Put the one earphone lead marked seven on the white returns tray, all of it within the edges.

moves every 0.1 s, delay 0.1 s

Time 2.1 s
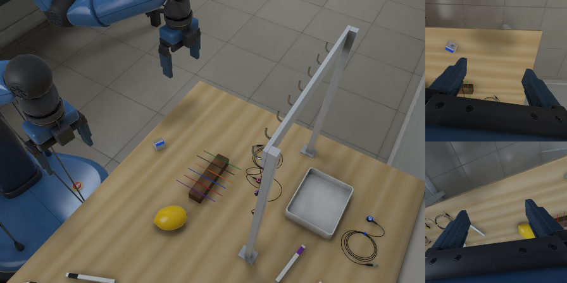C552 R420667369500600500565500576094e344629380 L478667448500600500565500576094e403634462

hold
L499496498499499498500
L498489494497497494500
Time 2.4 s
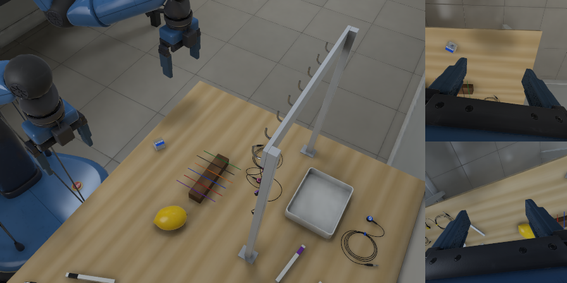C552 R420667369500600500565500576094e344629380 L478667447501600500565500576094e403634462

L497482490495496489500
L497477487494495486500
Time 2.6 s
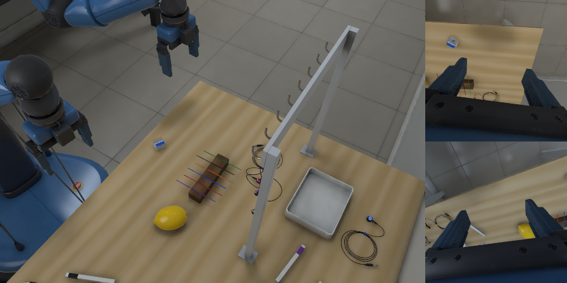C552 R420667369500600500565500576094e344629380 L477664446507600497562498578094e401634462

R499499500 L496474486493494485500
L496474485492493485500
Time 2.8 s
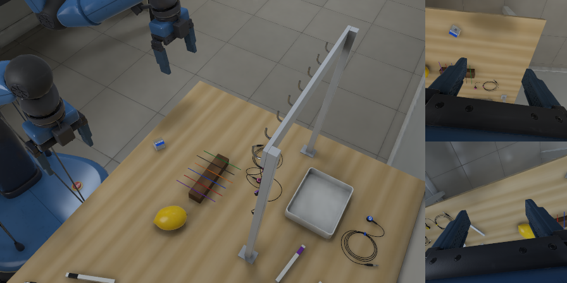C552 R420667369500600500565500576094e344629380 L477658443518598493559495581094e397636462

L497474485493493485500
L497473486493494485500
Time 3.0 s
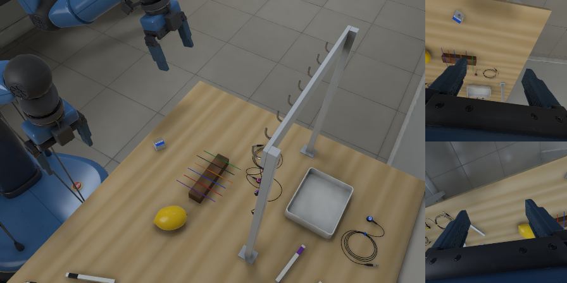C552 R420667369500600500565500576094e344629380 L476652439530595488553494584094e392637463

L497473487493494485500
L496473486493494485500
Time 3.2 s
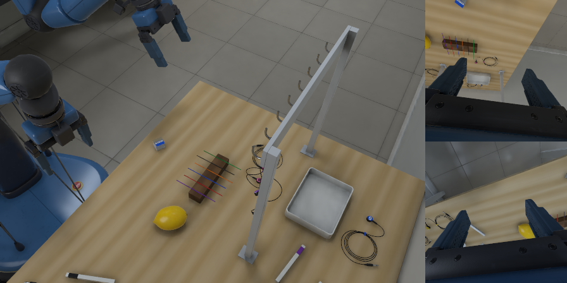C552 R420667369500600500565500576094e344629380 L475646436542590485549492587094e388639463

L496473486492494485500
L496473487492494485500
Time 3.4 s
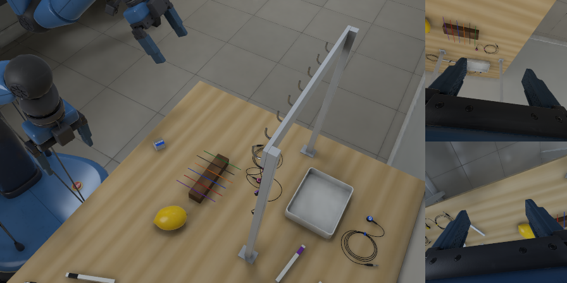C552 R420667369500600500565500576094e344629380 L474640433552583483543492590094e384639463

L496472487493494485500
L496472487493494485500
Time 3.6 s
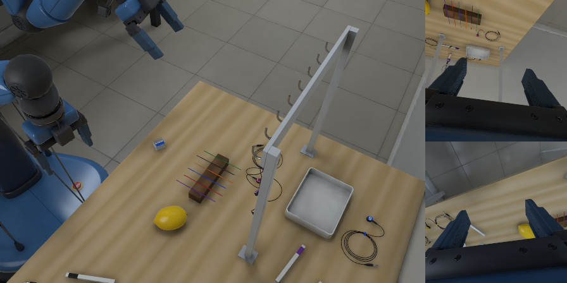C552 R420667369500600500565500576094e344629380 L473634430562576481538492592094e380640464

L496472487493494484500
L496472487493493484500
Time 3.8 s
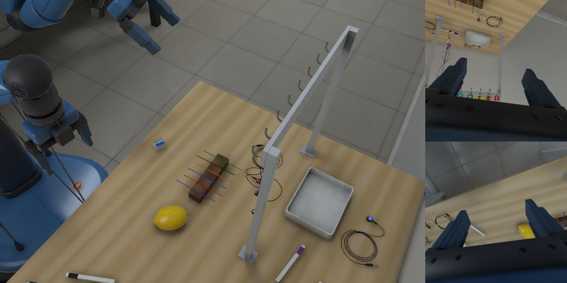C552 R420667369500600500565500576094e344629380 L472628427572567480533493594094e376640465

L495471487493494485500
L495471487492494485500
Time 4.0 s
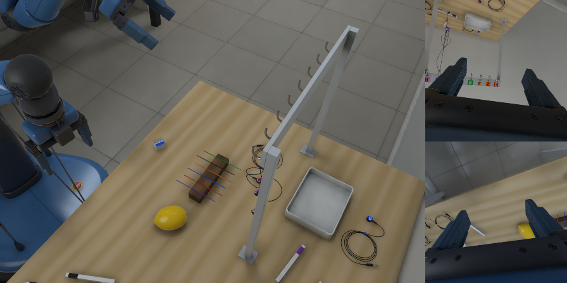C552 R420667369500600500565500576094e344629380 L471622424580557481527495596094e373641466

L495474489493494486500
L496479491495496489500
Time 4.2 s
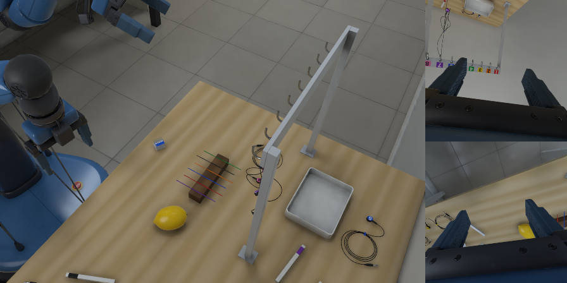C552 R420667369500600500565500576094e344629380 L470615422587546482522498598094e371641467

L498487494497498493500
L499495498499499497500
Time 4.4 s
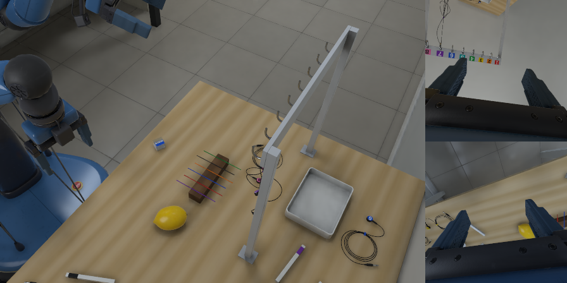C552 R420667369500600500565500576094e344629380 L469611420590539483519500598094e369641468

hold
hold
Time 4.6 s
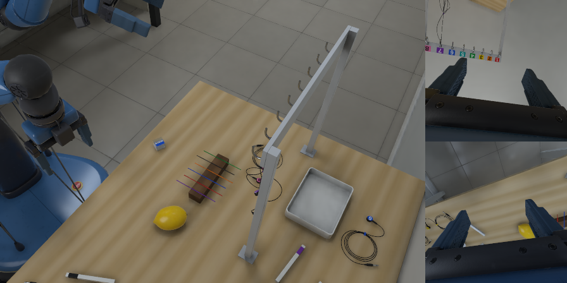C552 R420667369500600500565500576094e344629380 L469611420591538483518500598094e369641468

hold
L500500500 B504504495
B510511486
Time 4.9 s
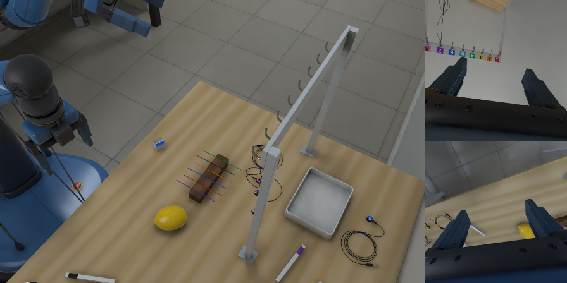C552 R420667369500600500565500576094e344629380 L469610420591538483519500598094e369641468

B517518477
B523523470
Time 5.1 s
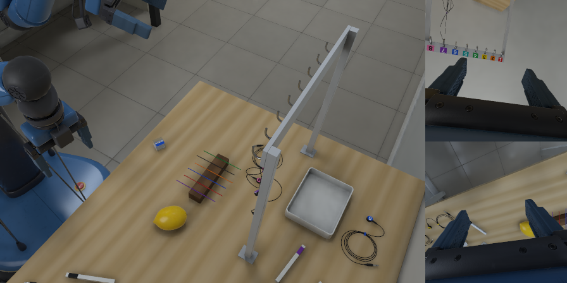C552 R421666367500600500567500574094e345629380 L471610416591537480521500598094e372641467

B528528464
B532532459
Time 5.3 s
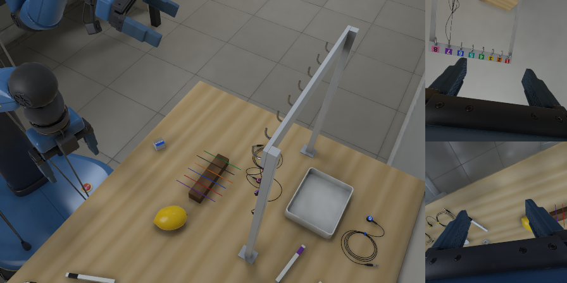C552 R426666363500600500571500571094e350629379 L479610409590537476526500597094e381641465

B534534455
B535535453
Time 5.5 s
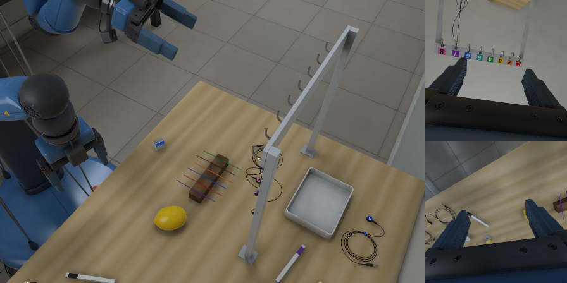C552 R432667356500600500575500566094e356629378 L488611399588538470533500595094e392641462

B535535453
B535534455
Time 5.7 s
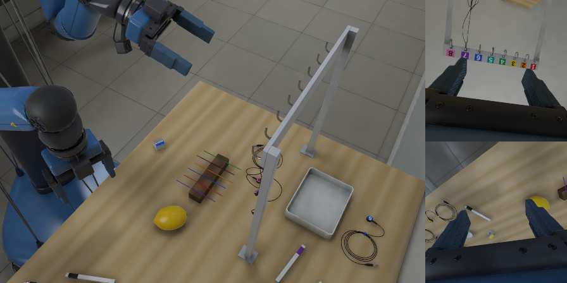C552 R436667349500600500580500560094e362629377 L495611388585538464539500592094e404641458

B532532458
B527528464
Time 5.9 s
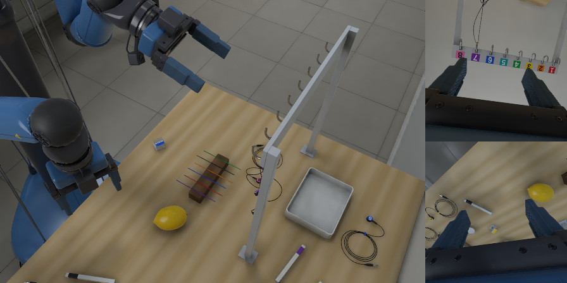C552 R440667342500600500584500555094e369629375 L502611377582538458546500589094e417641452

B522523470
B517517478
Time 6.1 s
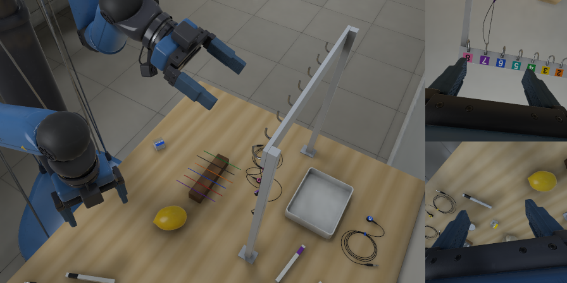C552 R444667336500600500587500550094e374629373 L507611367580538454550500586094e426641448

B510510486
hold
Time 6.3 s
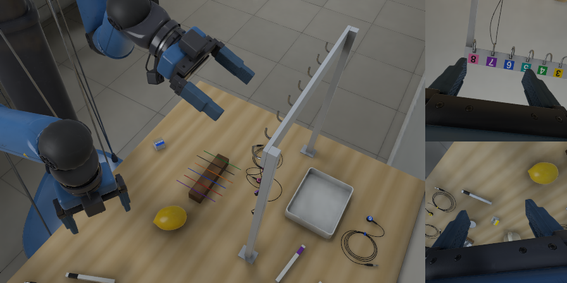C552 R445667333500600500588500547094e377629371 L509611362579538451553500585094e432641444

hold
hold
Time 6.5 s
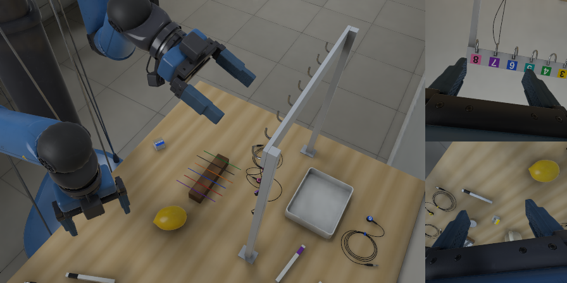C552 R445667333500600500588500547094e377629371 L509611361578538451553500585094e433641443

L499499501499500500500
hold
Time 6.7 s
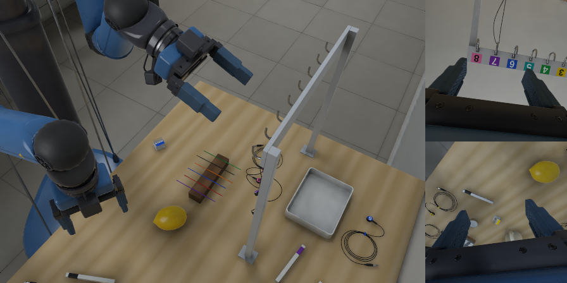C552 R444666333500600500588500547094e377629371 L508610362579537451553500585094e433641443

hold
hold
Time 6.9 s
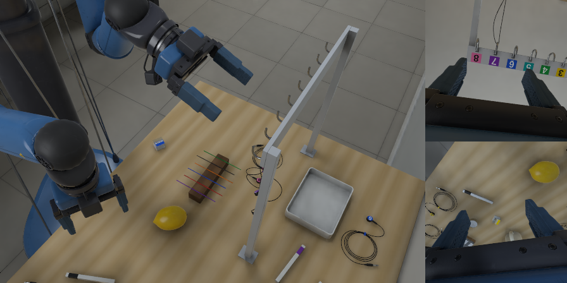C552 R444667333500600500588500547094e377629371 L508611362578537451553500585094e433641443

hold
hold
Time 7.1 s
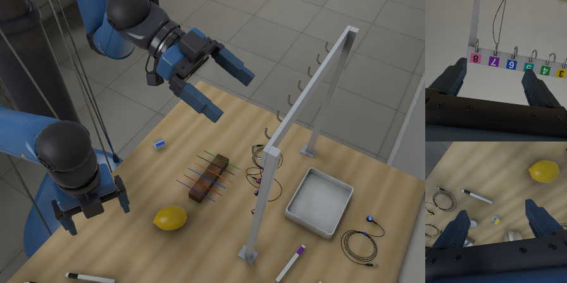C552 R445667333500600500588500547094e377629371 L509611362578538451553500585094e433641443

R499500501 L499500501
R500505500e500505500 L500505500e500505500
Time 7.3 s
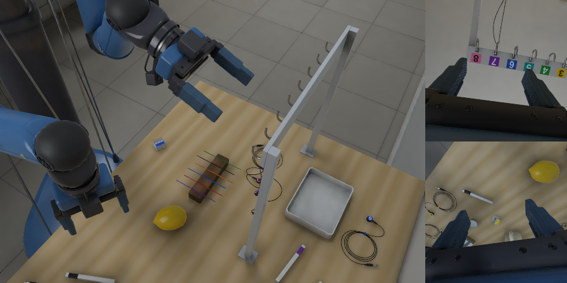C552 R444667333500600500588500547094e377629371 L508611362578537451553500585094e433641443

R501512500e500512500 L501512500e500513499
R500519500e500519500 L501519500e500519500
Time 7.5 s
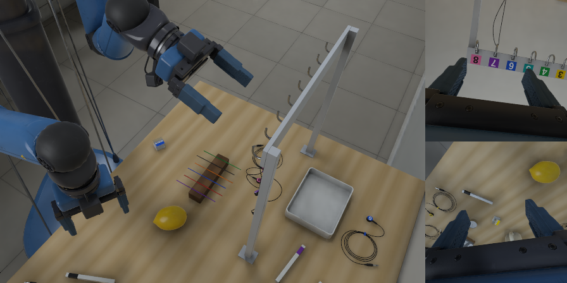C552 R444669333500600500588500547094e377629371 L508612362578537451553500585094e433642444

R500524500e499521500 L500524500e499521503
R500525500e499521500 L499525500e498521503
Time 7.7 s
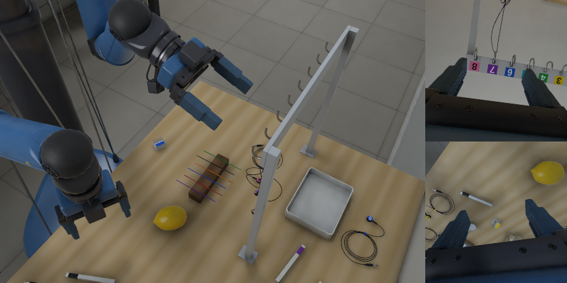C552 R445673333500600500588500547094e377634371 L509617362578538451553500585094e433646444

R499523500e500521500 L499522500e499520502
R499519500e500520500 L500519500e500520500
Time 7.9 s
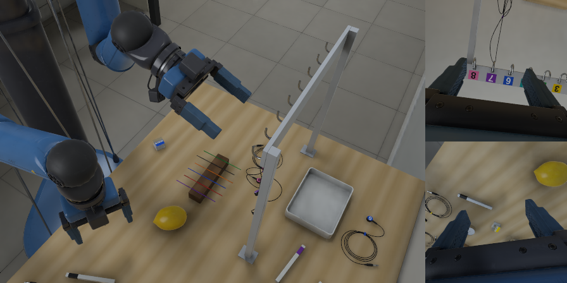C552 R445679333500600500588500547094e377638371 L509623362578537451553500585094e432650445

R500518500e500520500 L500519500e500520499
R501519500e500520500 L500520500e500520500
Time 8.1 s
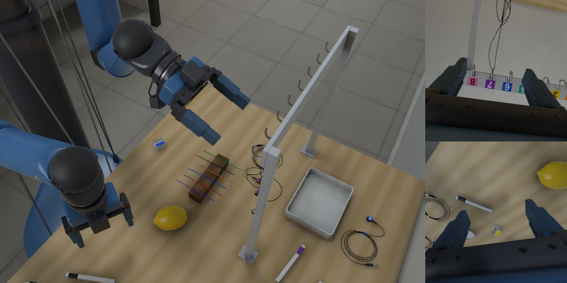C552 R444683333500600500588500547094e377643371 L509627362578537450553500585094e432655445

R500519500e500520500 L500519500e500520499
R500516500e501519500 L500516500e502520497
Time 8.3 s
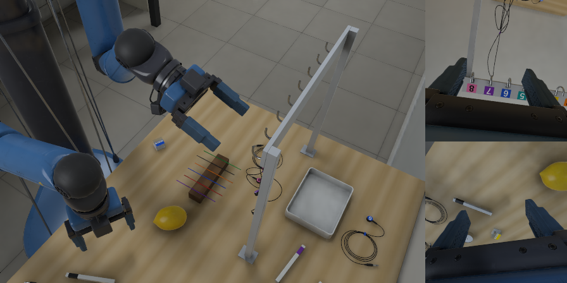C552 R445688333500600500588500547094e377647371 L509632362578537451553500585094e432659445

R500510500e501516499 L500510500e503517495
hold
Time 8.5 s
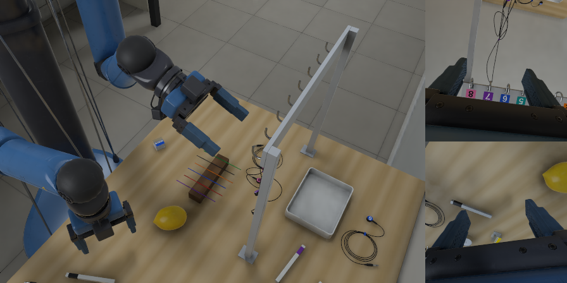C552 R445691333500600500588500547094e377652371 L509635362578537451553500585094e432664444

R500500500
L499500501
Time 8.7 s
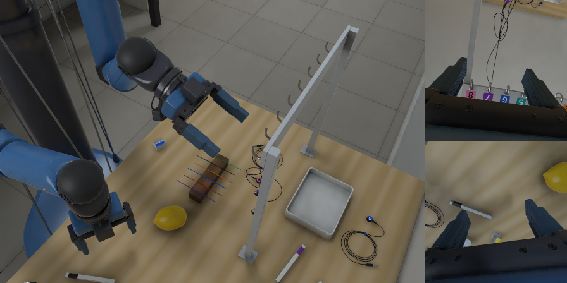C552 R445691333500600500588500547094e377654371 L509635362578537450553500585094e433666443

hold
hold
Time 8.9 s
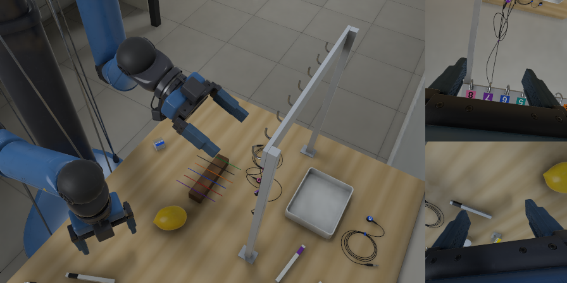C552 R445692333500600500588500547094e377653371 L509636362578537451553500585094e433666443

L508507494500500501460
L516514488501500501460
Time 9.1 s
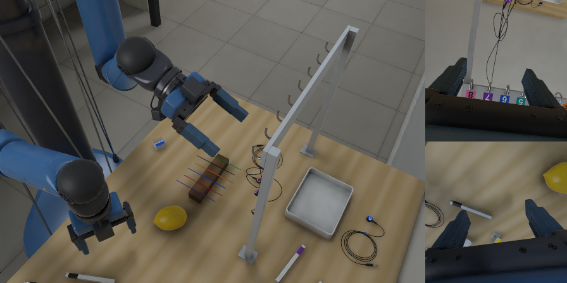C552 R444692333500600500588500547094e377653371 L509636362578538450553500585094e433666444

L523518483501499501460
L526519480501499501460
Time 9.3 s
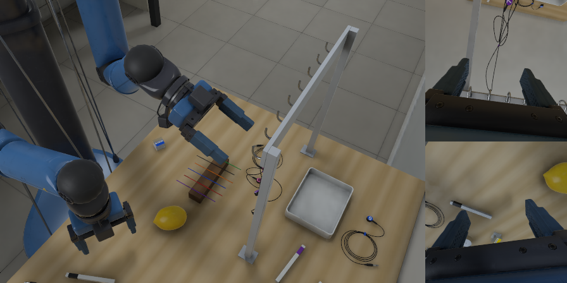C552 R444692333500600500588500547094e377654371 L513640358578539451553500585080e434666442

L526516481501500500467
L525510483500500499500
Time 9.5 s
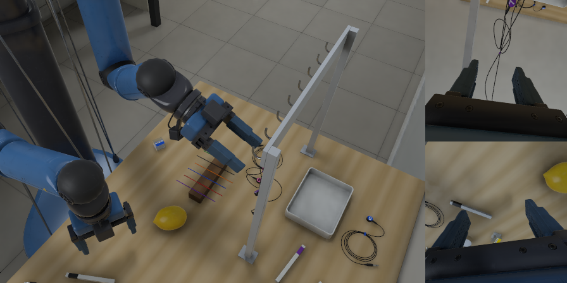C552 R445692333500600500588500547094e377654371 L519644354578540452552500585054e436666438

L521505487499500499500
L515502491499500499500
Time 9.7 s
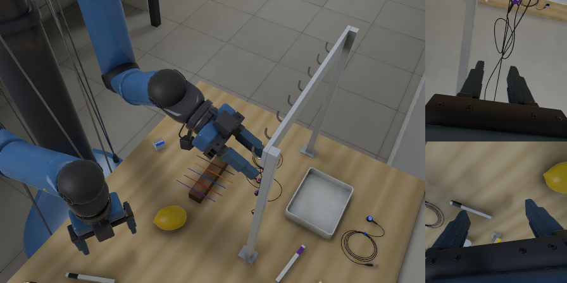C552 R445692333500600500588500547094e377654371 L525646350579539452552500585040e439665435

L508501495
hold
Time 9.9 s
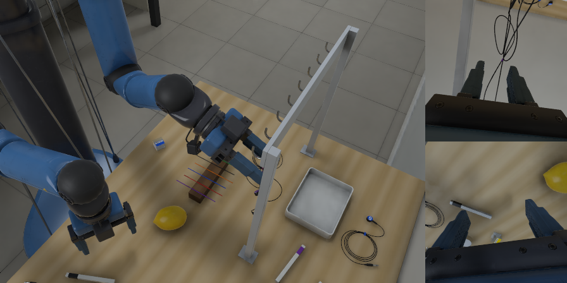C552 R445692333500600500588500547094e377654371 L528646348579538452552500585040e441665433

hold
L499499501500500500460
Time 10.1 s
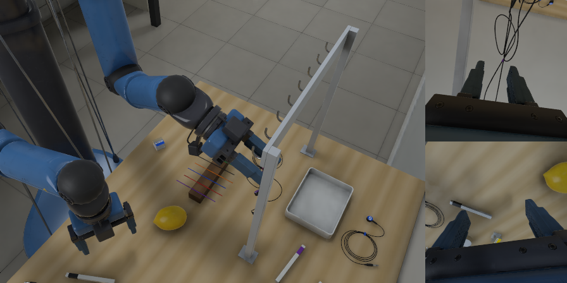C552 R445692333500600500588500547094e377654371 L528646348579538452552500585040e441665432

hold
L500500500
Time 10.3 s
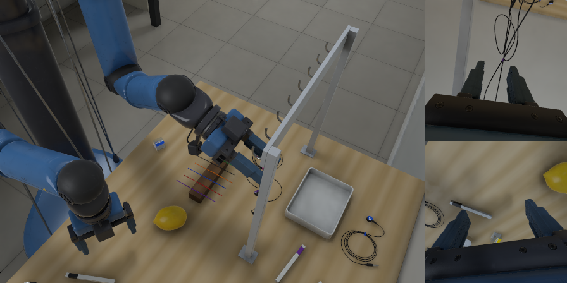C552 R444692333500600500588500547094e377654371 L528646348579538452552500585040e441665432

hold
hold
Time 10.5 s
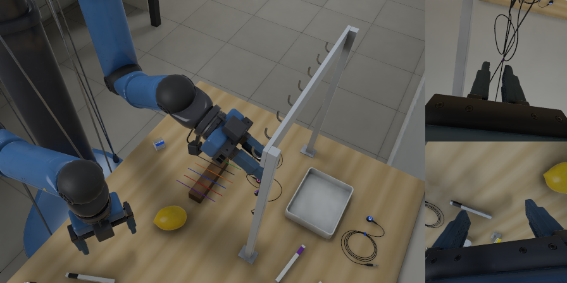C552 R445692333500600500588500547094e377654371 L528646348579538452552500585016e441665432

hold
hold
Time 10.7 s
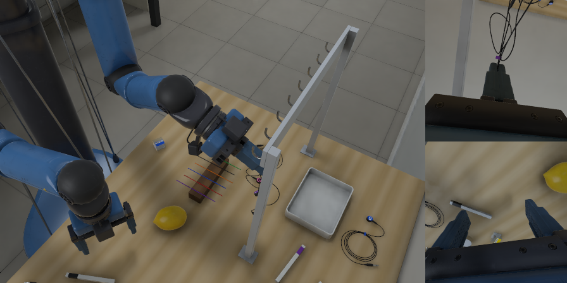C552 R445692333500600500588500547094e377654371 L528646348579538452552500585001e441665432

hold
hold
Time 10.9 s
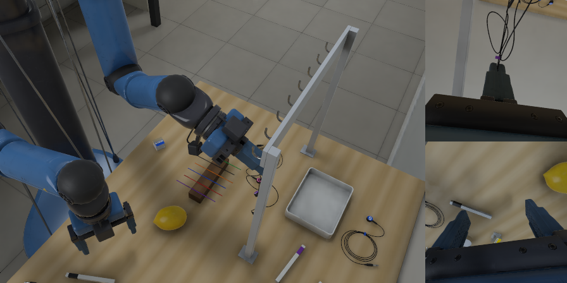C552 R445692333500600500588500547094e377654371 L528646348579538452552500585001e441665432

hold
hold
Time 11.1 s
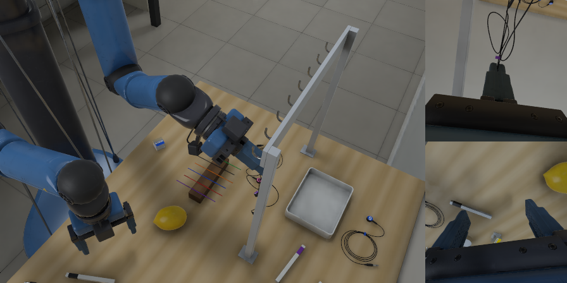C552 R445692333500600500588500547094e377654371 L528646348579538452552500585001e441665432

hold
hold
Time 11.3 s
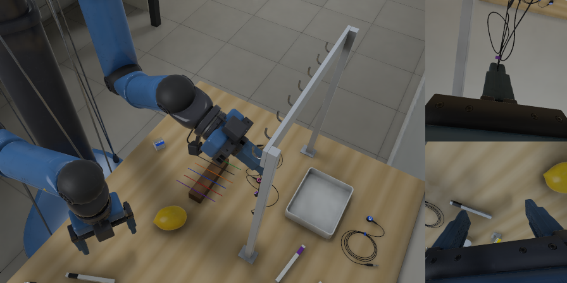C552 R445692333500600500588500547094e377654371 L528646348579538452552500585001e441665432

L499493500
L498487500
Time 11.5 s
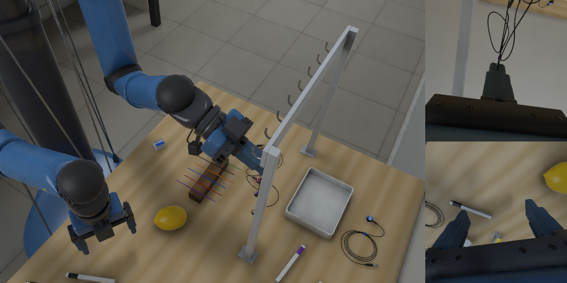C552 R445692333500600500588500547094e377654371 L528646348579538452552500585001e441665432

L497482501499501499500
L494478502
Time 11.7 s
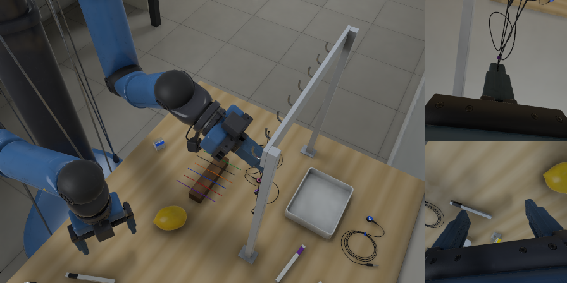C552 R445692333500600500588500547094e377654371 L527642348579538451552500585001e442664431

L488480506
L482485511499500499500
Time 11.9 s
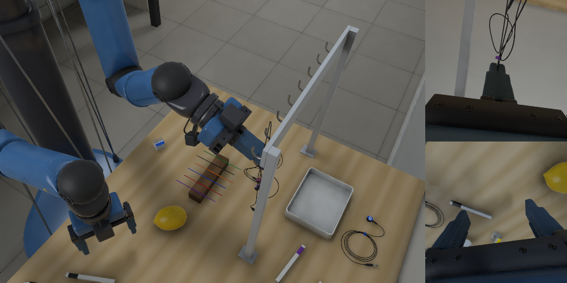C552 R445692333500600500588500547094e377654371 L526637349579537451553500585001e443664430

L478488514499500498500
L477489514
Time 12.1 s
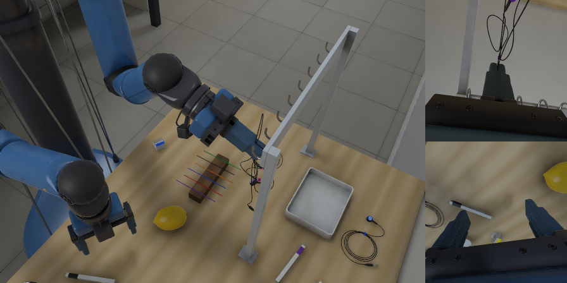C552 R445692333500600500588500547094e377654371 L521635352579536450553500585001e441665431

L481491512499500499500
L486494509499500499500
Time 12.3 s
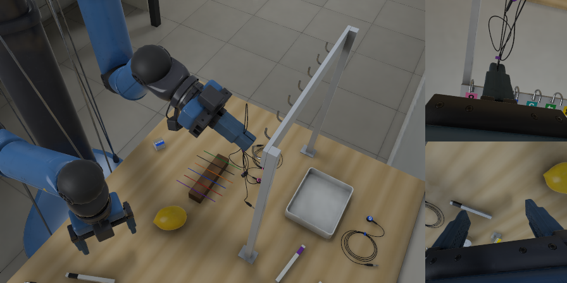C552 R444692333500600500588500547094e377654371 L516632355579535450553500585001e439665434

L492497505
hold
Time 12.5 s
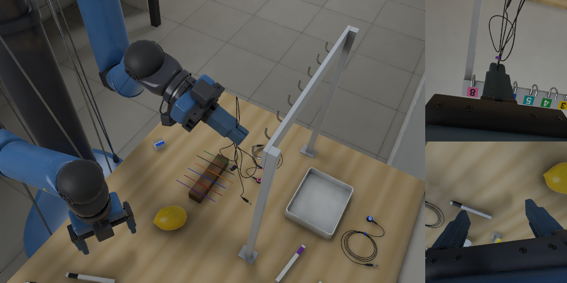C552 R444692333500600500588500547094e377654371 L513631357580534450553500585001e437665436

hold
hold
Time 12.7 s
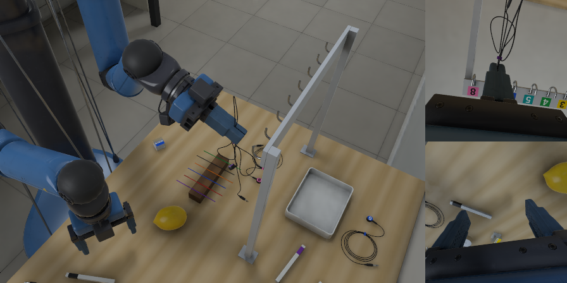C552 R445692333500600500588500547094e377654371 L513631357580534450553500585001e437665437

hold
hold
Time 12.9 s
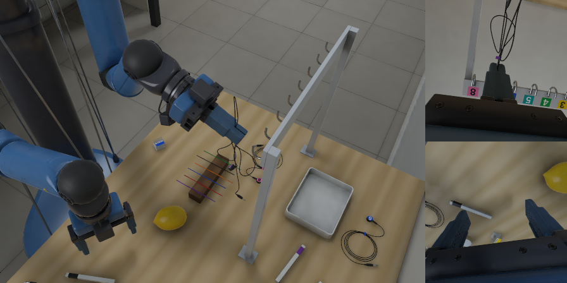C552 R445692333500600500588500547094e377654371 L513631357580534450553500585001e437665437

hold
hold
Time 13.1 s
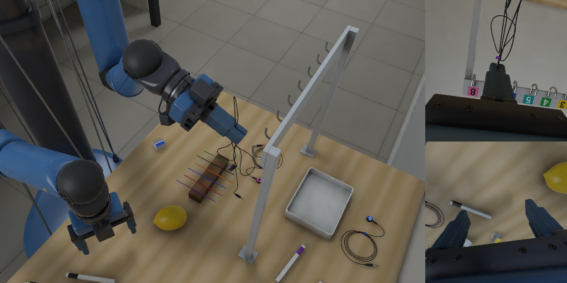C552 R445692333500600500588500547094e377654371 L513631357580534450553500585001e437665437

hold
hold
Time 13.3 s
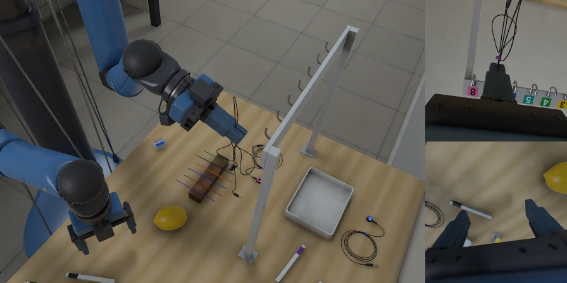C552 R445692333500600500588500547094e377654371 L513631357580534450553500585001e437665437

hold
hold
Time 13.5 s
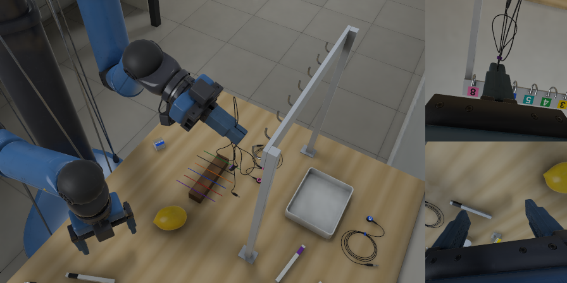C552 R445692333500600500588500547094e377654371 L513631356580534450553500585001e437665437

hold
hold
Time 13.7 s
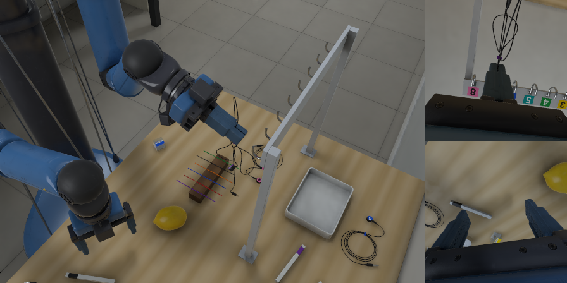C552 R445692333500600500588500547094e377654371 L513631356580534450553500585001e437665437

hold
hold
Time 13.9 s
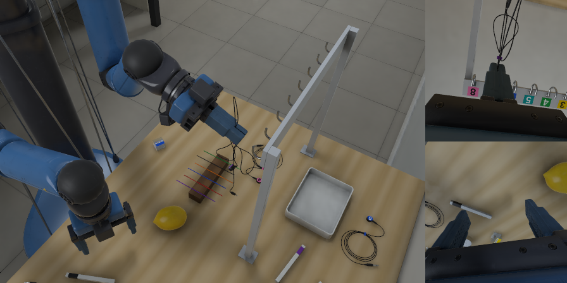C552 R445692333500600500588500547094e377654371 L513631356580534450553500585001e437665437

hold
hold
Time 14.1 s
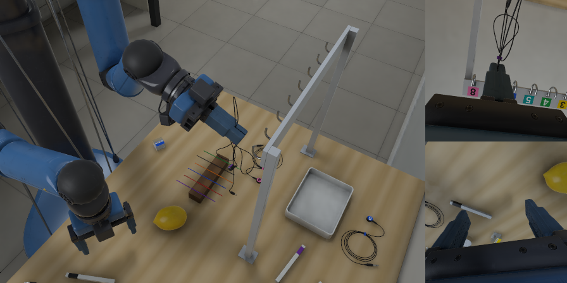C552 R445692333500600500588500547094e377654371 L513631356580534450553500585001e437665437

hold
hold
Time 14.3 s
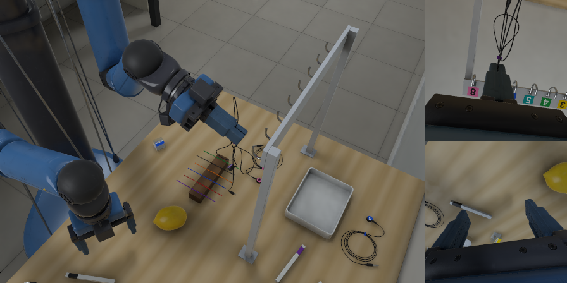C552 R445692333500600500588500547094e377654371 L513631356580534450553500585001e437665437

hold
hold
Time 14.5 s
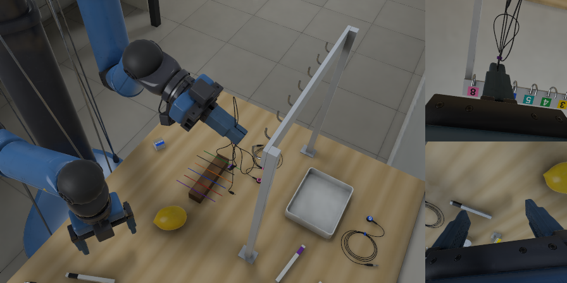C552 R445692333500600500588500547094e377654371 L513631356580534450553500585001e437665437

hold
hold
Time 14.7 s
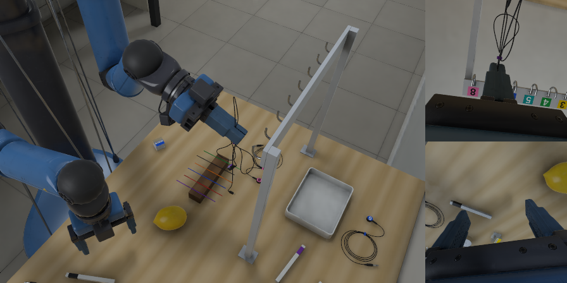C552 R445692333500600500588500547094e377654371 L513631356580534450553500585001e437665437

hold
hold
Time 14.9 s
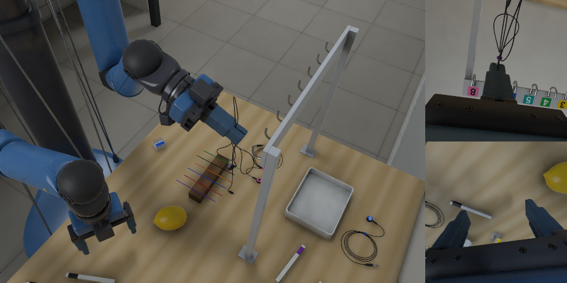C552 R445692333500600500588500547094e377654371 L513631356580534450553500585001e437665437

hold
hold
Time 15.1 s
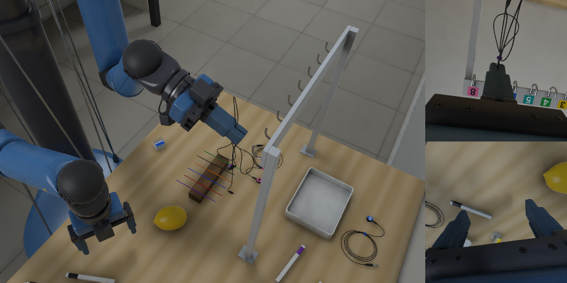C552 R445692333500600500588500547094e377654371 L513631356580534450553500585001e437665437

hold
hold
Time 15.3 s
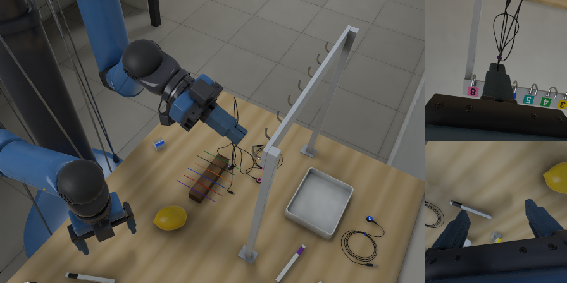C552 R445692333500600500588500547094e377654371 L513631356580534450553500585001e437665437

L506506509499500498500
L512513519498500496500
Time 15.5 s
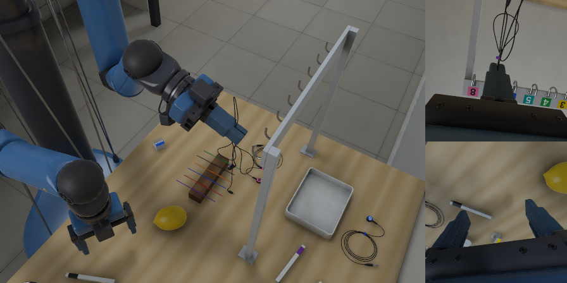C552 R445692333500600500588500547094e377654371 L514631357580533450553500585001e437665437

L517520529496499494500
L521524535495499492500
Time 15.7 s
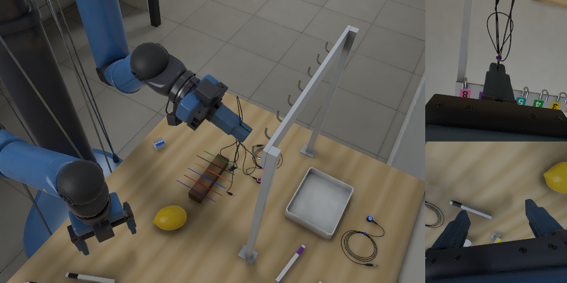C552 R445692333500600500588500547094e377654371 L517635362581529449553500585001e434666442

L523525536495500492500
L524524534496500492500
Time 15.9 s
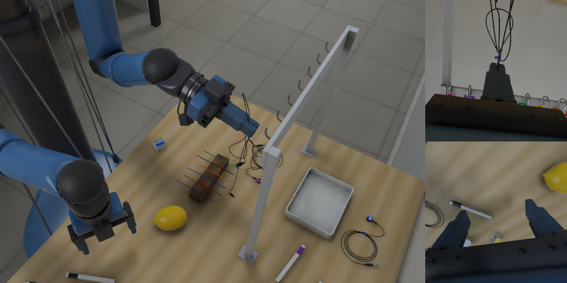C552 R445692333500600500588500547094e377654371 L522641370583523449553500585001e427665450

L530520529496500493500
L536515523497499495500
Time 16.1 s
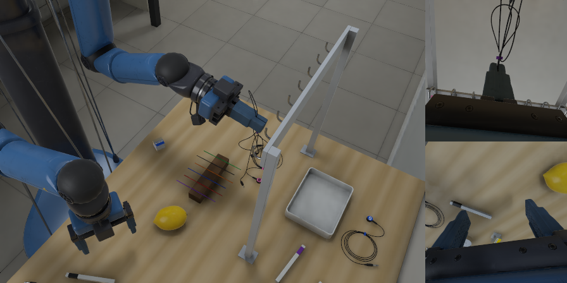C552 R444692333500600500588500547094e377654371 L528646377584516448553500585001e421664454

L541509515498499496500
L543504507498500497500
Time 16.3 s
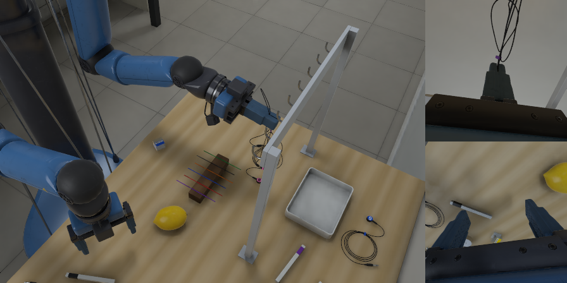C552 R444692333500600500588500547094e377654371 L536649381584512448553500585001e420665452

L543501502
L540499497500499499500
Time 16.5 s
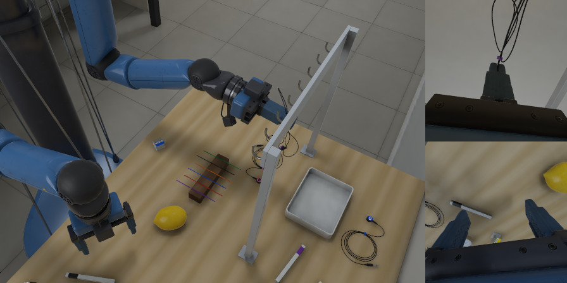C552 R445692333500600500588500547094e377654371 L546650382585509447553500585001e425665448

L536499493
L534499491500500500500
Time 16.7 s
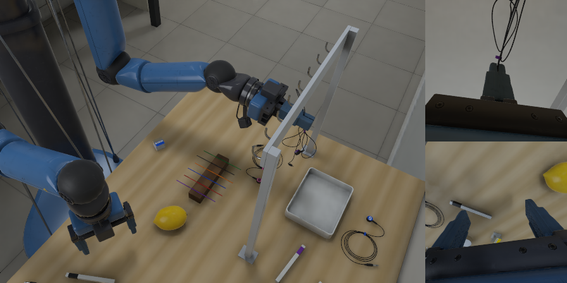C552 R445692333500600500588500547094e377654371 L555650381585509448552500585001e433666444

L532499489
L532500489500500500500
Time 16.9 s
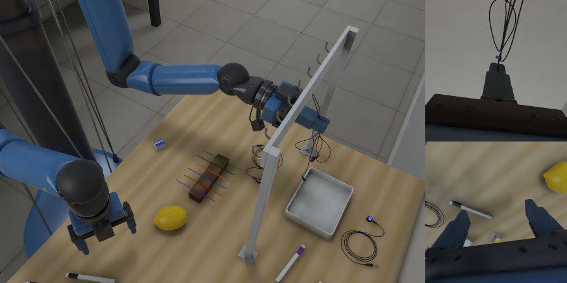C552 R445692333500600500588500547094e377654371 L563649379585509448552500585001e440665441

L531500489
L530499489
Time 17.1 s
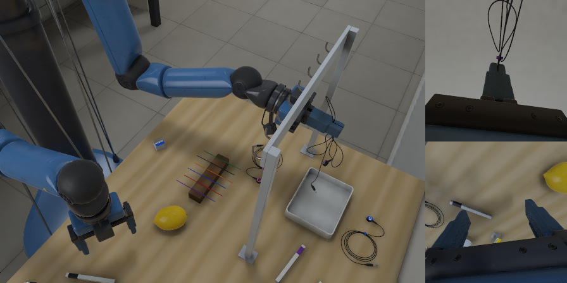C552 R445692333500600500588500547094e377654371 L570650377585508448552500585001e447665438

L526499491
L519500493
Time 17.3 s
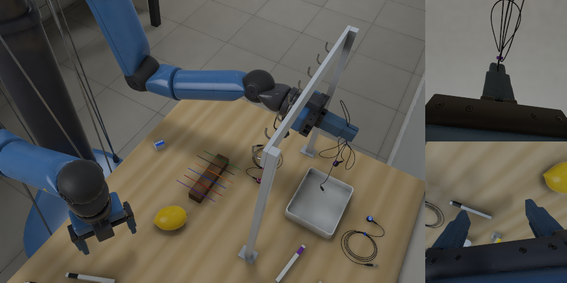C552 R445692333500600500588500547094e377654371 L576649374585508448552500585001e453663435

L510500496
hold
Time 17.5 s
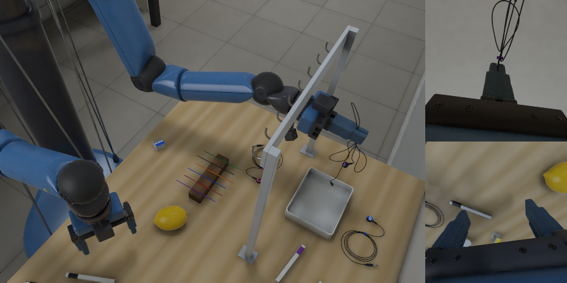C552 R445692333500600500588500547094e377654371 L580650373585509448552500585001e458662434

hold
hold
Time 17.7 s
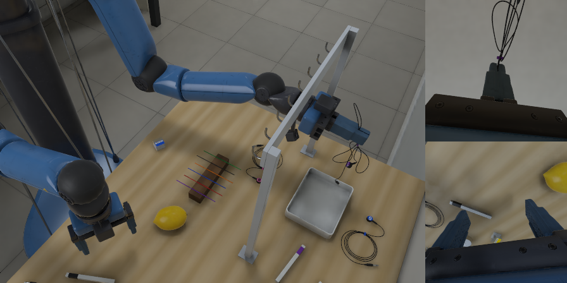C552 R445692333500600500588500547094e377654371 L580649372585509448552500585001e458661433

hold
hold
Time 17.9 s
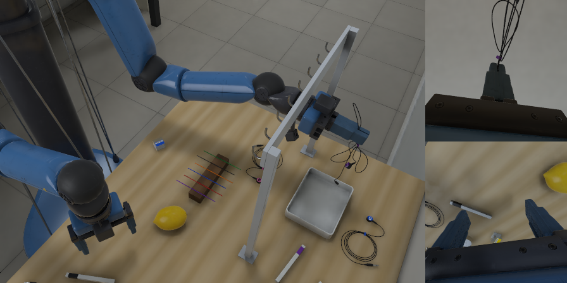C552 R444692333500600500588500547094e377654371 L580649373585509448552500585001e458661433

hold
hold
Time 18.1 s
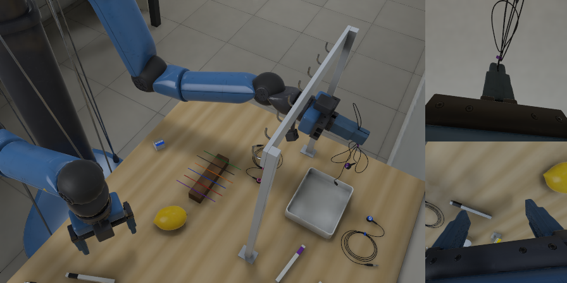C552 R445692333500600500588500547094e377654371 L580650372585509448552500585001e458661433

hold
hold
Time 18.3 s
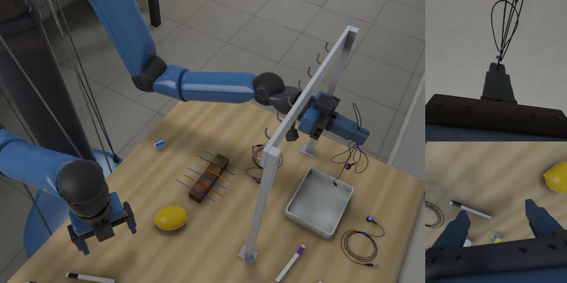C552 R445692333500600500588500547094e377654371 L580649372585509448552500585001e458662433

hold
hold
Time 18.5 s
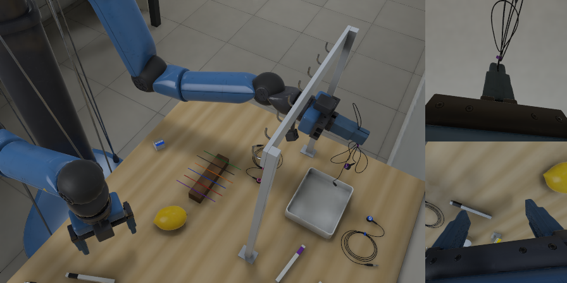C552 R445692333500600500588500547094e377654371 L580649373585509448552500585001e458662433

hold
hold
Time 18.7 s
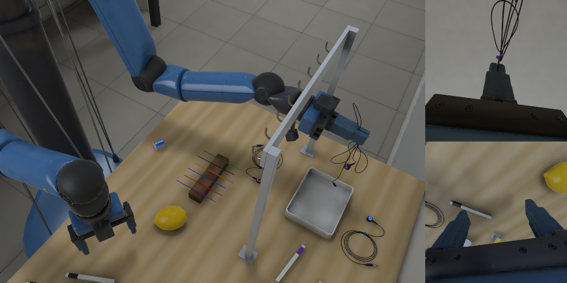C552 R445692333500600500588500547094e377654371 L580649373585509448552500585001e458662433

hold
hold
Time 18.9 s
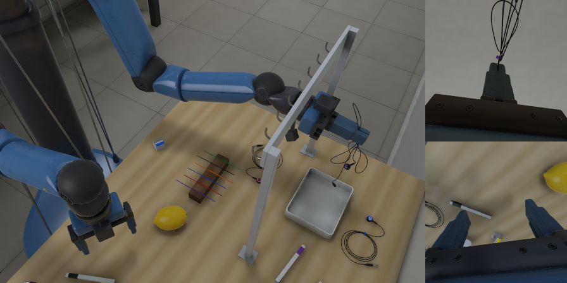C552 R445692333500600500588500547094e377654371 L580649373585509448552500585001e458662433

L500508500501500501500
L500518500501500503500
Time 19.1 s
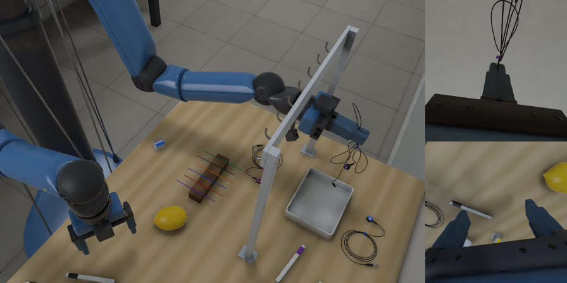C552 R445692333500600500588500547094e377654371 L580650373585509448552500585001e458662433

L499527499502500504500
L498531497503500504500
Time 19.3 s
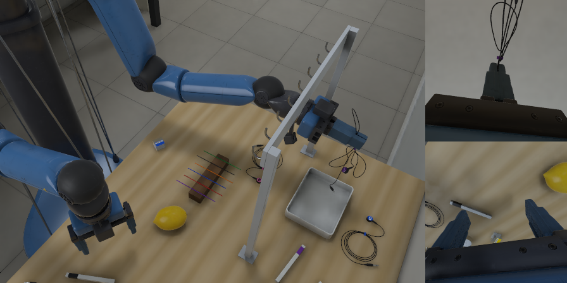C552 R445692333500600500588500547094e377654371 L580655372585512448552500585001e458662433

L496532491503500505500
L493530485503500505500
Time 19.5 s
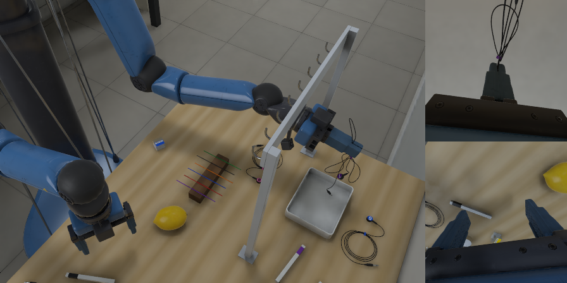C552 R445692333500600500588500547094e377654371 L580662371584516448552500585001e457662433

L490528481502500504500
L489528480502500504500
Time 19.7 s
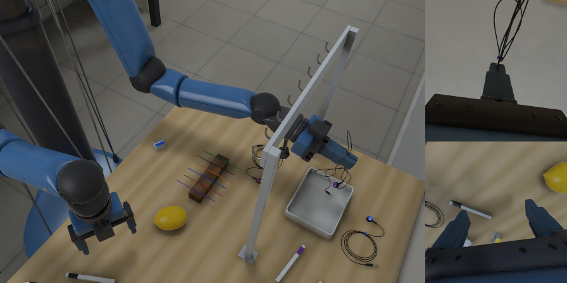C552 R445692333500600500588500547094e377654371 L578669368584520449552500585001e457662433

L490527480502500505500
L492527482501500506500
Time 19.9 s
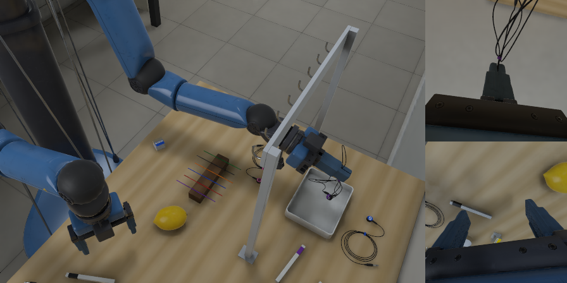C552 R445692333500600500588500547094e377654371 L575675363583523449552500585001e456662431

L495526486497498508500
L499524490492496511500
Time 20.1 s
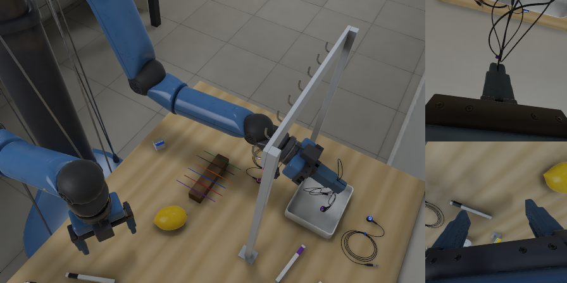C552 R445692333500600500588500547094e377654371 L574681359582527450552503586001e457661430

L503521494489495513500
L504518497489494513500
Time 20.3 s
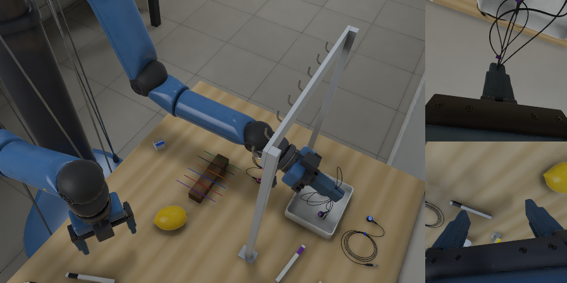C552 R445692333500600500588500547094e377654371 L574687357581531450548514587001e458661428

L505515498489493513500
L504514499490493514500
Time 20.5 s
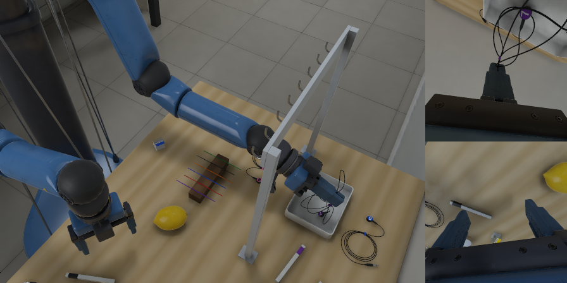C552 R445692333500600500588500547094e377654371 L575690357580535452541526587001e460660427

L504512500490493514500
L503512501491492513500
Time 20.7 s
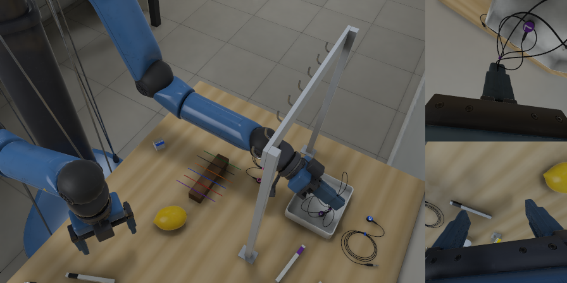C552 R445692333500600500588500547094e377654371 L576693356579540453533537587001e462659426

L503511501491492513500
L503509500492491513500
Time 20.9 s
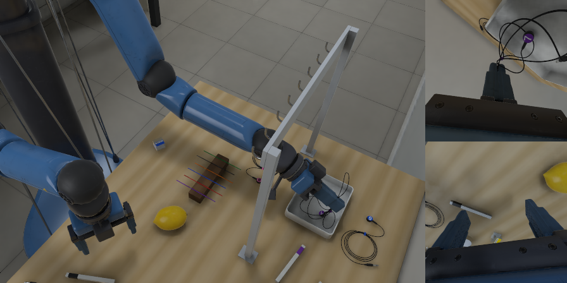C552 R445692333500600500588500547094e377654371 L577696357577544455524546586001e464658425

L503509501492491514500
L503507501492491514500
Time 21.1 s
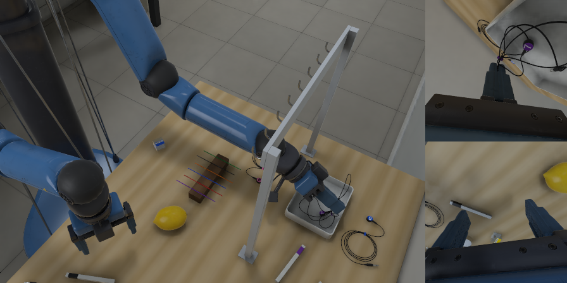C552 R445692333500600500588500547094e377654371 L578698357576550457512553584001e466657424

L502508502493491514500
L501507502493492514500
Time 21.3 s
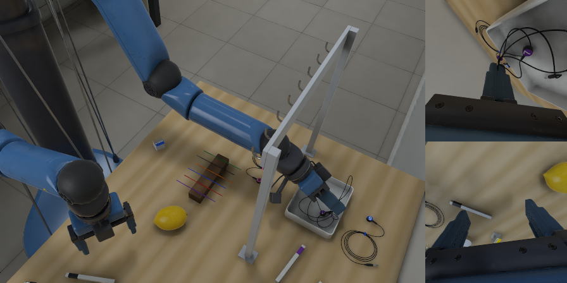C552 R445692333500600500588500547094e377654371 L578700357573555459500559581001e468656422

L499506502493493515500
L498505503494494516500
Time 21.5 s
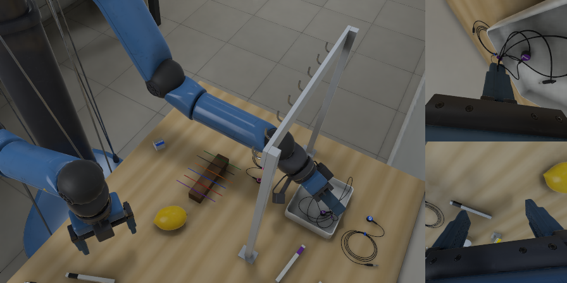C552 R445692333500600500588500547094e377654371 L578702357569561460489563577001e470655422

L496503504494495516500
L495503504494495517500
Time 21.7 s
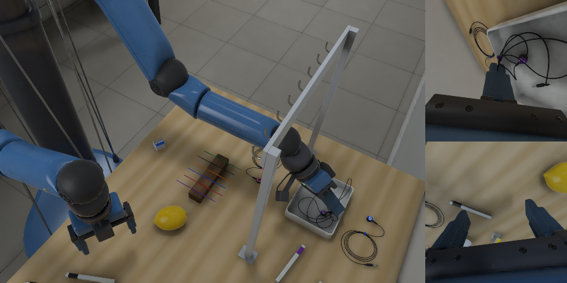C552 R445692333500600500588500547094e377654371 L578703358563567460478564573001e472654421

L496502504495496517500
L495502504495496517500
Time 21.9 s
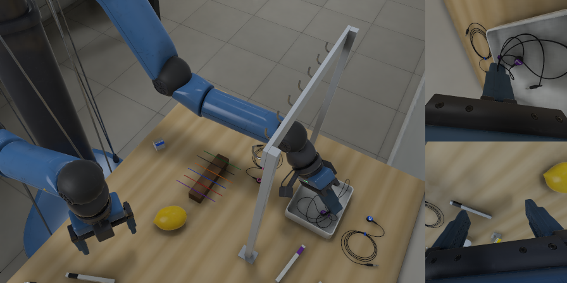C552 R445692333500600500588500547094e377654371 L577703359555573459466564569001e474653421

L495502504494496517500
L494502504494496517500
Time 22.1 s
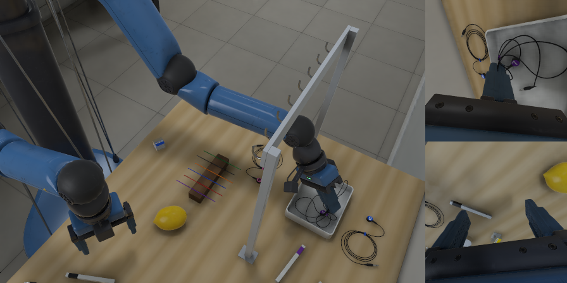C552 R445692333500600500588500547094e377654371 L576704360546578458456561566001e477651421

L494501504495496517500
L495501504495496516500
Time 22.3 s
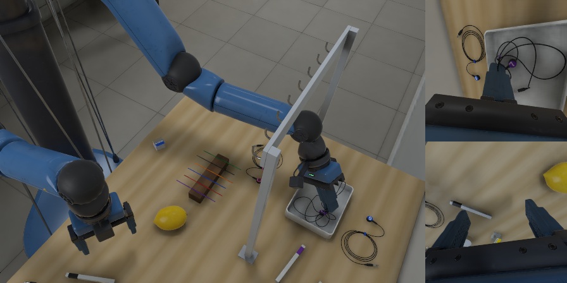C552 R445692333500600500588500547094e377654371 L574705361537582456446558561001e480649421

L496500503496496514500
L496501503497497511500
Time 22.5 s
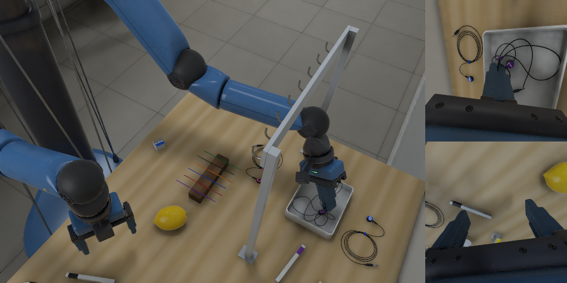C552 R445692333500600500588500547094e377654371 L573705362529584454438553558001e483647421

L498500501498499506500
hold
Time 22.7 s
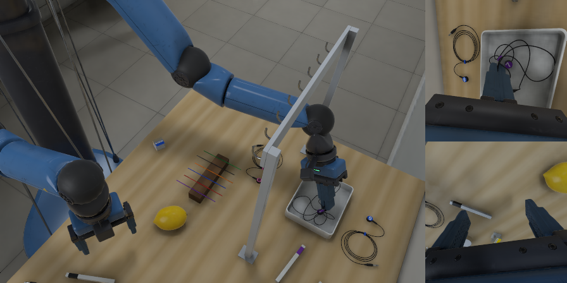C552 R445692333500600500588500547094e377654371 L573705362524585453433550555001e486645421

hold
hold
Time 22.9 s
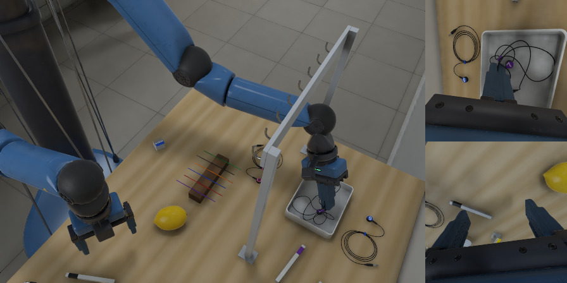C552 R445692333500600500588500547094e377654371 L573705362523585452433549555001e486645421

hold
hold
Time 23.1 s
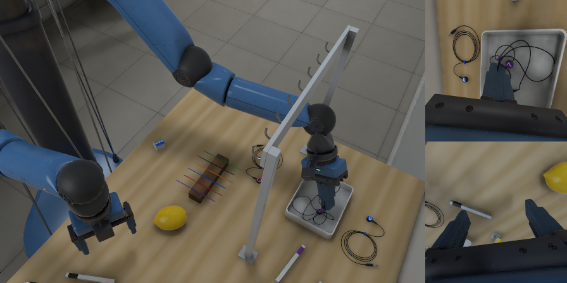C552 R445692333500600500588500547094e377654371 L573705362523585452433549555001e486645421

hold
hold
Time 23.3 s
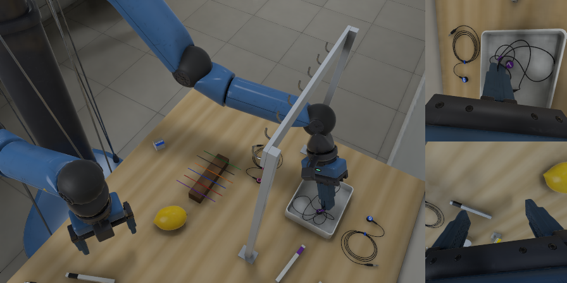C552 R445692333500600500588500547094e377654371 L573705362523585452433549555001e486645421

hold
hold
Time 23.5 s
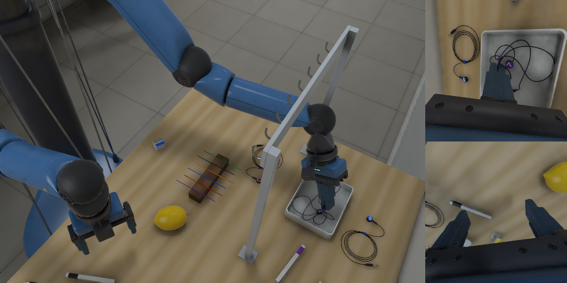C552 R445692333500600500588500547094e377654371 L573705362523585452433549555001e486645421

hold
hold
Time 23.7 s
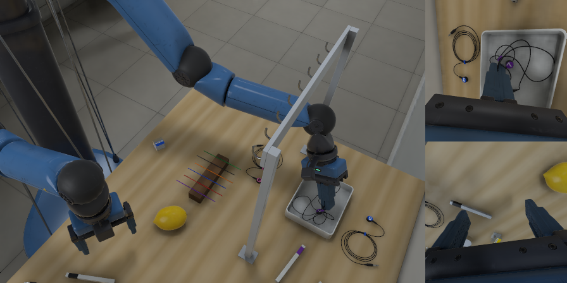C552 R445692333500600500588500547094e377654371 L573705362523585452433549555001e486645421

hold
hold
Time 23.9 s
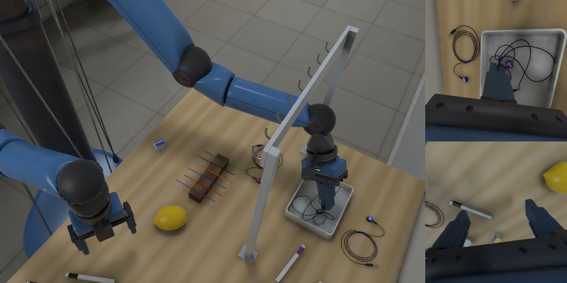C552 R445692333500600500588500547094e377654371 L573705362523585452433549555001e486645421

hold
hold
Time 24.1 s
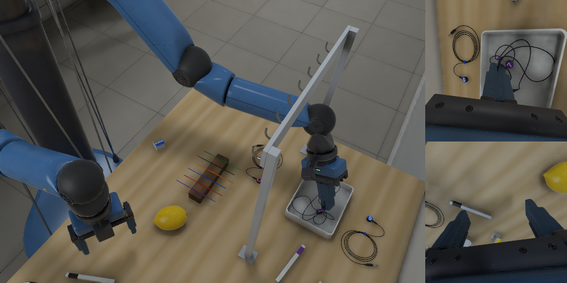C552 R445692333500600500588500547094e377654371 L573705362523585452433549555001e486645421

hold
hold
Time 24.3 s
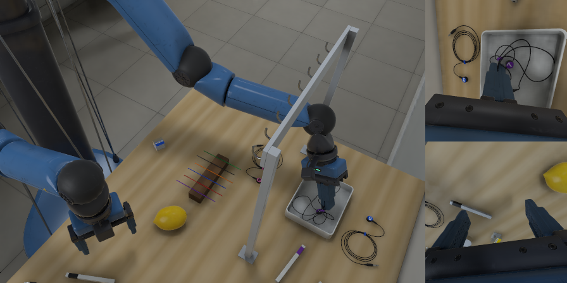C552 R445692333500600500588500547094e377654371 L573705362523585452433549555001e486645421

hold
hold
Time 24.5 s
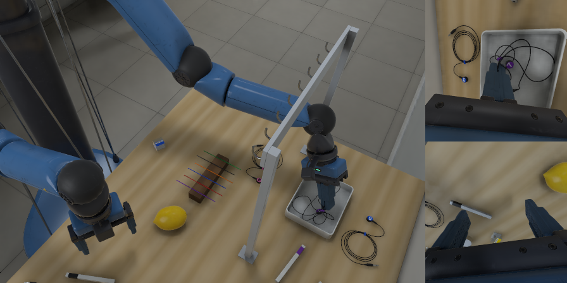C552 R445692333500600500588500547094e377654371 L573705362523585452433549555001e486645421

hold
hold
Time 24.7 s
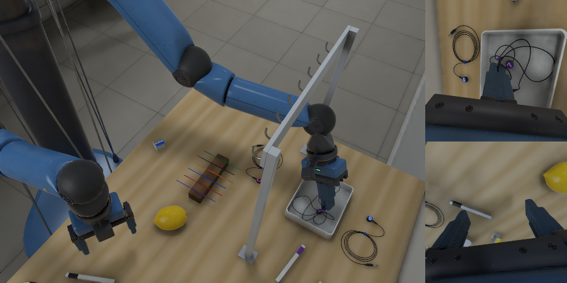C552 R445692333500600500588500547094e377654371 L573705362523585452433549555001e486645421

hold
L499500500500500500539
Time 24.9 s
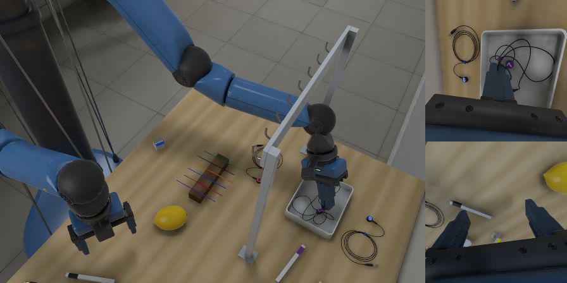C552 R445692333500600500588500547094e377654371 L573705362523585452433549555001e486645421

hold
hold
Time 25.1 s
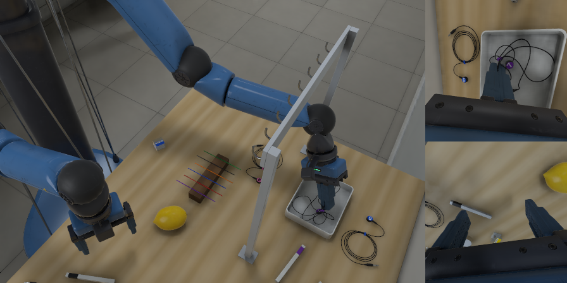C552 R445692333500600500588500547094e377654371 L573705362523585452433549555001e486645421

hold
hold
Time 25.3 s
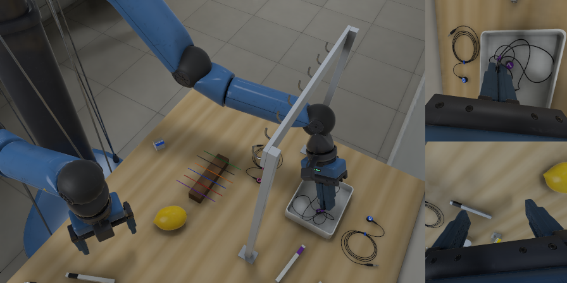C552 R445692333500600500588500547094e377654371 L573705362523585452433549555012e486645421

hold
hold
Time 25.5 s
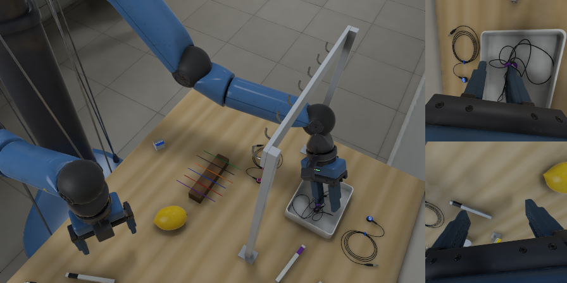C552 R445692333500600500588500547094e377654371 L573705362523585452433549555040e486645421

hold
L500499501
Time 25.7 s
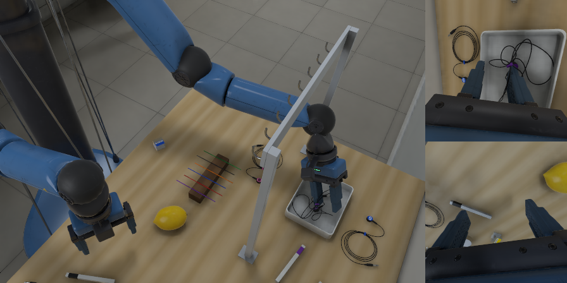C552 R445692333500600500588500547094e377654371 L573705362523585452433549555040e486645421

L499494504
L496488507
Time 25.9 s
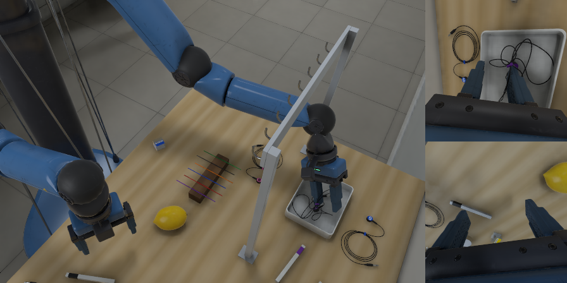C552 R445692333500600500588500547094e377654371 L573705362523585452433549555040e486645421

L495482510
L493478513498499499500
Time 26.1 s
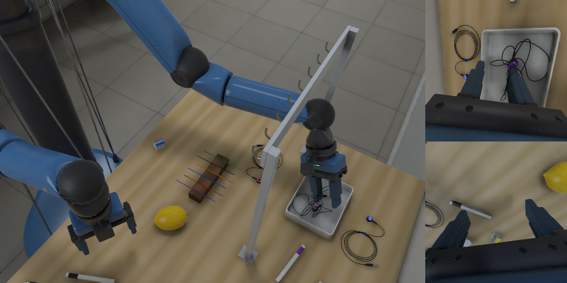C552 R445692333500600500588500547094e377654371 L572701364523585452433549555040e485646422

L493475514494500497500
L492475514489500495500
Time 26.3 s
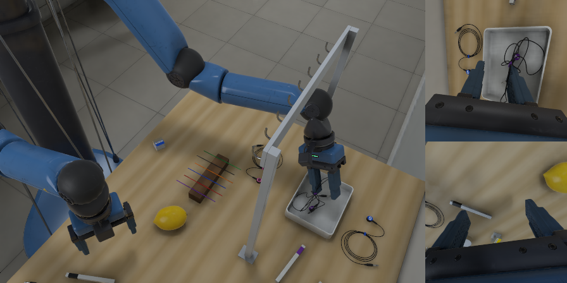C552 R445692333500600500588500547094e377654371 L570696367525583450433552554040e482649424

L493477513486500493500
L494481512486500493500
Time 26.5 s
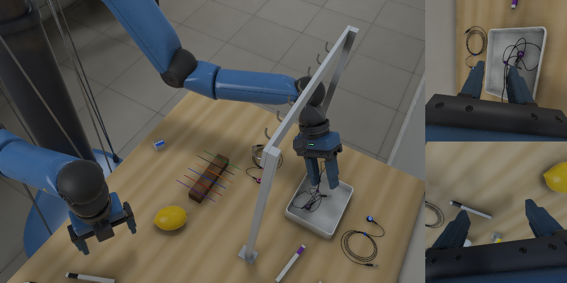C552 R445692333500600500588500547094e377654371 L568691370528577443436559548040e478652428

L496484509487500494500
L497488507490500495500
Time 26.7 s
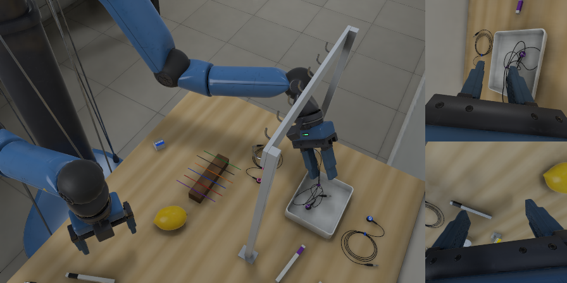C552 R445692333500600500588500547094e377654371 L567687373532569436439567542040e473655432

L498493504494500497500
L499498501
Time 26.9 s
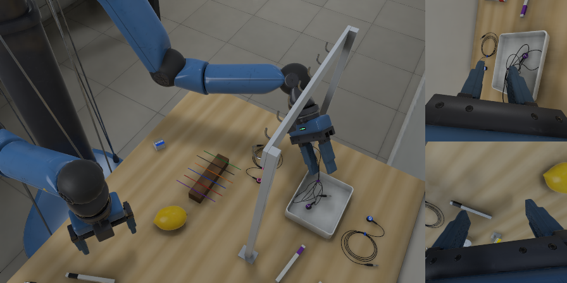C552 R445692333500600500588500547094e377654371 L567684374534564431441572537040e470657434

hold
hold
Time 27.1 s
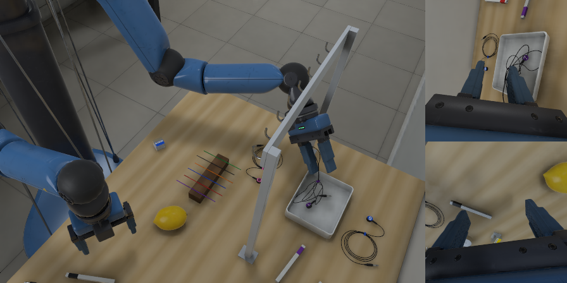C552 R445692333500600500588500547094e377654371 L567684374534563431441572537040e470657435

hold
hold
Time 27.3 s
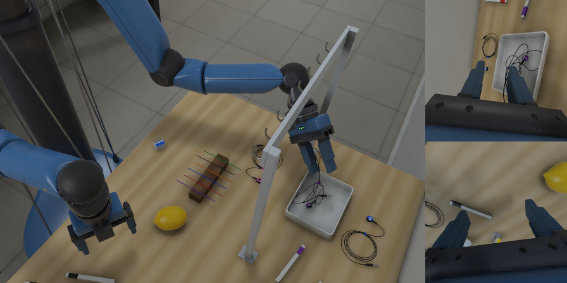C552 R445692333500600500588500547094e377654371 L567684374534563431441572537040e470657435

hold
hold
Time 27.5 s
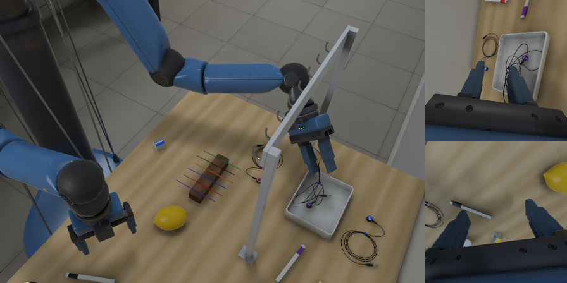C552 R445692333500600500588500547094e377654371 L567684374534563431441572537040e470657435

hold
hold
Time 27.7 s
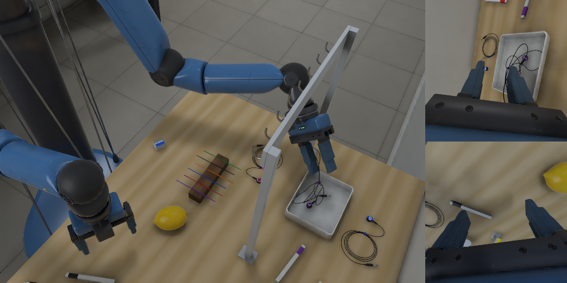C552 R445692333500600500588500547094e377654371 L567684374534563431441572537040e470657435

hold
hold
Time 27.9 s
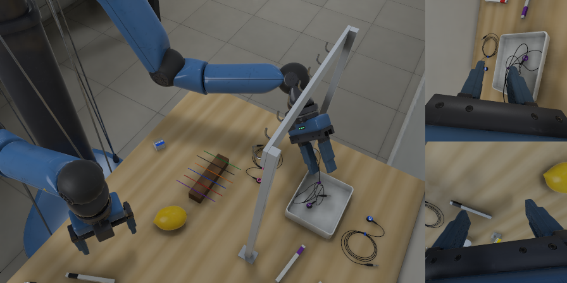C552 R445692333500600500588500547094e377654371 L567684374534563431441572537040e470657435

hold
hold
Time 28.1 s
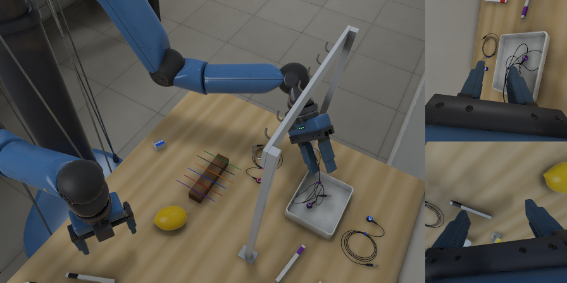C552 R445692333500600500588500547094e377654371 L567684374534563431441572537040e470657435

hold
hold
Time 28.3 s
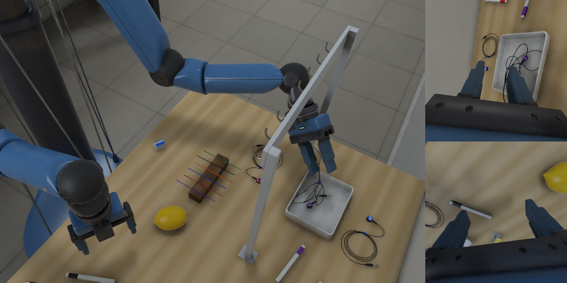C552 R445692333500600500588500547094e377654371 L567684374534563431441572537040e470657435

hold
hold
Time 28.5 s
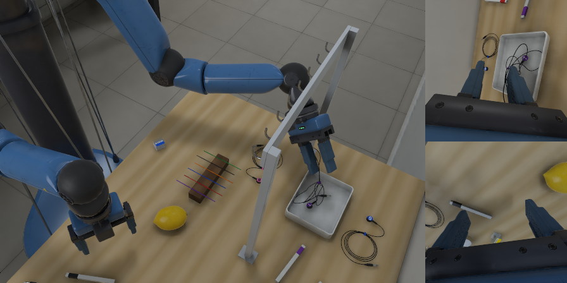C552 R445692333500600500588500547094e377654371 L567684374534563431441572537040e470657435

L502505496502500501500
L504510492505500502500
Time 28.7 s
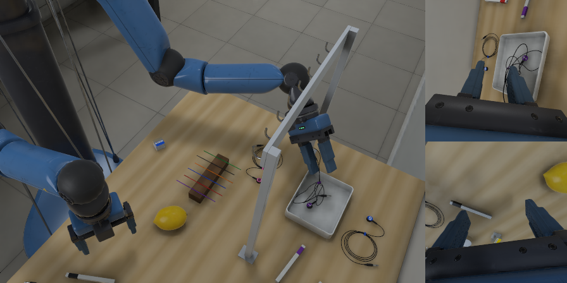C552 R445692333500600500588500547094e377654371 L567684374534564431441572537040e470657435

L505515489507500503500
L506518488508500504500
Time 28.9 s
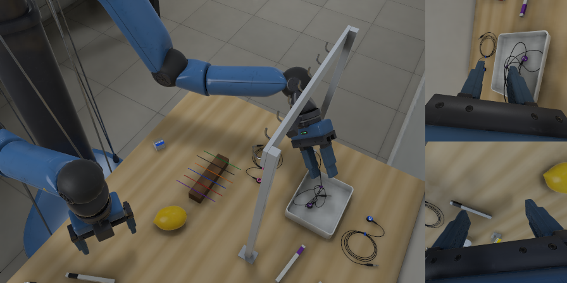C552 R444692333500600500588500547094e377654371 L568687372533567434440569540040e472656433

L506519487509500505500
L506519487509500505500
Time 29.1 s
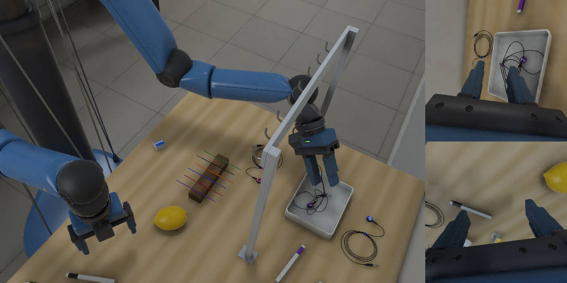C552 R445692333500600500588500547094e377654371 L569692369531572438438564545040e475655431

L506519486509500505500
L506518487509500504500
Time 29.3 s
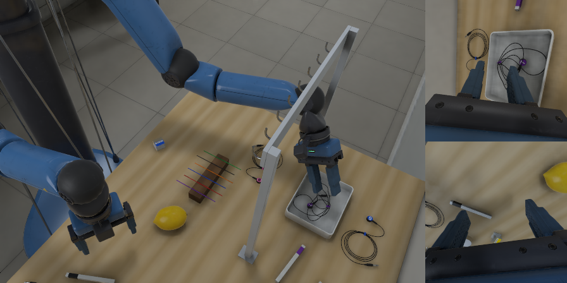C552 R445692333500600500588500547094e377654371 L571696366528578443435559549040e478652428

L505515489508500503500
L504511492506500503500
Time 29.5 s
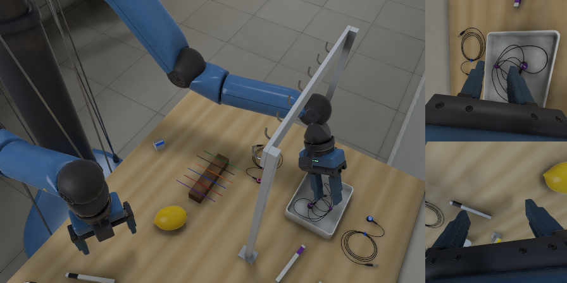C552 R445692333500600500588500547094e377654371 L572700363525582449434553553040e483648424

L502505496
L500501500501500500500
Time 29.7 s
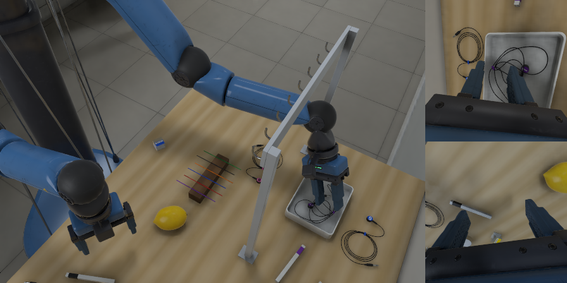C552 R445692333500600500588500547094e377654371 L573702361523585452433550555040e486645421

hold
hold
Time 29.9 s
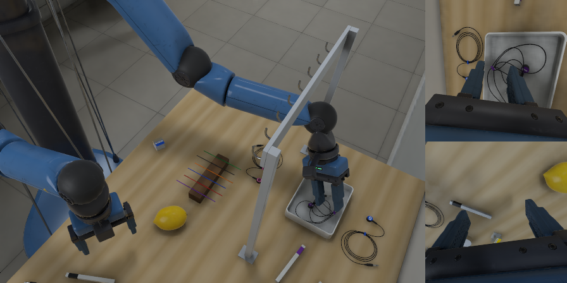C552 R445692333500600500588500547094e377654371 L573703361524585452433550555040e486645421

hold
L499494503
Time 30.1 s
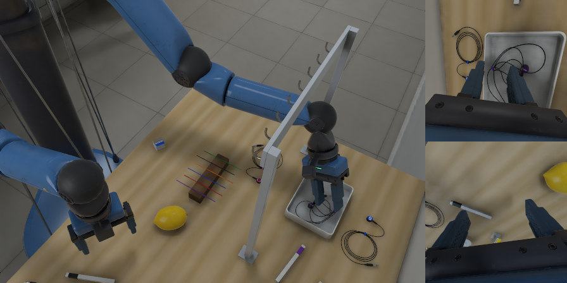C552 R444692333500600500588500547094e377654371 L573702361524585452433550555040e486645421

L497488507
L495482510499500500500
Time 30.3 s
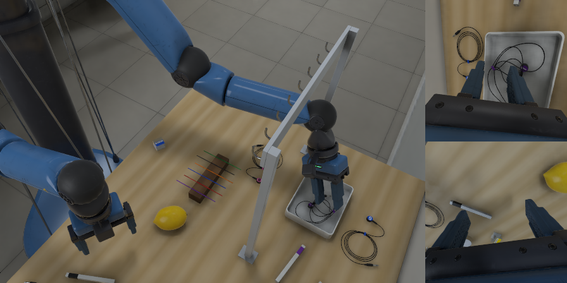C552 R445692333500600500588500547094e377654371 L573701362524585452433550555040e485645421

L493478513498500499500
L493476515493500497500
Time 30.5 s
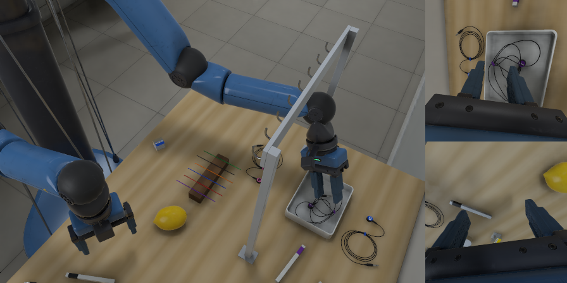C552 R445692333500600500588500547094e377654371 L571696365524584451433550555040e484647423

L492478515488500495500
L493482514486501493500
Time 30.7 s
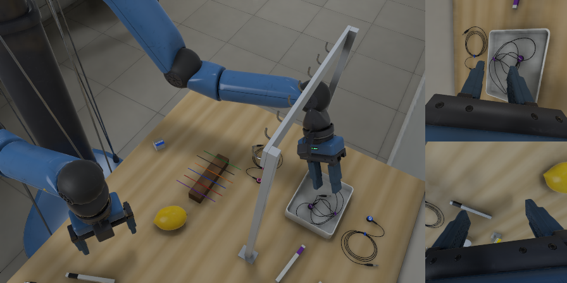C552 R445692333500600500588500547094e377654371 L570691368526580446435556551040e480650426

L494485512486501493500
L496487510488500494500
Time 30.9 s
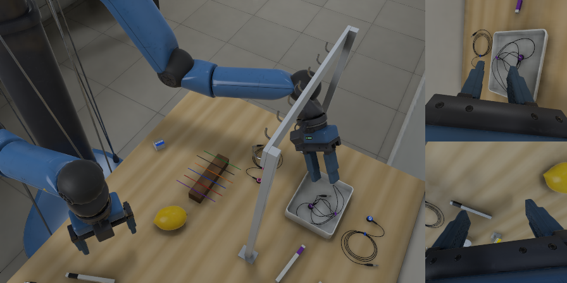C552 R445692333500600500588500547094e377654371 L568687371530572438438565545040e476654430

L497490508491500496500
L498495504495500498500
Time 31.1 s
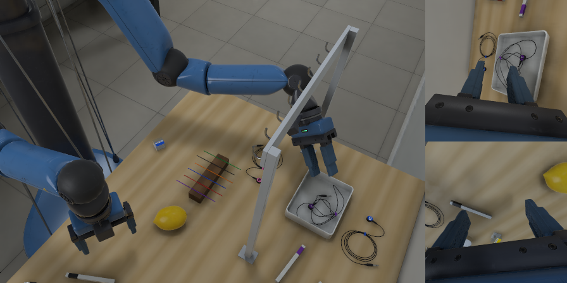C552 R445692333500600500588500547094e377654371 L567685373533566432441570539040e472656433

hold
L500500500
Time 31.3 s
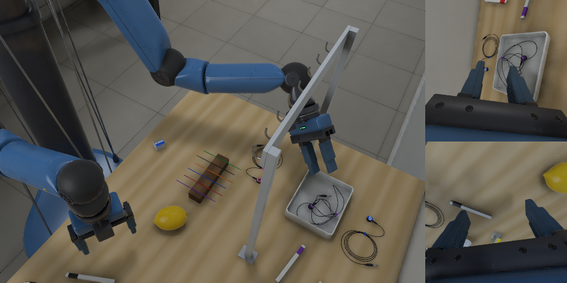C552 R445692333500600500588500547094e377654371 L567684374534563430442572537040e470657434

hold
hold
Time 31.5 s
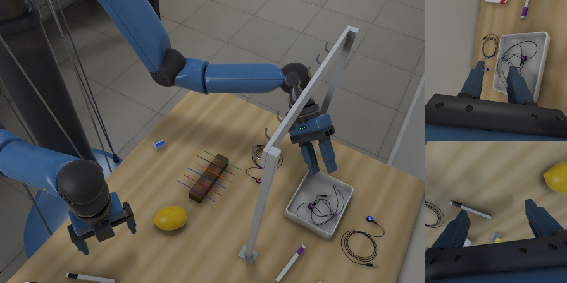C552 R445692333500600500588500547094e377654371 L567684374534563430442572537040e470657434

hold
hold
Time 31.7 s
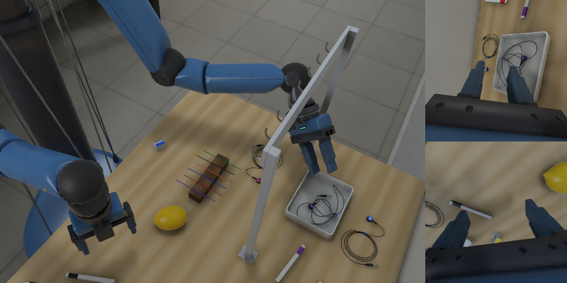C552 R445692333500600500588500547094e377654371 L567684374534563430442572537040e470657434

hold
hold
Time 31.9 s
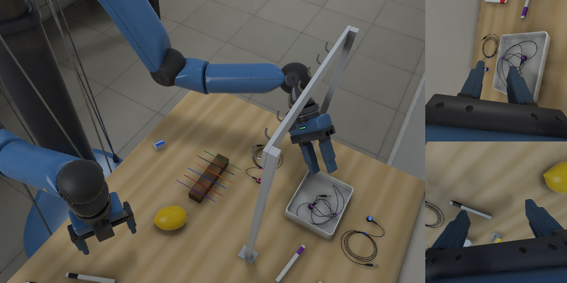C552 R445692333500600500588500547094e377654371 L567684374534563430442572537040e470657434

hold
hold
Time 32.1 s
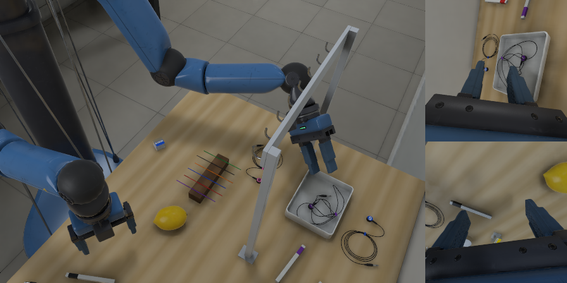C552 R445692333500600500588500547094e377654371 L567684374534563430442572537040e470657434

hold
hold
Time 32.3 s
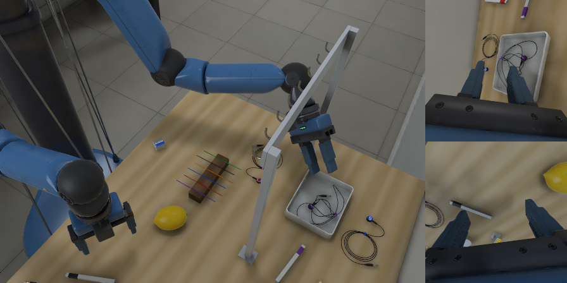C552 R445692333500600500588500547094e377654371 L567684374534563430442572537040e470657434

hold
hold
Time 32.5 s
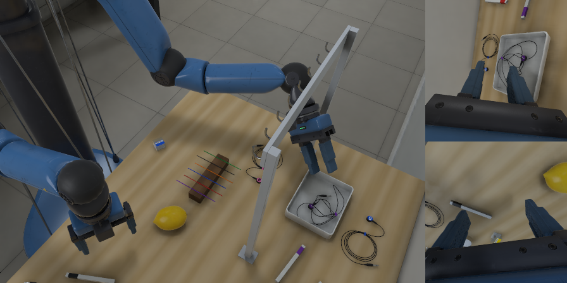C552 R445692333500600500588500547094e377654371 L567684374534563430442572537040e470657434

hold
hold
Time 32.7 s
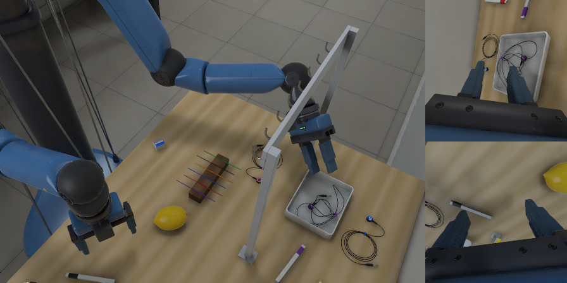C552 R445692333500600500588500547094e377654371 L567684374534563430442572537040e470657434

done
